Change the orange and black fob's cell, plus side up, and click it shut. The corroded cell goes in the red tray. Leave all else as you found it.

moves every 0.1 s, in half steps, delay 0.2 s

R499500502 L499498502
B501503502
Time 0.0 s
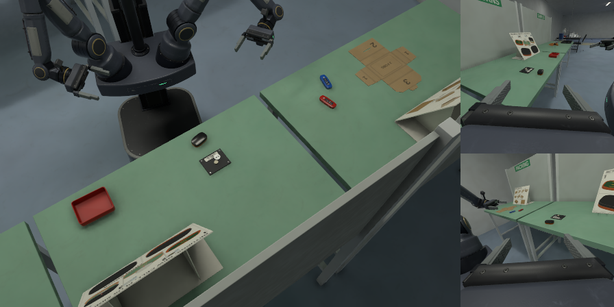C558 R376778500597517481479508402110e322701551 L518778542453516413414512549110e492713608

B505512508
B510523516
R506498499 B514535524
B517544530
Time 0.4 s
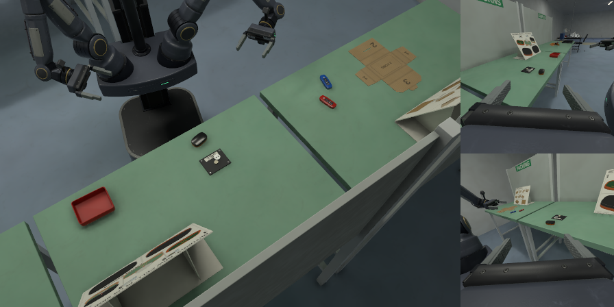C558 R380779499597517483481508402110e324701550 L521778544454516413413512548110e494713609

B520552535
B522557539
L500500500 B523560541
B523561541
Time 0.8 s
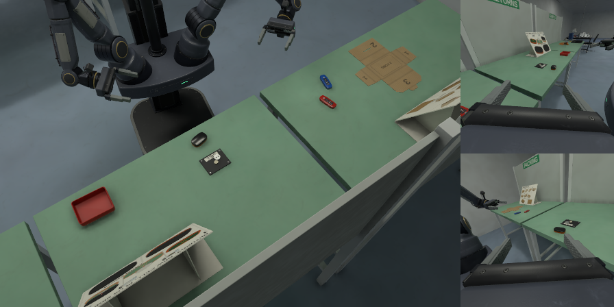C558 R411778497598518492490508401110e347701543 L547778555463516409409512539110e511713616

B521557539
B520552536
B518547532
B515536525
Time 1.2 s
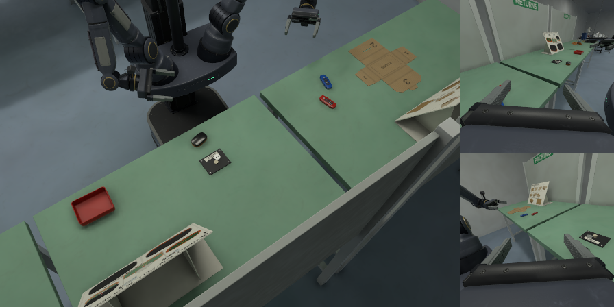C558 R448778499598518504502508400110e380701537 L577778573474516405405511528110e534713629

B510526518
B506514510
hold
hold
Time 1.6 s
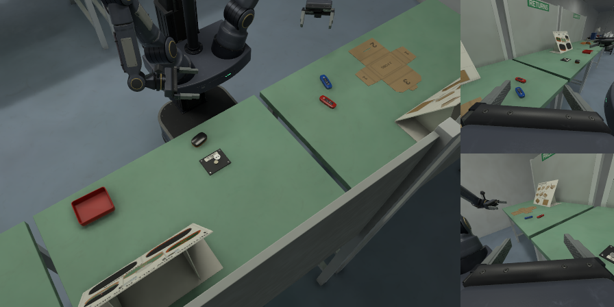C558 R470778502598518510509508401110e401701536 L593778584480516403403511522110e548713639

hold
hold
hold
hold
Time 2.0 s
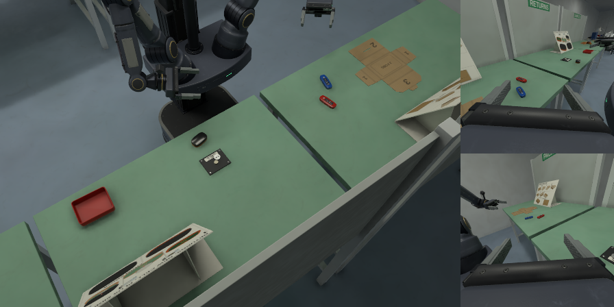C558 R470778502598518510509508401110e403701535 L593778584480516403403512522110e549713640

hold
R499506490503506507500 L484500485500502500496
R502514478503512514496 L466504467499502502489
R504520467505516522500 L449506446499504502500
R503524462507520526493 L437508432498506503491
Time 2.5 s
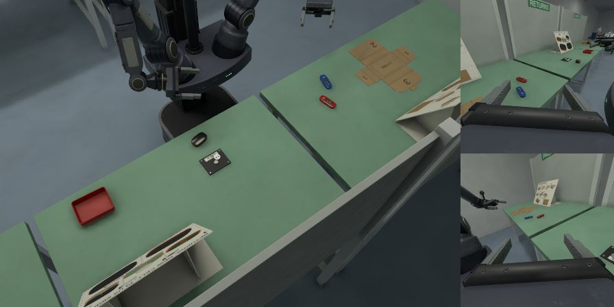C558 R470779502598519509507509401110e403701536 L592778583480516403403511522110e549713640

R502526459506522528500 L428508424498508503500
R502528456506522528497 L424508421500508504493
R502528456506522528500 L424508421500506504500
R502526459508522529497 L426510422498506503494
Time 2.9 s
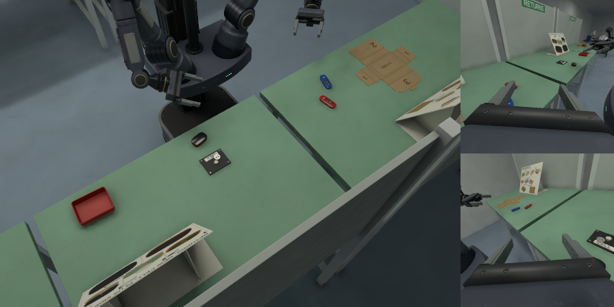C558 R471784494593536497492513401103e403700540 L579780570476514404404509526091e546710636

R501526461507522530500 L426512422498506503500
R500526460505522529497 L426514422498508503496e522510502
R498526461506522528500 L426514422501508503500e533522504
R500526462508522529500 L428516424501506503497
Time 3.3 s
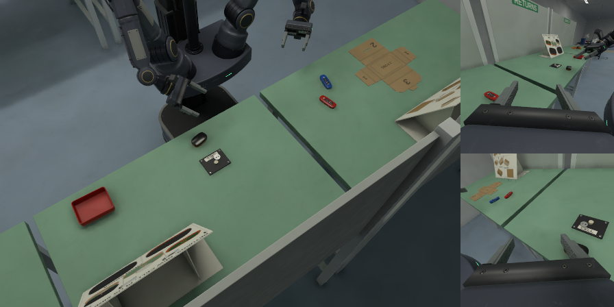C558 R472790485582555486474515405097e403700542 L564782553471512405405507530078e547709633

R500526462508522529500 L429518422498506503500
R500524460506522528495 L429520422498506503500
R499522464505522527500 L433520430498506503500
R499518468506520525497 L439518435498504503500
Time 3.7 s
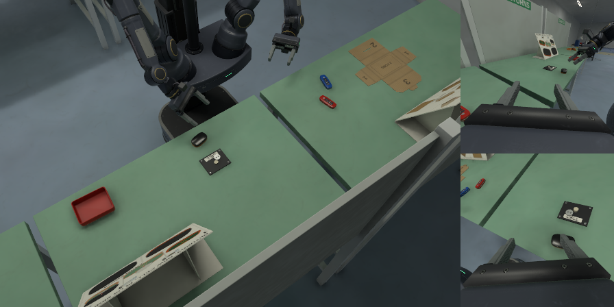C558 R472796476566572478456512411094e403701538 L548786536466511407406505535071e557716633

R499518468507520523500 L438520433498504503500
R498522466507520523500 L436522429499506502500
R498520470505518522500e525506461 L435524431501506503500
R497514479504514517500e535498482 L441522437501506503500
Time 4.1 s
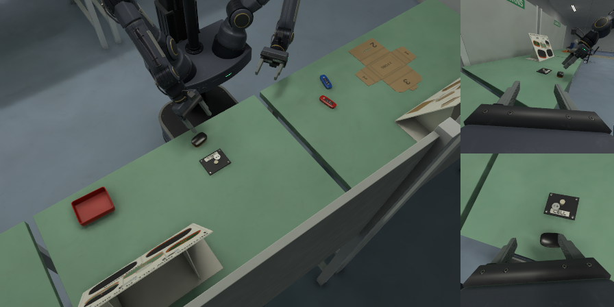C558 R472800469548584473442506419086e403702530 L534790521462508408408503539071e574729626

R498506489501508510500e537492497 L447520445499504502500
R496500495498504506500e525492502 L450518445499504502500
L447520441498504503500
R497500501 L454518450
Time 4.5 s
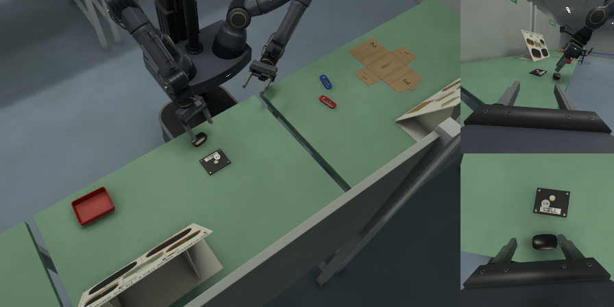C558 R472804464534589471434501425086e409702525 L521795507457507410410501543071e584742607

L466512467499502502500
L484504485500502500500
hold
hold
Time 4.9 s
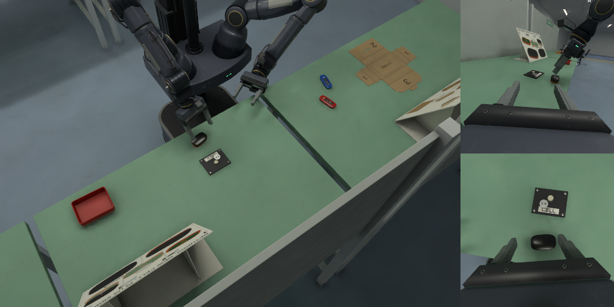C558 R472804463533590470433500426086e411702525 L512799496455505411411500545071e585749590

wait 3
R499498502
L501496503
hold
L498498503
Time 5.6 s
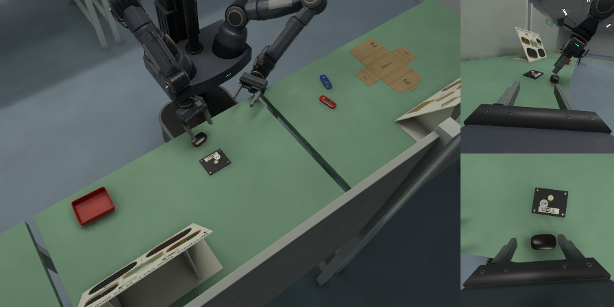C558 R472804463533590470433500426086e411702525 L511799496454505411411500546071e585749589

R499498502
hold
R492512497500502500500
R488530490501504498500
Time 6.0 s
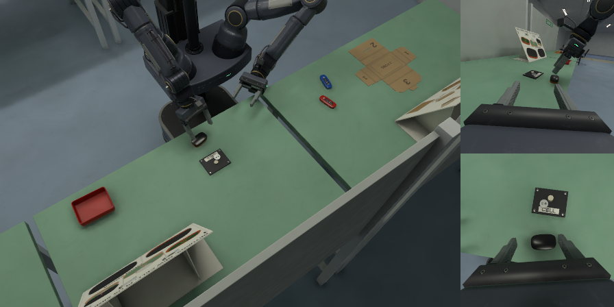C558 R472804463533590470433500426086e411702525 L511799496454505411411500546071e585749589

R487542487
R489546491500502500500
R493536496e526506478
R497522501e522504488
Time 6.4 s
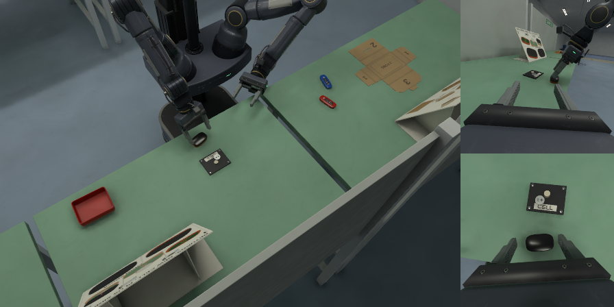C558 R470810461533590470432501427086e413703521 L511799496454505411411500546071e585749589

R499508502500500500500
R499502502
hold
R499498502500500500466
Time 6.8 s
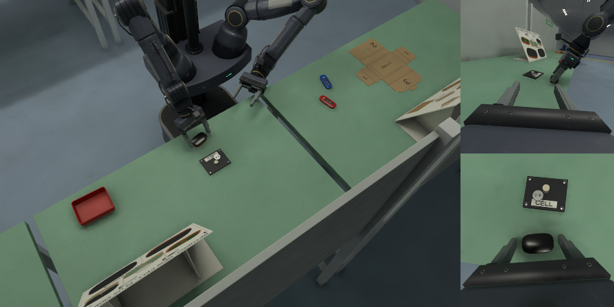C558 R469815461532590470432500427086e417704518 L511799496454505411411500546071e585749589

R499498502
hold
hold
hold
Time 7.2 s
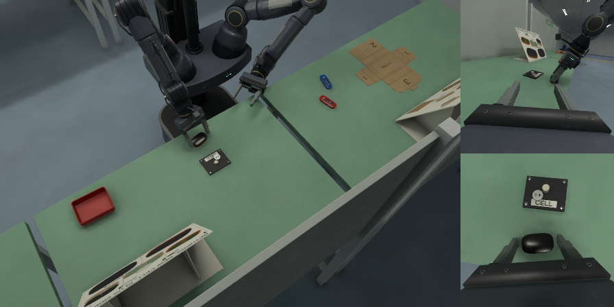C558 R469815461532590470432501427073e417704518 L511799496454505411411500546071e585749589

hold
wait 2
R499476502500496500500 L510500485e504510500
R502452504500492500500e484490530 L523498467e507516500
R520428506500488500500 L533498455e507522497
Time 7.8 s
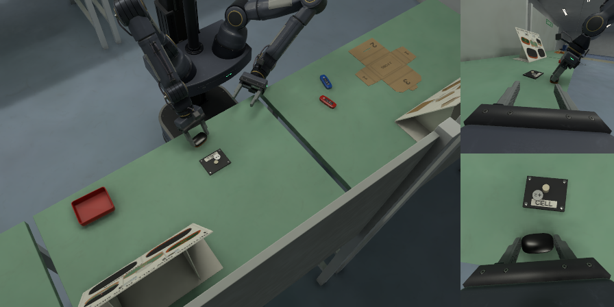C558 R469815461532590471432501427067e417704518 L511799496454505411411500546071e585749589

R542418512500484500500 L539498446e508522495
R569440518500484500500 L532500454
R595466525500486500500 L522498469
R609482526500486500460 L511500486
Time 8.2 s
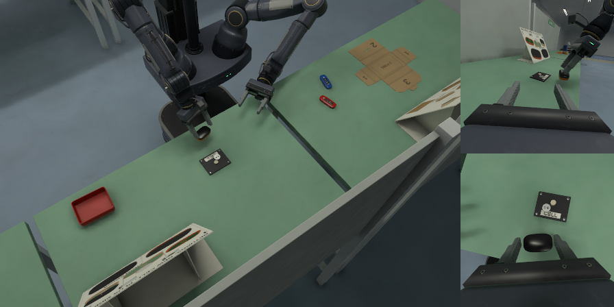C558 R475800462535590474439500421068e412702525 L519799485454505411411500546071e586753589

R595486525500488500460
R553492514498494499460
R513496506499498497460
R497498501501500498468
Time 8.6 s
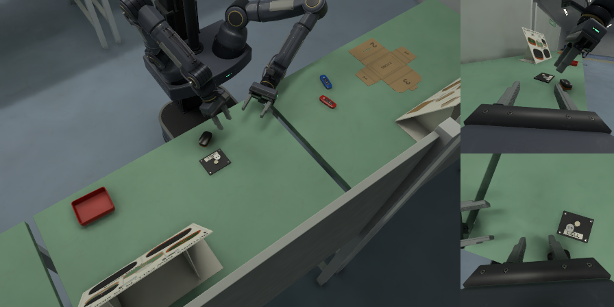C558 R496796467537590477447500415039e421702522 L521799482454505411411500546071e587755588

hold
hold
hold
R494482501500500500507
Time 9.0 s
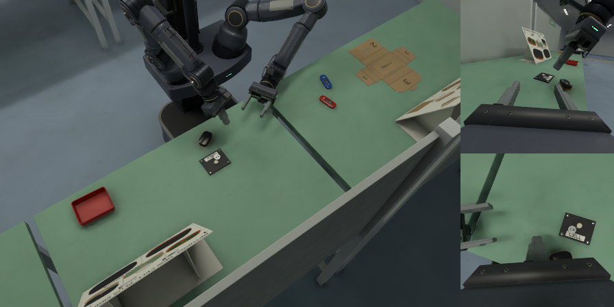C558 R496796467537590477447501415000e422702522 L521799482454505411411500546071e587755588

R488470500500498500527
R473488495498494499500
R455514488498492499540
R446530487498490499534
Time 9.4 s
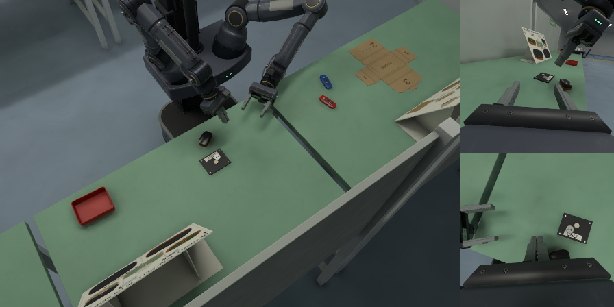C558 R495793467538590478448501415009e420701523 L521799482454505411411500546071e587755588

R446532487498490499540
R446532487499490497529
R446530487499490497526
R456524491498492499500
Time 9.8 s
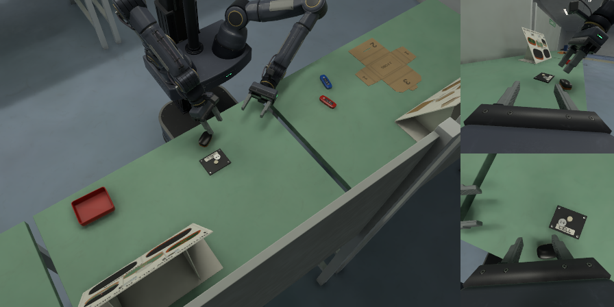C558 R484799464540589479454500411066e416702522 L521799482454505411411500546071e587755588

R468516494498494499500
R483508497500496500500
hold
hold
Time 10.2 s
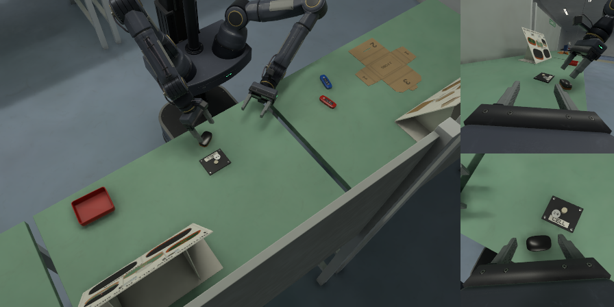C558 R476804462542589481459500409085e413703521 L521799482454505411411500546071e587755588

hold
R501518503
R500538504499500502500
R500546504
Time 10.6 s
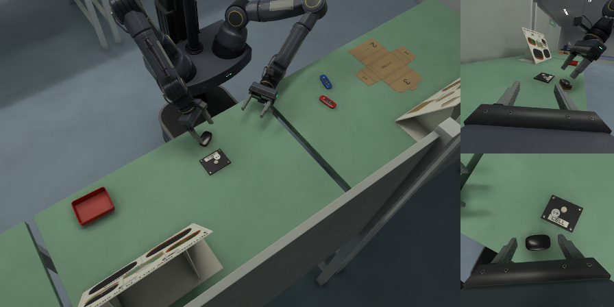C558 R476804462542589481459500409085e413703521 L521799482454505411411500546071e587755588

R499542502
R499530502
R499518502
R499508502
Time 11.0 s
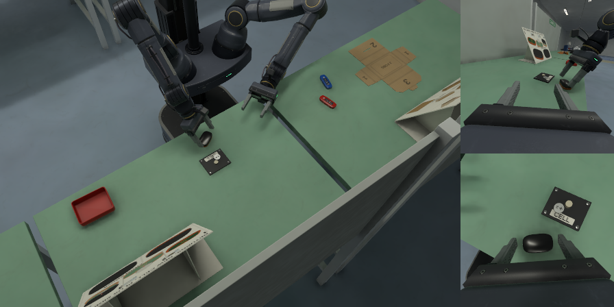C558 R476814462541589481459500409085e416705516 L521799482454505411411500546071e587755588

hold
hold
R499498502500500500467
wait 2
R500498500
hold
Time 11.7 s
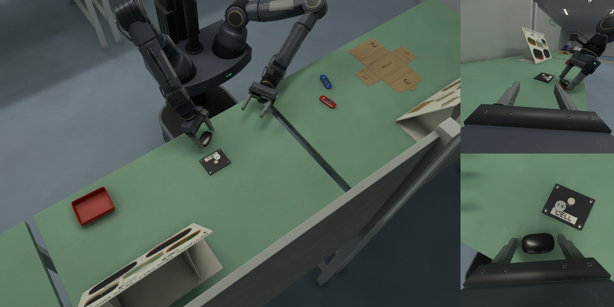C558 R476815462541589481459500409085e417706514 L521799482454505411411500546071e587755588

hold
hold
hold
hold
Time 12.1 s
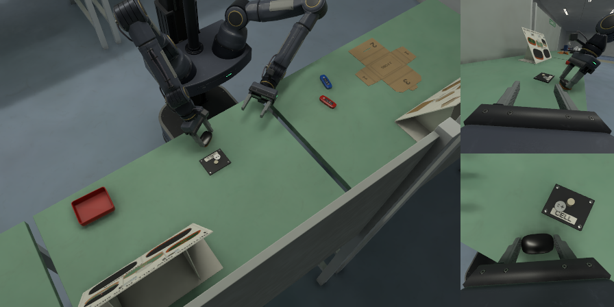C558 R476815462541589481459500409067e417706514 L521799482454505411411500546071e587755588

hold
R499478502
R501456503
R511432505500502500500
R530420509500504500500
R559438516500504500500
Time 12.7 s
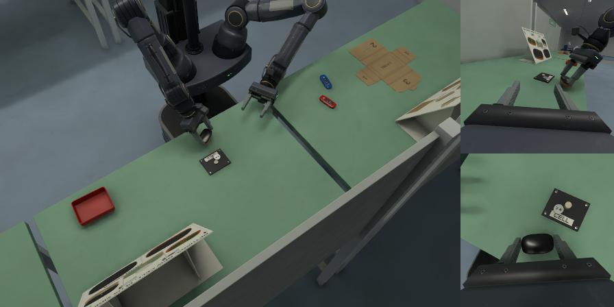C558 R476809462541589481459500409067e416704517 L521799482454505411411500546071e587755588

R586462521
R603478525500502500500
R602480526498504499500
R601482528
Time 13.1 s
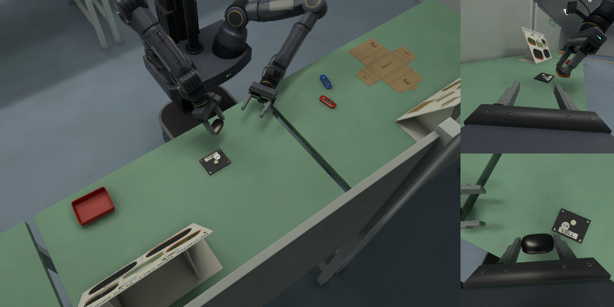C558 R490798465541589481457500410067e417702522 L521799482454505411411500546071e587755588

R598482529e572500505
R585486535501502498500e573498520
R570490542e563496531
R550496548e549494535
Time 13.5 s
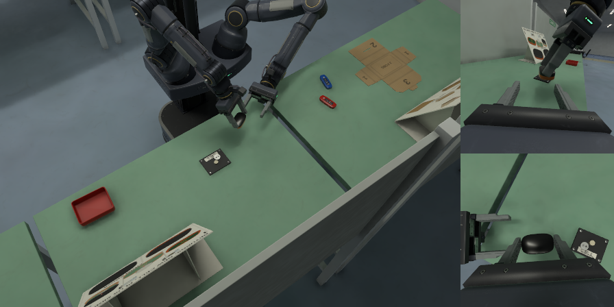C558 R512794471540589479455500411067e431702521 L521799482454505411411500546071e587755588

R535500550e538494541
R522500544e528496539
R516500534e521498530
R507500519
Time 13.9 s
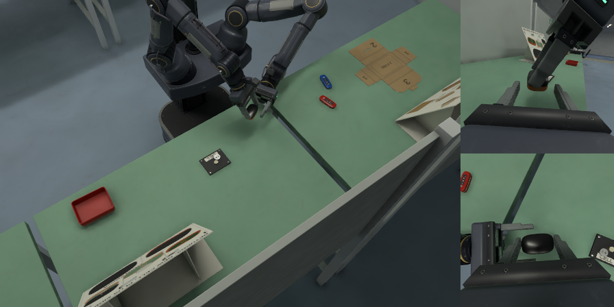C558 R522794481541589479454500411067e442701529 L521799482454505411411500546071e587754588

R500500507
hold
hold
hold
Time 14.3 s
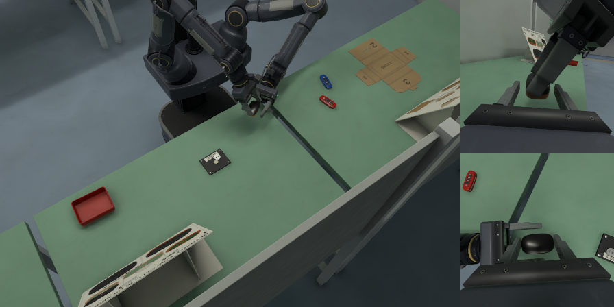C558 R524794484541589479454500411067e444700533 L521799482454505411411500546071e587755588

hold
L497498501
L496498500
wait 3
L499500502500500500460
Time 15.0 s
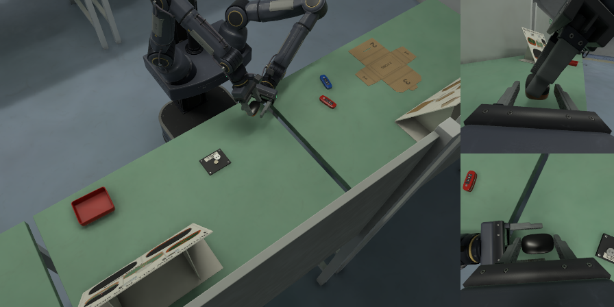C558 R524794484541589479455500411067e444700533 L521799482454505411411500546071e587754587

L499500502500500500460
L499498502500500500460
L497498501
L497498501500500500463
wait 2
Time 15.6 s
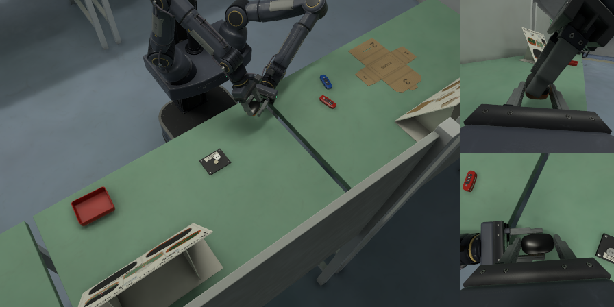C558 R524794484541589479455500411067e444700533 L521799482454505411411500546043e587754588

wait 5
R500490500
R500480500
R498466499e495494518
R492460490e496494521
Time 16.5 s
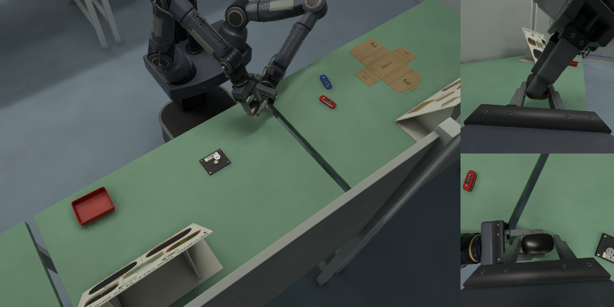C558 R524794484540589479455500411067e444700533 L521799482455505411411500546041e587754588

R478474460e503500507
R462490429e503504483
R453498413
R451502412
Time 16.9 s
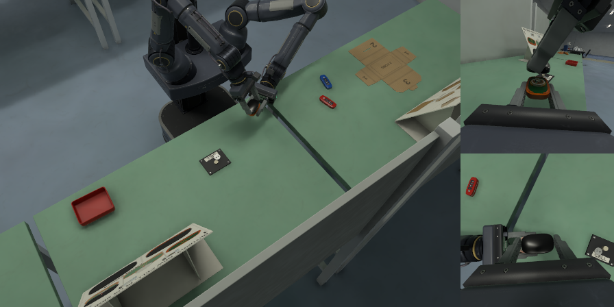C558 R521787478541589479455500411067e443699536 L521799482454505411411500546041e587755587

R455518417
R464540433498502499500
R476562459
R489574484
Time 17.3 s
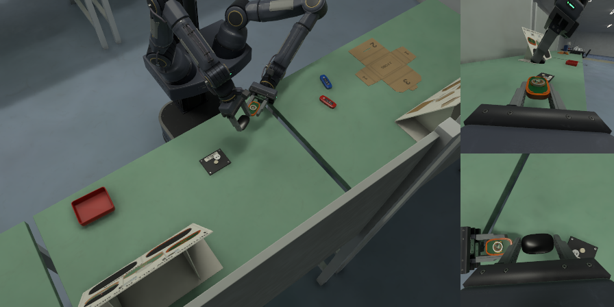C558 R512790460541589480454500411067e443701527 L521799482454505411411500546041e587754587

R495582497
R497580501
R499570502
R499554502
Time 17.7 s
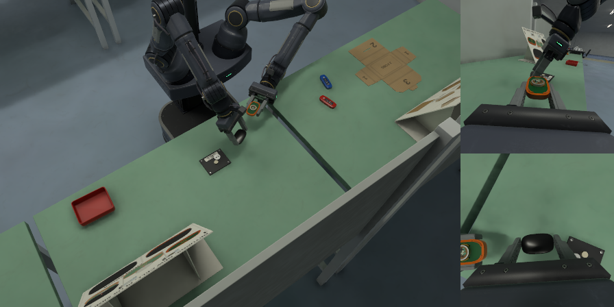C558 R510806456541589479454500411067e447705519 L521799482454505411411500546041e587754587

R498538503
R499520502500500500518
R499508502
hold
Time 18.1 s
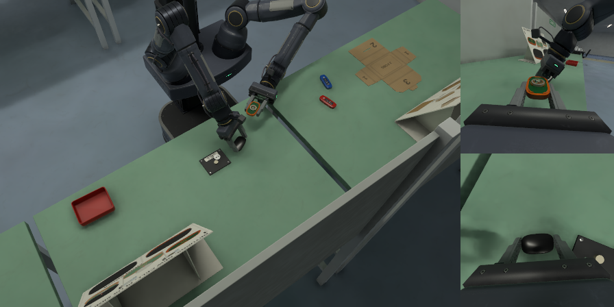C558 R510817457541589479454500411067e450709513 L521799482454505411411500546041e587754587

R497500501
hold
hold
hold
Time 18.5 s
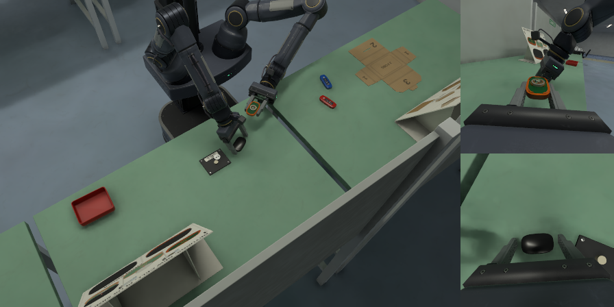C558 R510818456541589479454500411085e451710512 L521799482454505411411500546041e587754587

hold
R499480502
R499456502500500500492
R499428502
R499412502500500500479
R503400507498500499500
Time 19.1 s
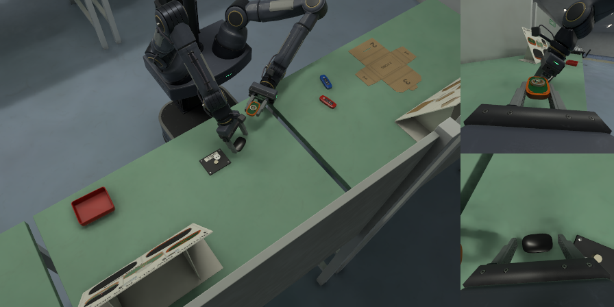C558 R510814457541589479454500411085e450708514 L521799482454505411411500546041e587754587

R506402516498500499480
R518424540498498496500
R532448565495498492490
R540474582495500490500
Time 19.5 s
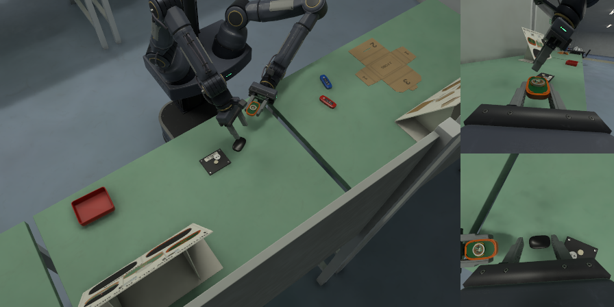C558 R510794458541588478454500411051e444703524 L521799482454505411411500546041e587755587

R542490591495500490493
R540502587496500491500
R536508575496500491500
R521522549e521500527
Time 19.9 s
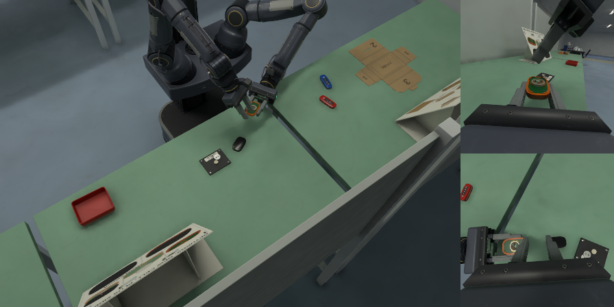C558 R518787474547585476454500411034e440699535 L521799482454505411411500546041e587755587

R508534521e529504511
R500530504e521504497
R497518501e510504492
R497506501
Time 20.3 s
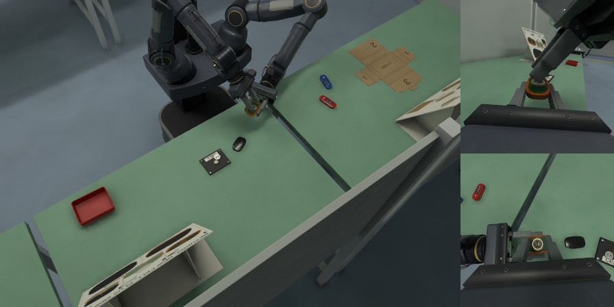C558 R524792485550582474454500411034e444699540 L521799482454505411411500546041e587755587

hold
hold
R499498502498500499466
hold
hold
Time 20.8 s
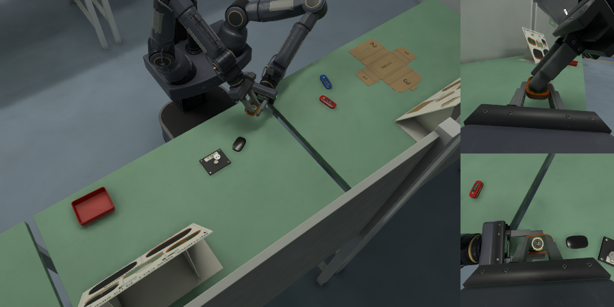C558 R524794484550582474454500411034e445699539 L521799482454505411411500546041e587754588

hold
hold
hold
hold
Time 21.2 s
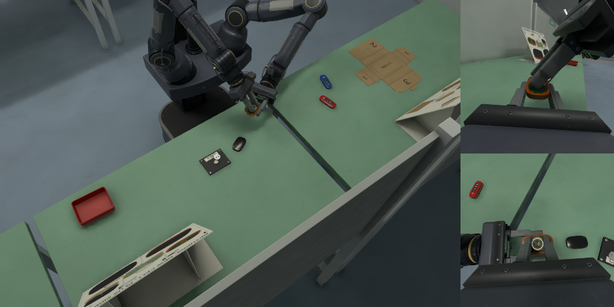C558 R524794484551582474454500411023e445699540 L521799482454505411411500546041e587755588

hold
R497490501
R496478500
R489458495500502500500
R474452486500504500500
R446468466500512500500
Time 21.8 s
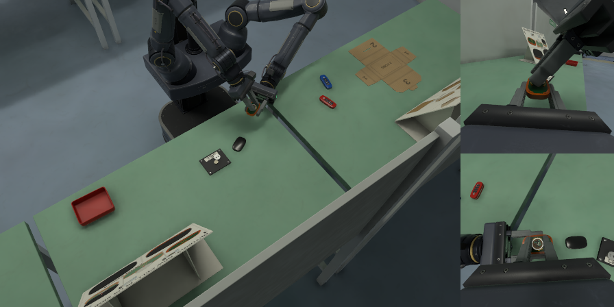C558 R524792484551582474454500411023e444699540 L521799482454505411411500546041e587755588

R418492446500518500500
R403504436500522500500
R400506434500522500500
R402504438500522500500
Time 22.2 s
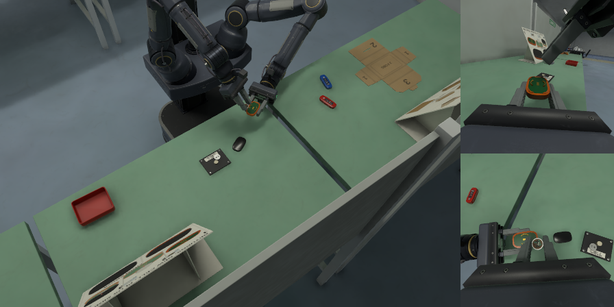C558 R513786478549582470448500415023e436697542 L521799482454505411411500546041e587755587

R400504437499522502500
R402504438499522502500
R402506438500522500500
R400506437500522500500
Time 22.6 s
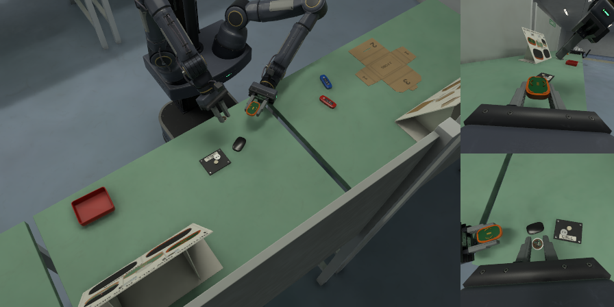C558 R492787464543582463435500424023e427697539 L521799482454505411411500546041e587755588

R400506437499522502500
R402506438499522502500
R404506439500522500500
R402508438500522500500
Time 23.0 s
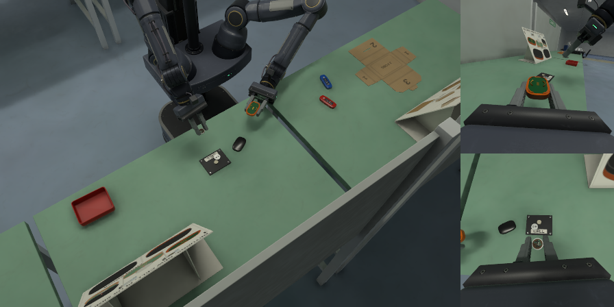C558 R471789450536582456423500436023e421698535 L521799482454505411411500546041e587755588

R404508439497522501500
R402510438497522501500
R404510439500522500500
R404510439500522500500
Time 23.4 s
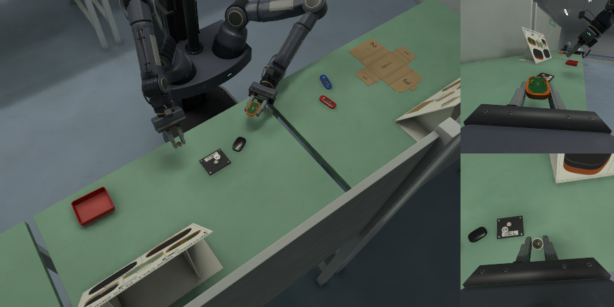C558 R451791436529582451414500449023e420699530 L521799482454505411411500546041e587754588

R404510442499522502500
R401512440499522502500
R402512438498522499500
R404512442498522499500
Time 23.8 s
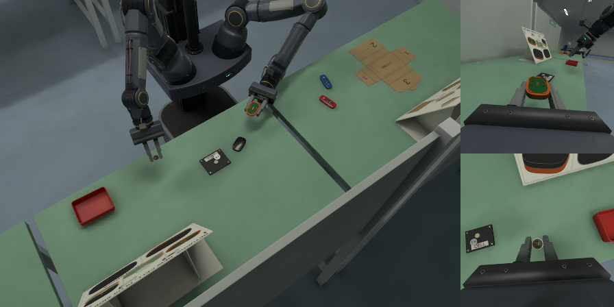C558 R430793423520582447407499463023e423702520 L521799482454505411411500546041e587754588

R403512441499522502500
R404512442499520502500
R404514442498520499500
R401514440498522499500
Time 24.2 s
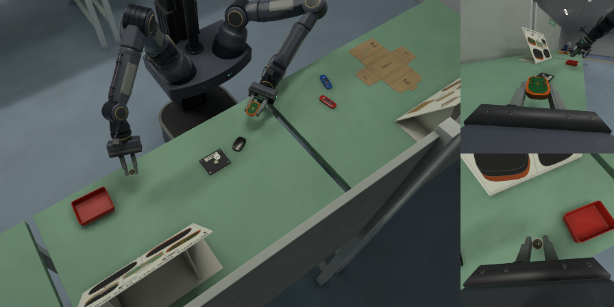C558 R409796410512582444402499479023e424709507 L521799482454505411411500546041e587754588

R406512443499522502500
R411510446499520502500
R421510453497518501500
R440508464497514501500
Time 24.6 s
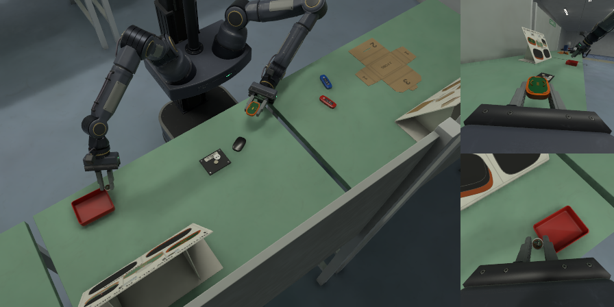C558 R388800397503582443400499494023e422720493 L521799482454505411411500546041e587754588

R460504477499510502500
R480498490
hold
R498496503498500499500
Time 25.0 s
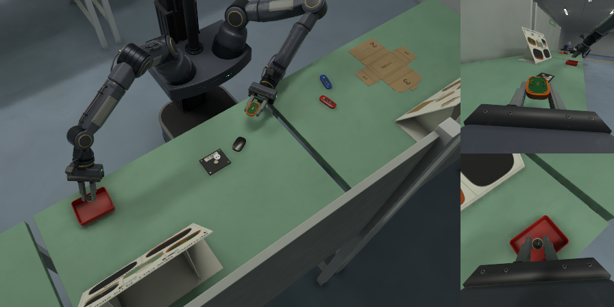C558 R375802388497582443400499505023e418730484 L520799482454505411411500546041e587754588

hold
R501498503
hold
hold
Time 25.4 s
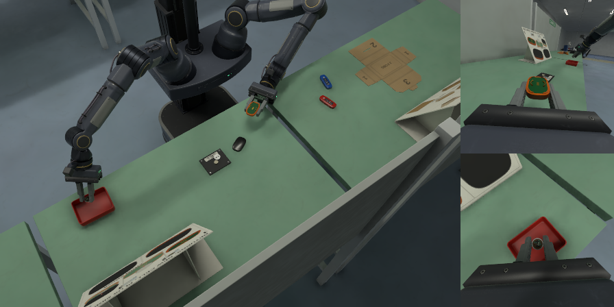C558 R374802388497582442400499505023e418730484 L521799482454505411411500546041e587754588

R501496503
hold
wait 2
R501518503
R501540503
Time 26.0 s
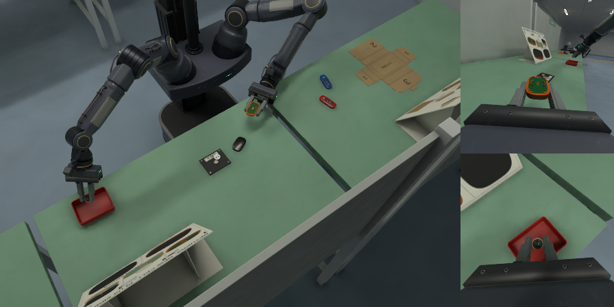C558 R374802388497582442400499505023e418730484 L521799482454505411411500546041e587754588

R501556503
R502558501
R501544503
R501528503500500500511
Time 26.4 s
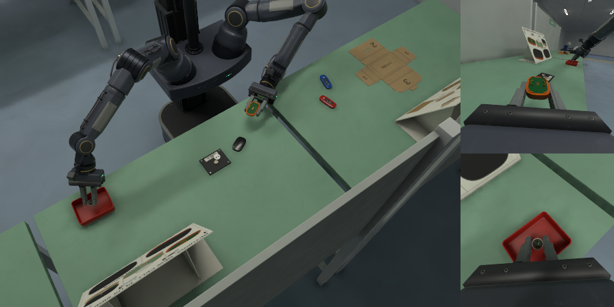C558 R375811388497582442400499505023e417732482 L521799482454505411411500546041e587754588

R501510503
hold
hold
hold
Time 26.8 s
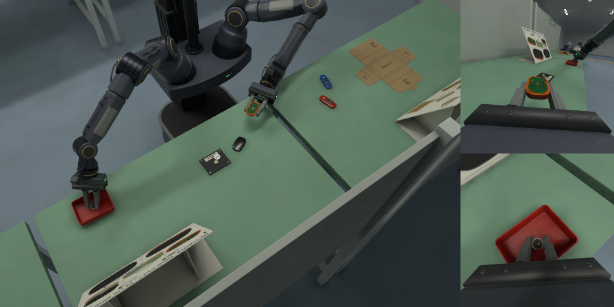C558 R375817388497582442400499505023e416735481 L521799482454505411411500546041e587754588

hold
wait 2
R501478503
R502454504
R520430510
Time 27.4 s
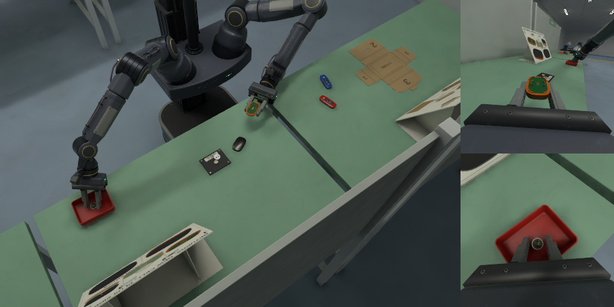C558 R375816388497582443400499505034e416735481 L521799482454505411411500546041e587754588

R542428519500498500503
R569446534500494500500
R588472544500492500500
R600488547500492500500
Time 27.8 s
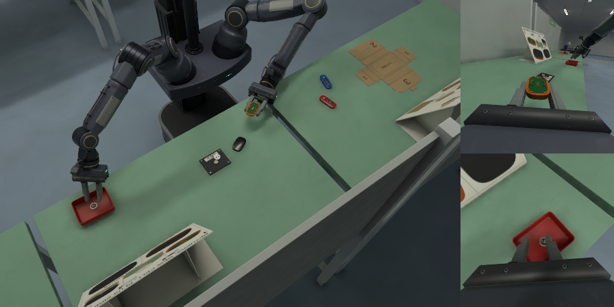C558 R380803390497582442400499504034e420728485 L521799482454505411411500546041e587754588

R598492548500494500505
R599492549500494500500
R599490549500492500500
R599492546500492500500
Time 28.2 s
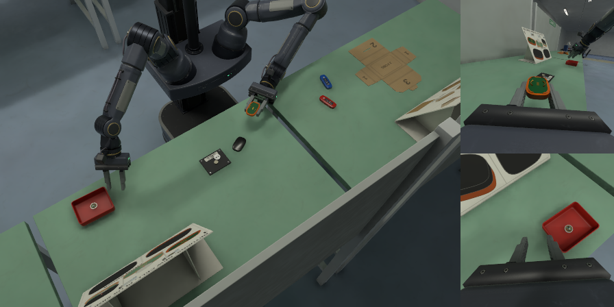C558 R401801400500581442400499499039e428717496 L521799482454505411411500546041e587755587

R600496547501492498500
R598498548501492498500
R599500549500492500503
R598502548500494500500
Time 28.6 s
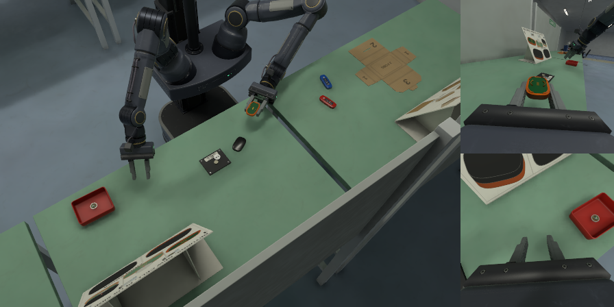C558 R423800410504581442400500493039e435709507 L521799482454505411411500546041e587755587

R600504547500494500500
R599506546500492500500
R598508548500492500500
R598512548500492500500
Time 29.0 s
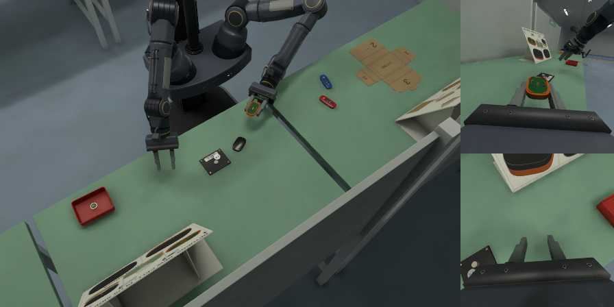C558 R444800420507581442401500488042e444706516 L521799482454505411411500546041e587755587

R598512548500492500500e565508539
R599512549500492500500e570514542
R596512546500492500500e575520545
R591512543501494498500e568522543
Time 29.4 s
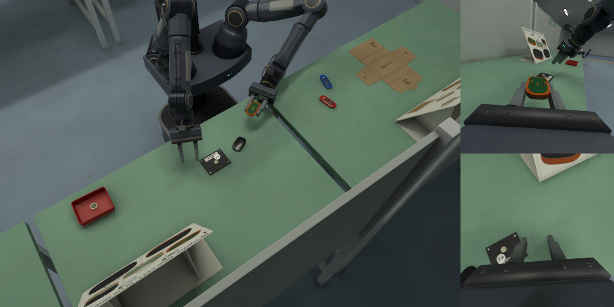C558 R465803430510581442402499482042e456706524 L521799482454505411411500546041e587754588

R578510537501494498500e558522539
R559508530e549522535
R538504519498496499500e534518524
R518502509e515508510
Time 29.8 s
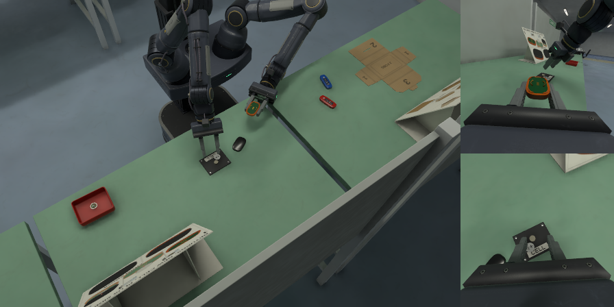C558 R483805438513581443403500478042e470711534 L521799482454505411411500546041e587754587

Re504502500
R499500502
hold
hold
hold
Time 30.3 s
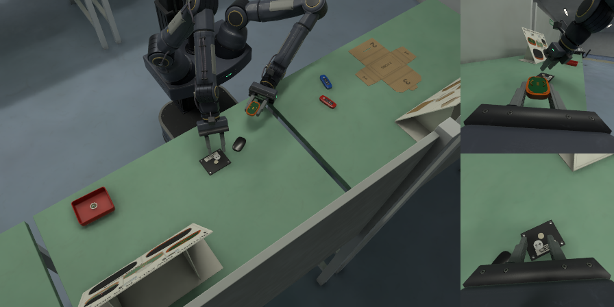C558 R487806440514581443403500477042e475713537 L521799482454505411411500546041e587754587

R497498501
R496500500
hold
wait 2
R497514505502508501496
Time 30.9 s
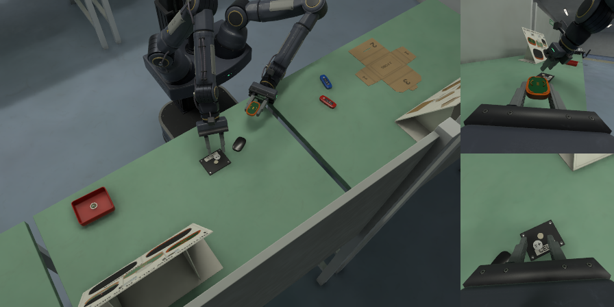C558 R487806440514581443403500477042e474713537 L521799482454505411411500546041e587754587

R497532508504514500495
R500540504503512499500
R498538499
R498528496500502500500
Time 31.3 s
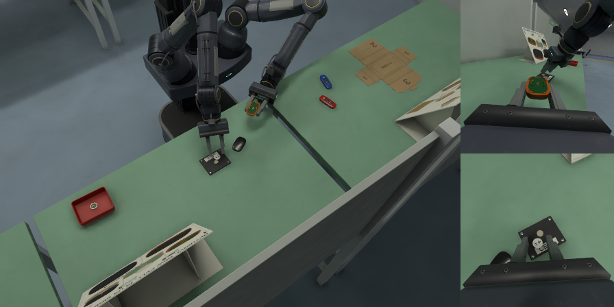C558 R487811441510582444402500482037e478715537 L521799482454505411411500546041e587754587

R499516497
hold
hold
hold
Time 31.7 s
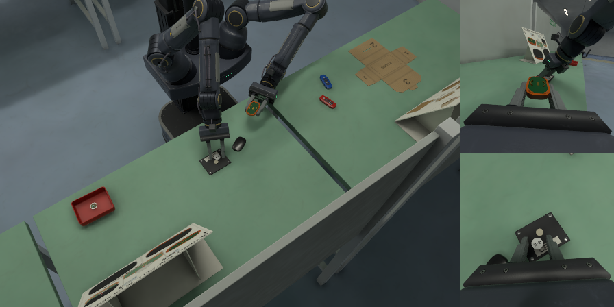C558 R487816440509582443401500484037e480718533 L521799482454505411411500546041e587754587

R497498501500500500463
hold
hold
hold
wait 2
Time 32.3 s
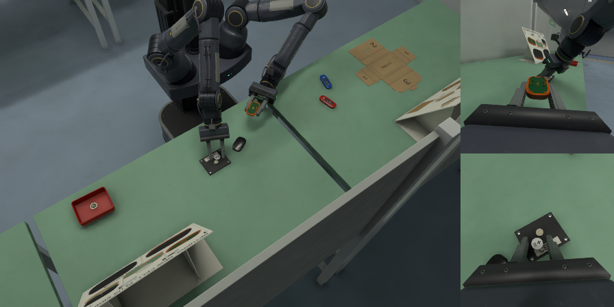C558 R486816440509582443401500484033e480718533 L521799482454505411411500546041e587754587

hold
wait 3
R499478502
R502454504500498500500
R518440521500488500500
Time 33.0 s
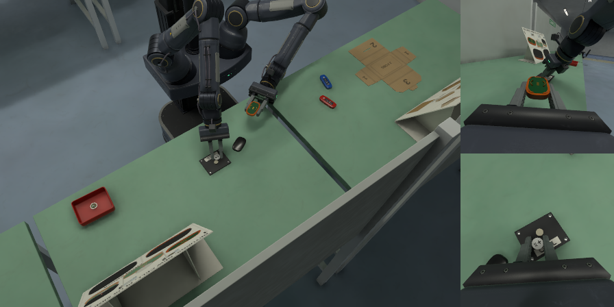C558 R486816440509582443401500484023e480718533 L521799482454505411411500546041e587754587

R532436539500476500500
R542440553500468500500
R547448560500464500500
R550454563500462500500
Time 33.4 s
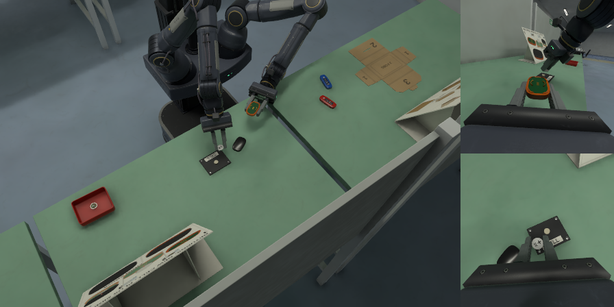C558 R491803445516582445404500473023e477714542 L521799482454505411411500546041e587754587

R550456563500462500500
R552460564500462500500
R550464563500462500500
R549470564502462501500
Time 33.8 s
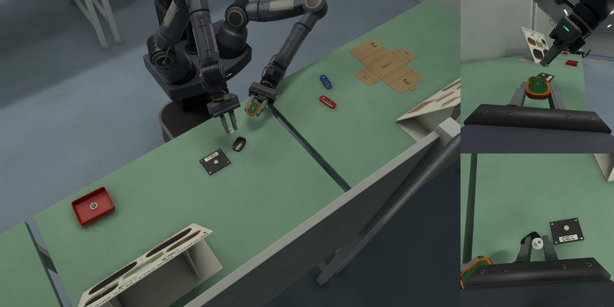C558 R502793458530582451415500447023e467706551 L521799482454505411411500546041e587755587

R549474564503462499500
R551476565501462498500
R549480564500462500500
R546488562500464500500
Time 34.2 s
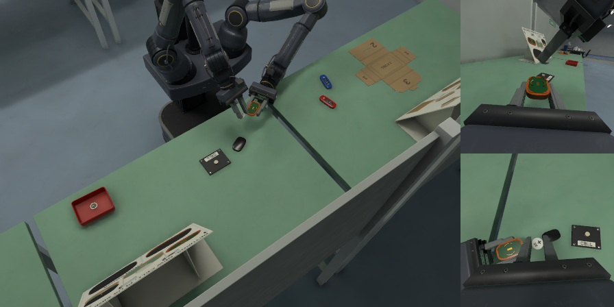C558 R513787472542582462433500426023e458702556 L521799482454505411411500546041e587755587

R540500556500468500500
R524516534501480498500
R508526514501492498500
R499520502
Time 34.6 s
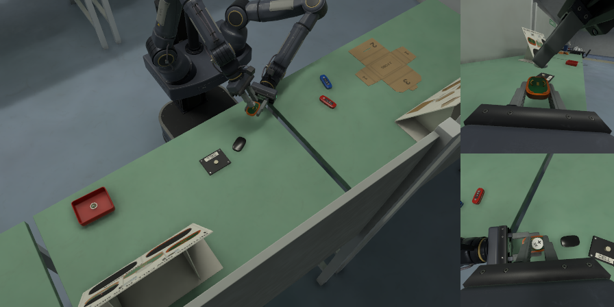C558 R523786484550582473453499412023e452700555 L521799482454505411411500546041e587755587

R497506501
hold
hold
R497510501
R497520501
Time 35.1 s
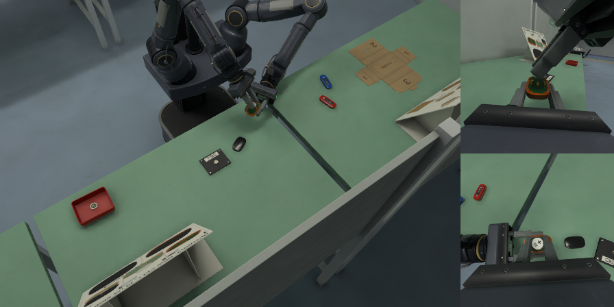C558 R523790485551582474455500411023e452700553 L521799482454505411411500546041e587754587

R498524499
R499524502
R496526502
R495526504
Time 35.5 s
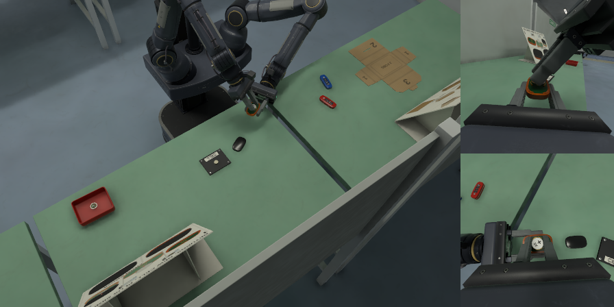C558 R523793485551582474455500411023e453701551 L521799482454505411411500546041e587754587

R494524501
hold
hold
R496514502
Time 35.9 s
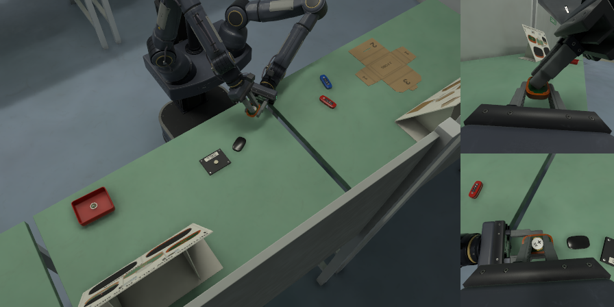C558 R524796484552581474454500411023e453701548 L521801482455507411411499545041e587755587

R496504502
R496494502
R496488502
R499486502
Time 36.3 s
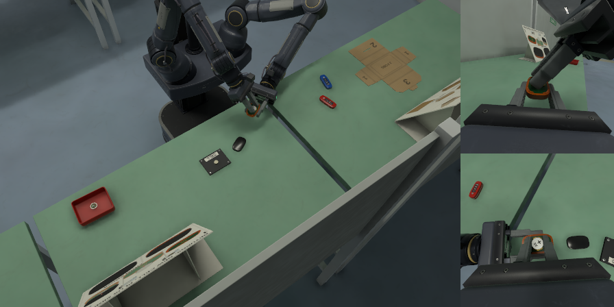C558 R524795484552581474454500411023e453701549 L521800482455506411411500545041e587754587

R499488502
hold
hold
hold
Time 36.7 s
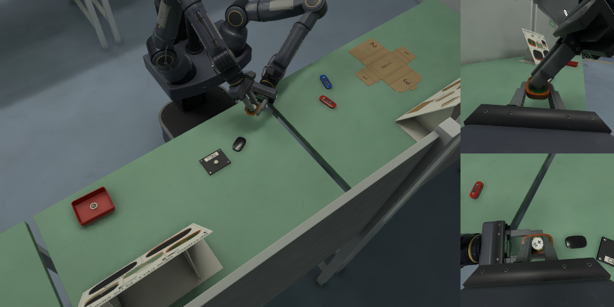C558 R523793484550582474454499411023e454701551 L521798482455504411411500545041e587754588

R499502502
R499508502501498498511
hold
R496502502500500500500
hold
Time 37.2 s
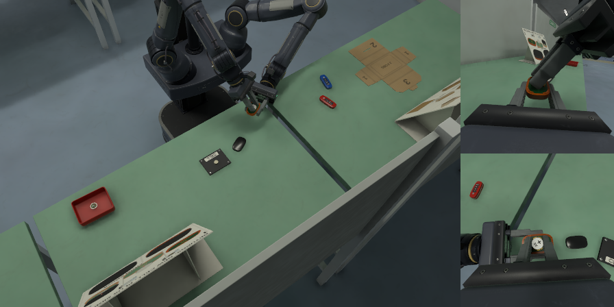C558 R524794484551582474455500411023e454701550 L521799482455505411411500545041e587754588

hold
hold
hold
hold
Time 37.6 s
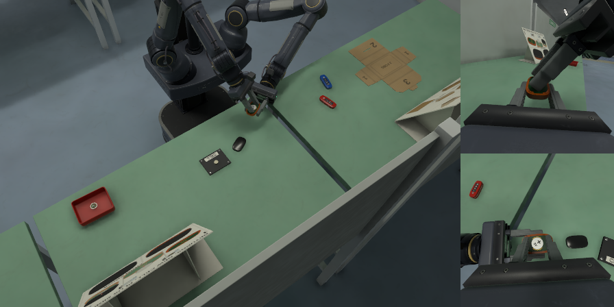C558 R523794485551582474454500411034e454701550 L521799482454505411411500546041e587755587

R498478499
R494460491500500500518
R479464463502500504500
R464480430504500509537
R453492409505500510500
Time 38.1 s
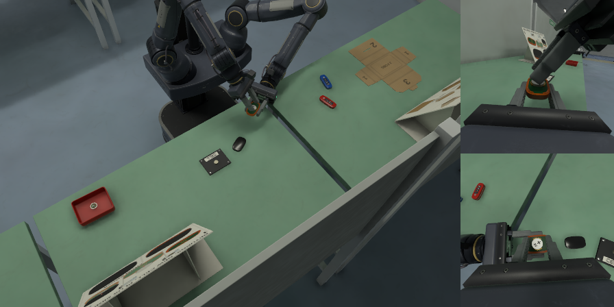C558 R523790484551582474455500411034e452700552 L521799482454505411411500546041e587755587

R451502405507500511540
R453526413505500510537
R463550432504500509500
R478570460
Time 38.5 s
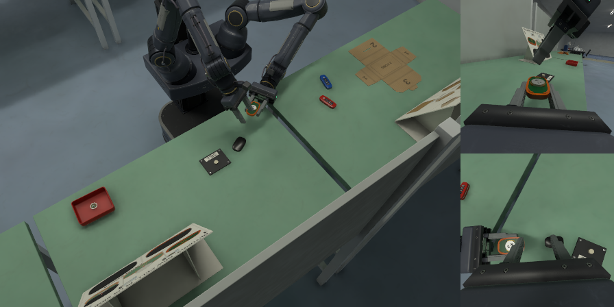C558 R515788466544587478455500411062e456702542 L521799482454505411411500546041e587754587

R489578484
R496564500
R498540503
R499518502
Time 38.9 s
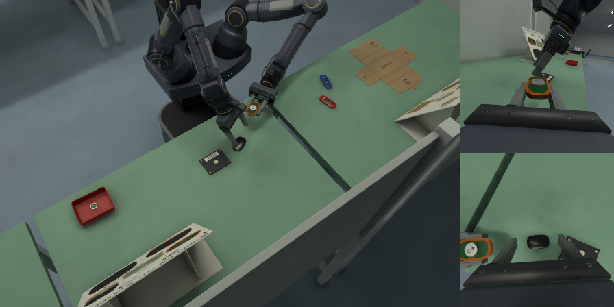C558 R510802456541589479455500411085e461707529 L521799482454505411411500546041e587754587

hold
hold
hold
R501514503
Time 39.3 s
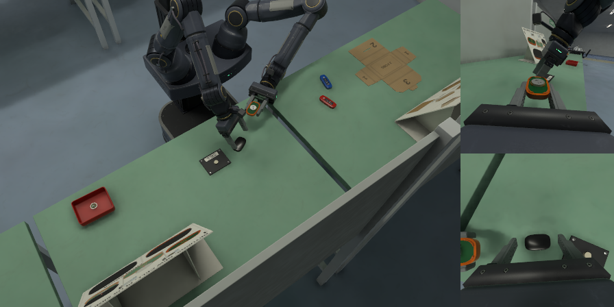C558 R509808456541589479455500411085e462708527 L521799482454505411411500546041e587754587

R501532503
R499540502e517516480
R499536502
R499526502
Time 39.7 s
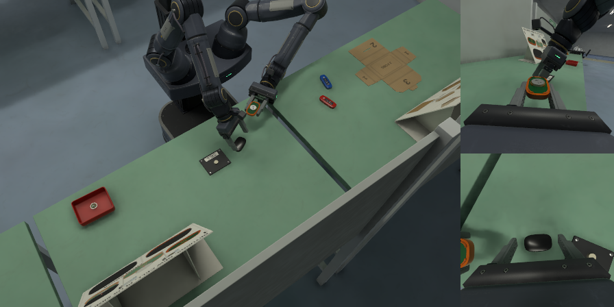C558 R510812457541589479455500411085e463709525 L521799482454505411411500546041e587754587

R499516502
hold
hold
hold
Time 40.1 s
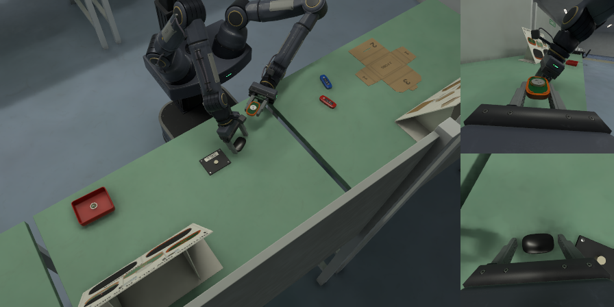C558 R510817457541589479455500411085e465711522 L521799482454505411411500546041e587754587

R497498501503500499467
hold
R498500499500500500500
hold
hold
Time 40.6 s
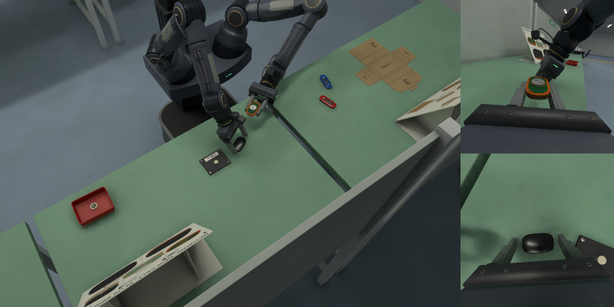C558 R510817457541589480455501411085e465711522 L521799482454505411411500546041e587754587

R499498502
hold
hold
hold
hold
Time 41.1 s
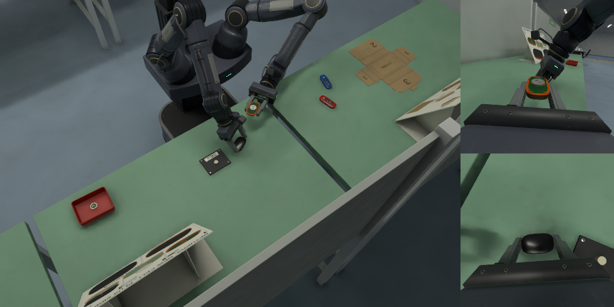C558 R510818457541589480455500411067e465711522 L521799482454505411411500546041e587754587

R499478502
R499454502
R499426502
R499408502
R501398506
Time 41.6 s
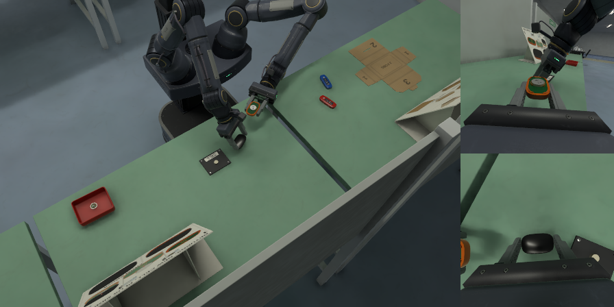C558 R510811457541589480455500411067e464710524 L521799482454505411411500546041e587754587

R506396513
R516416538
R529434563
R537466580
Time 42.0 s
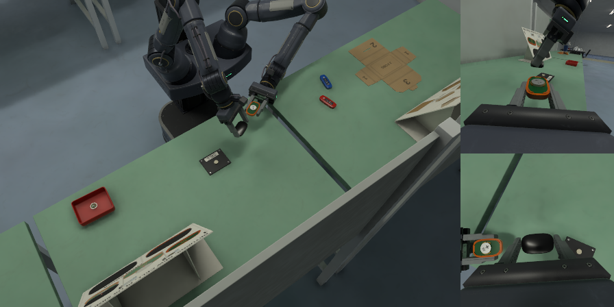C558 R511790459541589480455500411067e459705534 L521799482454505411411500546041e587754587

R538492583
R534516574
R529526563
R521526549
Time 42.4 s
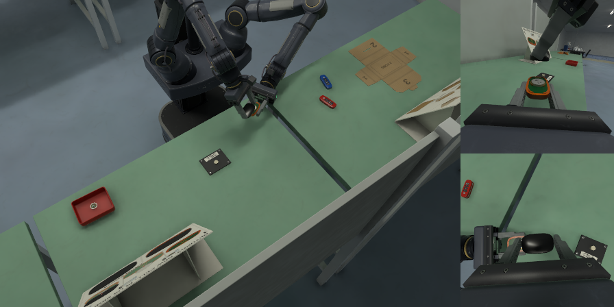C558 R519785475541589479455500411067e457702548 L521799482454505411411500546041e587755587

R514518535
R505508518
hold
hold
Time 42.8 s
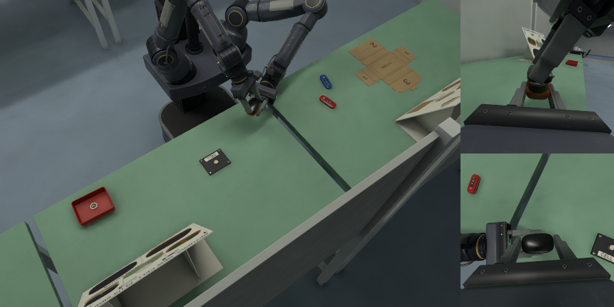C558 R523790484541589480455500411067e459703554 L521799482454505411411500546041e587754587

R498508499502498501500
R500518500
R499522502
R496520502
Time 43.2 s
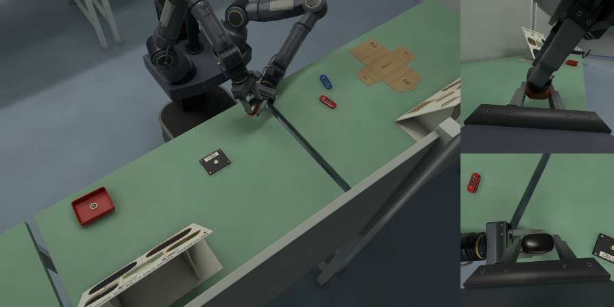C558 R523791484540589481455501411067e459703554 L521799482454505411411500546041e587754587

R496522502501500498500
R496524502
R494528501
R493530503502500501500
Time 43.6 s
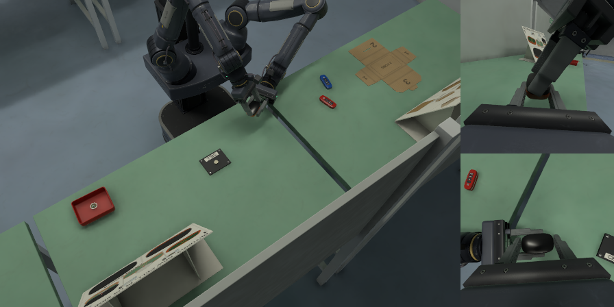C558 R524795485541589481455502410067e460703552 L521800482454506411411500546041e587755587

R492528505
hold
R493524503
R496522502
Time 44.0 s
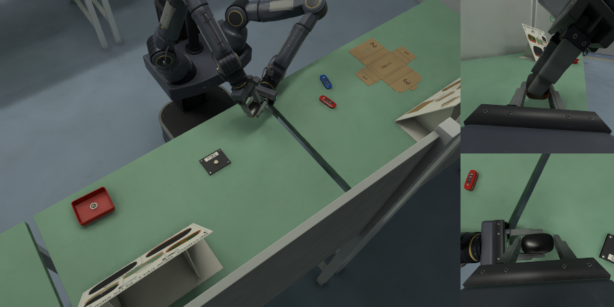C558 R524796485543588481455503411067e460703550 L521801482454508411411500546041e587755587

R496510502
R496496502500500504500
R496486502
R497484501500500504500
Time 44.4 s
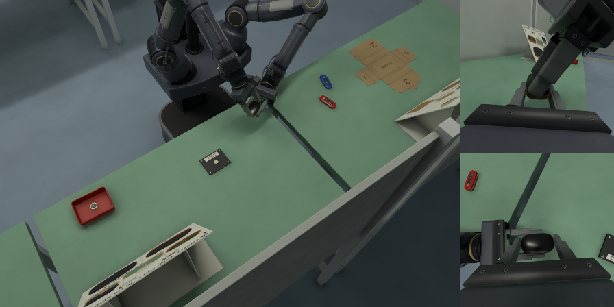C558 R524795484542589481455502411067e460703550 L521800482454507411411500546041e587754587

R499488502
R499492502
hold
hold
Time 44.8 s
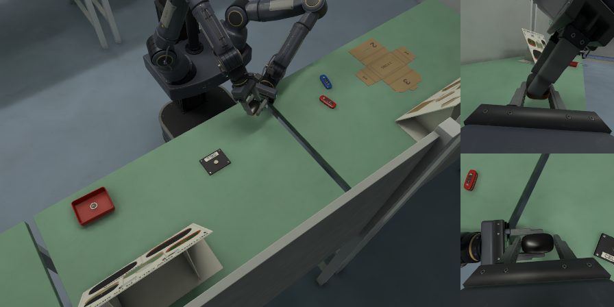C558 R524793484540589480455500411067e460703553 L521798482454505411411500546041e587754588

R499502502
R499506502 L499510502501500498529
R497506501
hold
hold
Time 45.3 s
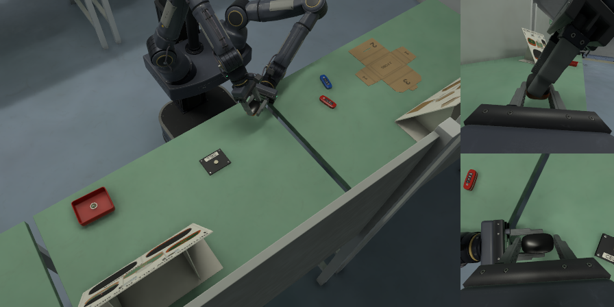C558 R524794484540589480455500411067e461703553 L521799482454505411411500546041e587754588

hold
hold
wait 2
R487498483e503502488
R475498461e498500473
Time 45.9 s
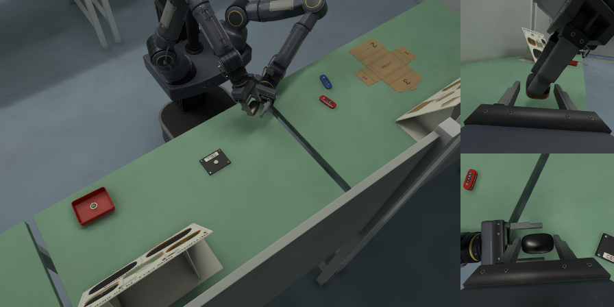C558 R524794484540589481455501411067e461703552 L521799482454505411411500546070e587755587

R454498438501502498500e490498456 L497498501
R433502430501504498500
R413510443498510499500
R400516463497516501500
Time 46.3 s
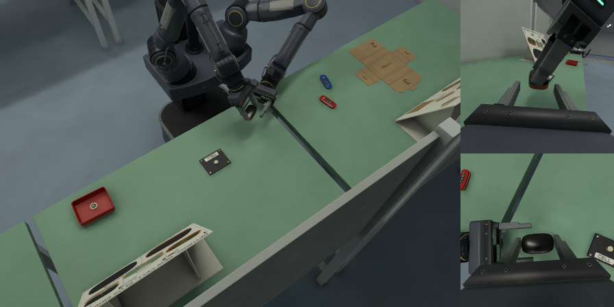C558 R519794477540589481455501411067e460703547 L521799482454505411411500546070e587755587

R393520475499520502500
R389522477500520500500
R389524477500518500500
R392524479499518502500
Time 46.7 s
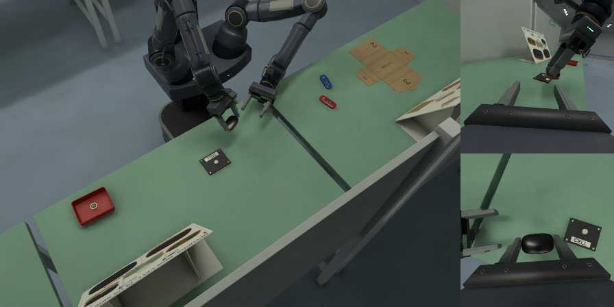C558 R499797467538589476446501416067e451701541 L521799482454505411411500546070e587754588

R401530480499518502500
R414538483500516500500
R444550488500510500500
R476554497
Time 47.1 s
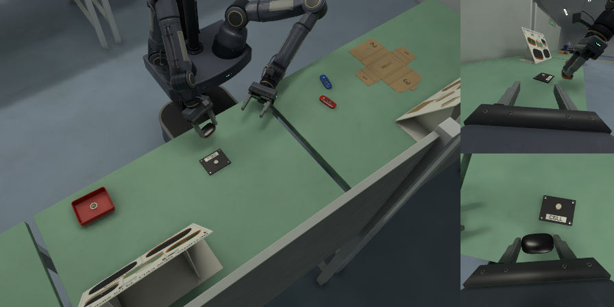C558 R476803462535589471435500424067e441699536 L521799482454505411411500546070e587754588

R494544501
R499528502500500500518
R499510502
hold
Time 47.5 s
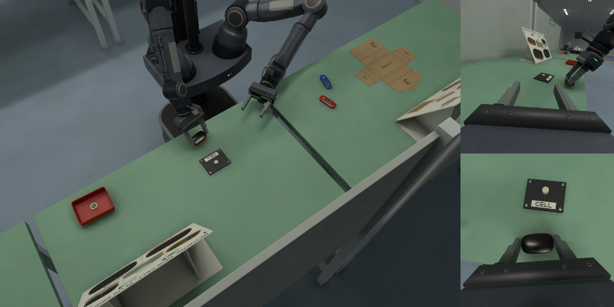C558 R469814461533589469432500427067e437701527 L521799482454505411411500546070e587754587

hold
hold
hold
hold
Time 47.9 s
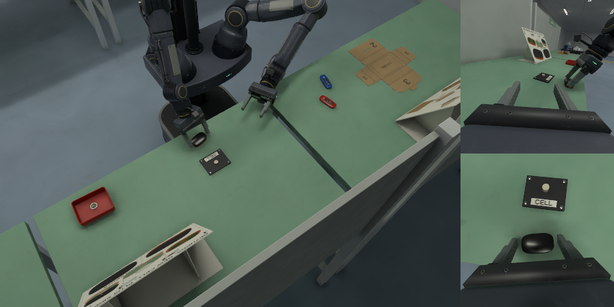C558 R469816461533589469432500427085e437701525 L521799482454505411411500546070e587754587

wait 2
R498478503 L505490515500500500506
R494454506500500500506 L512478529500500500516
R490426512 L521468542
R485410516500500500512 L522466547500500500520
R482408517e488486582 L518472540
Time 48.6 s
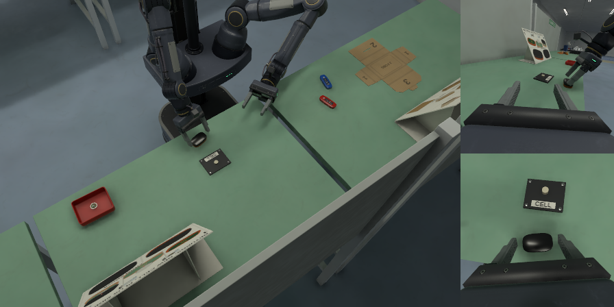C558 R468811461534589469432500427085e436700529 L522797485454505411411500546070e587752591

R482414517500502500503e498492574 L512478526
R485436512 L506488513
R490458508
R495480504
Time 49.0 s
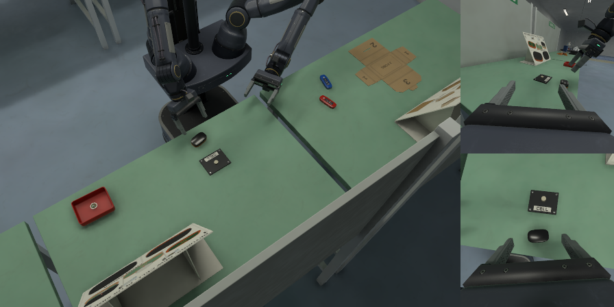C558 R465793464534589469432501427100e433697546 L526791493454506411411500546090e586746602

hold
R497498501
hold
hold
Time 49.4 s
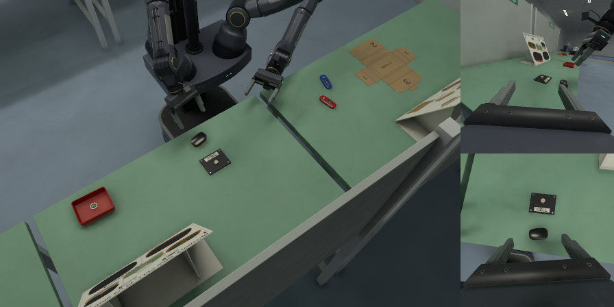C558 R464787465533589469431500427100e434697551 L526791493454505411411500546090e586746603

hold
hold
hold
R499498502
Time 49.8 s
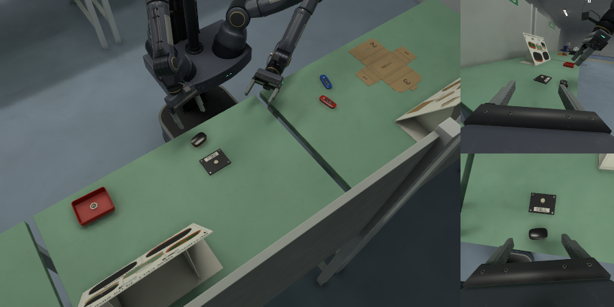C558 R464787465533589469432500427100e434697551 L526791493454505411411500546090e586746603

hold
hold
hold
hold
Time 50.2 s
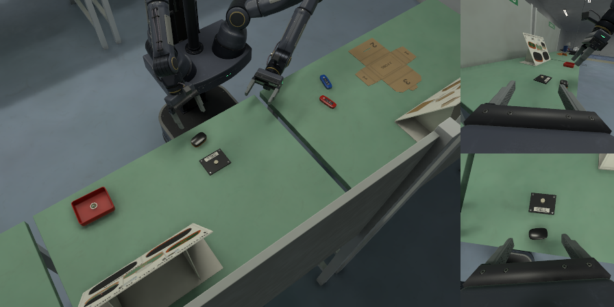C558 R464787465533589469432500427100e434697551 L526791493454505411411500546090e586746603

done
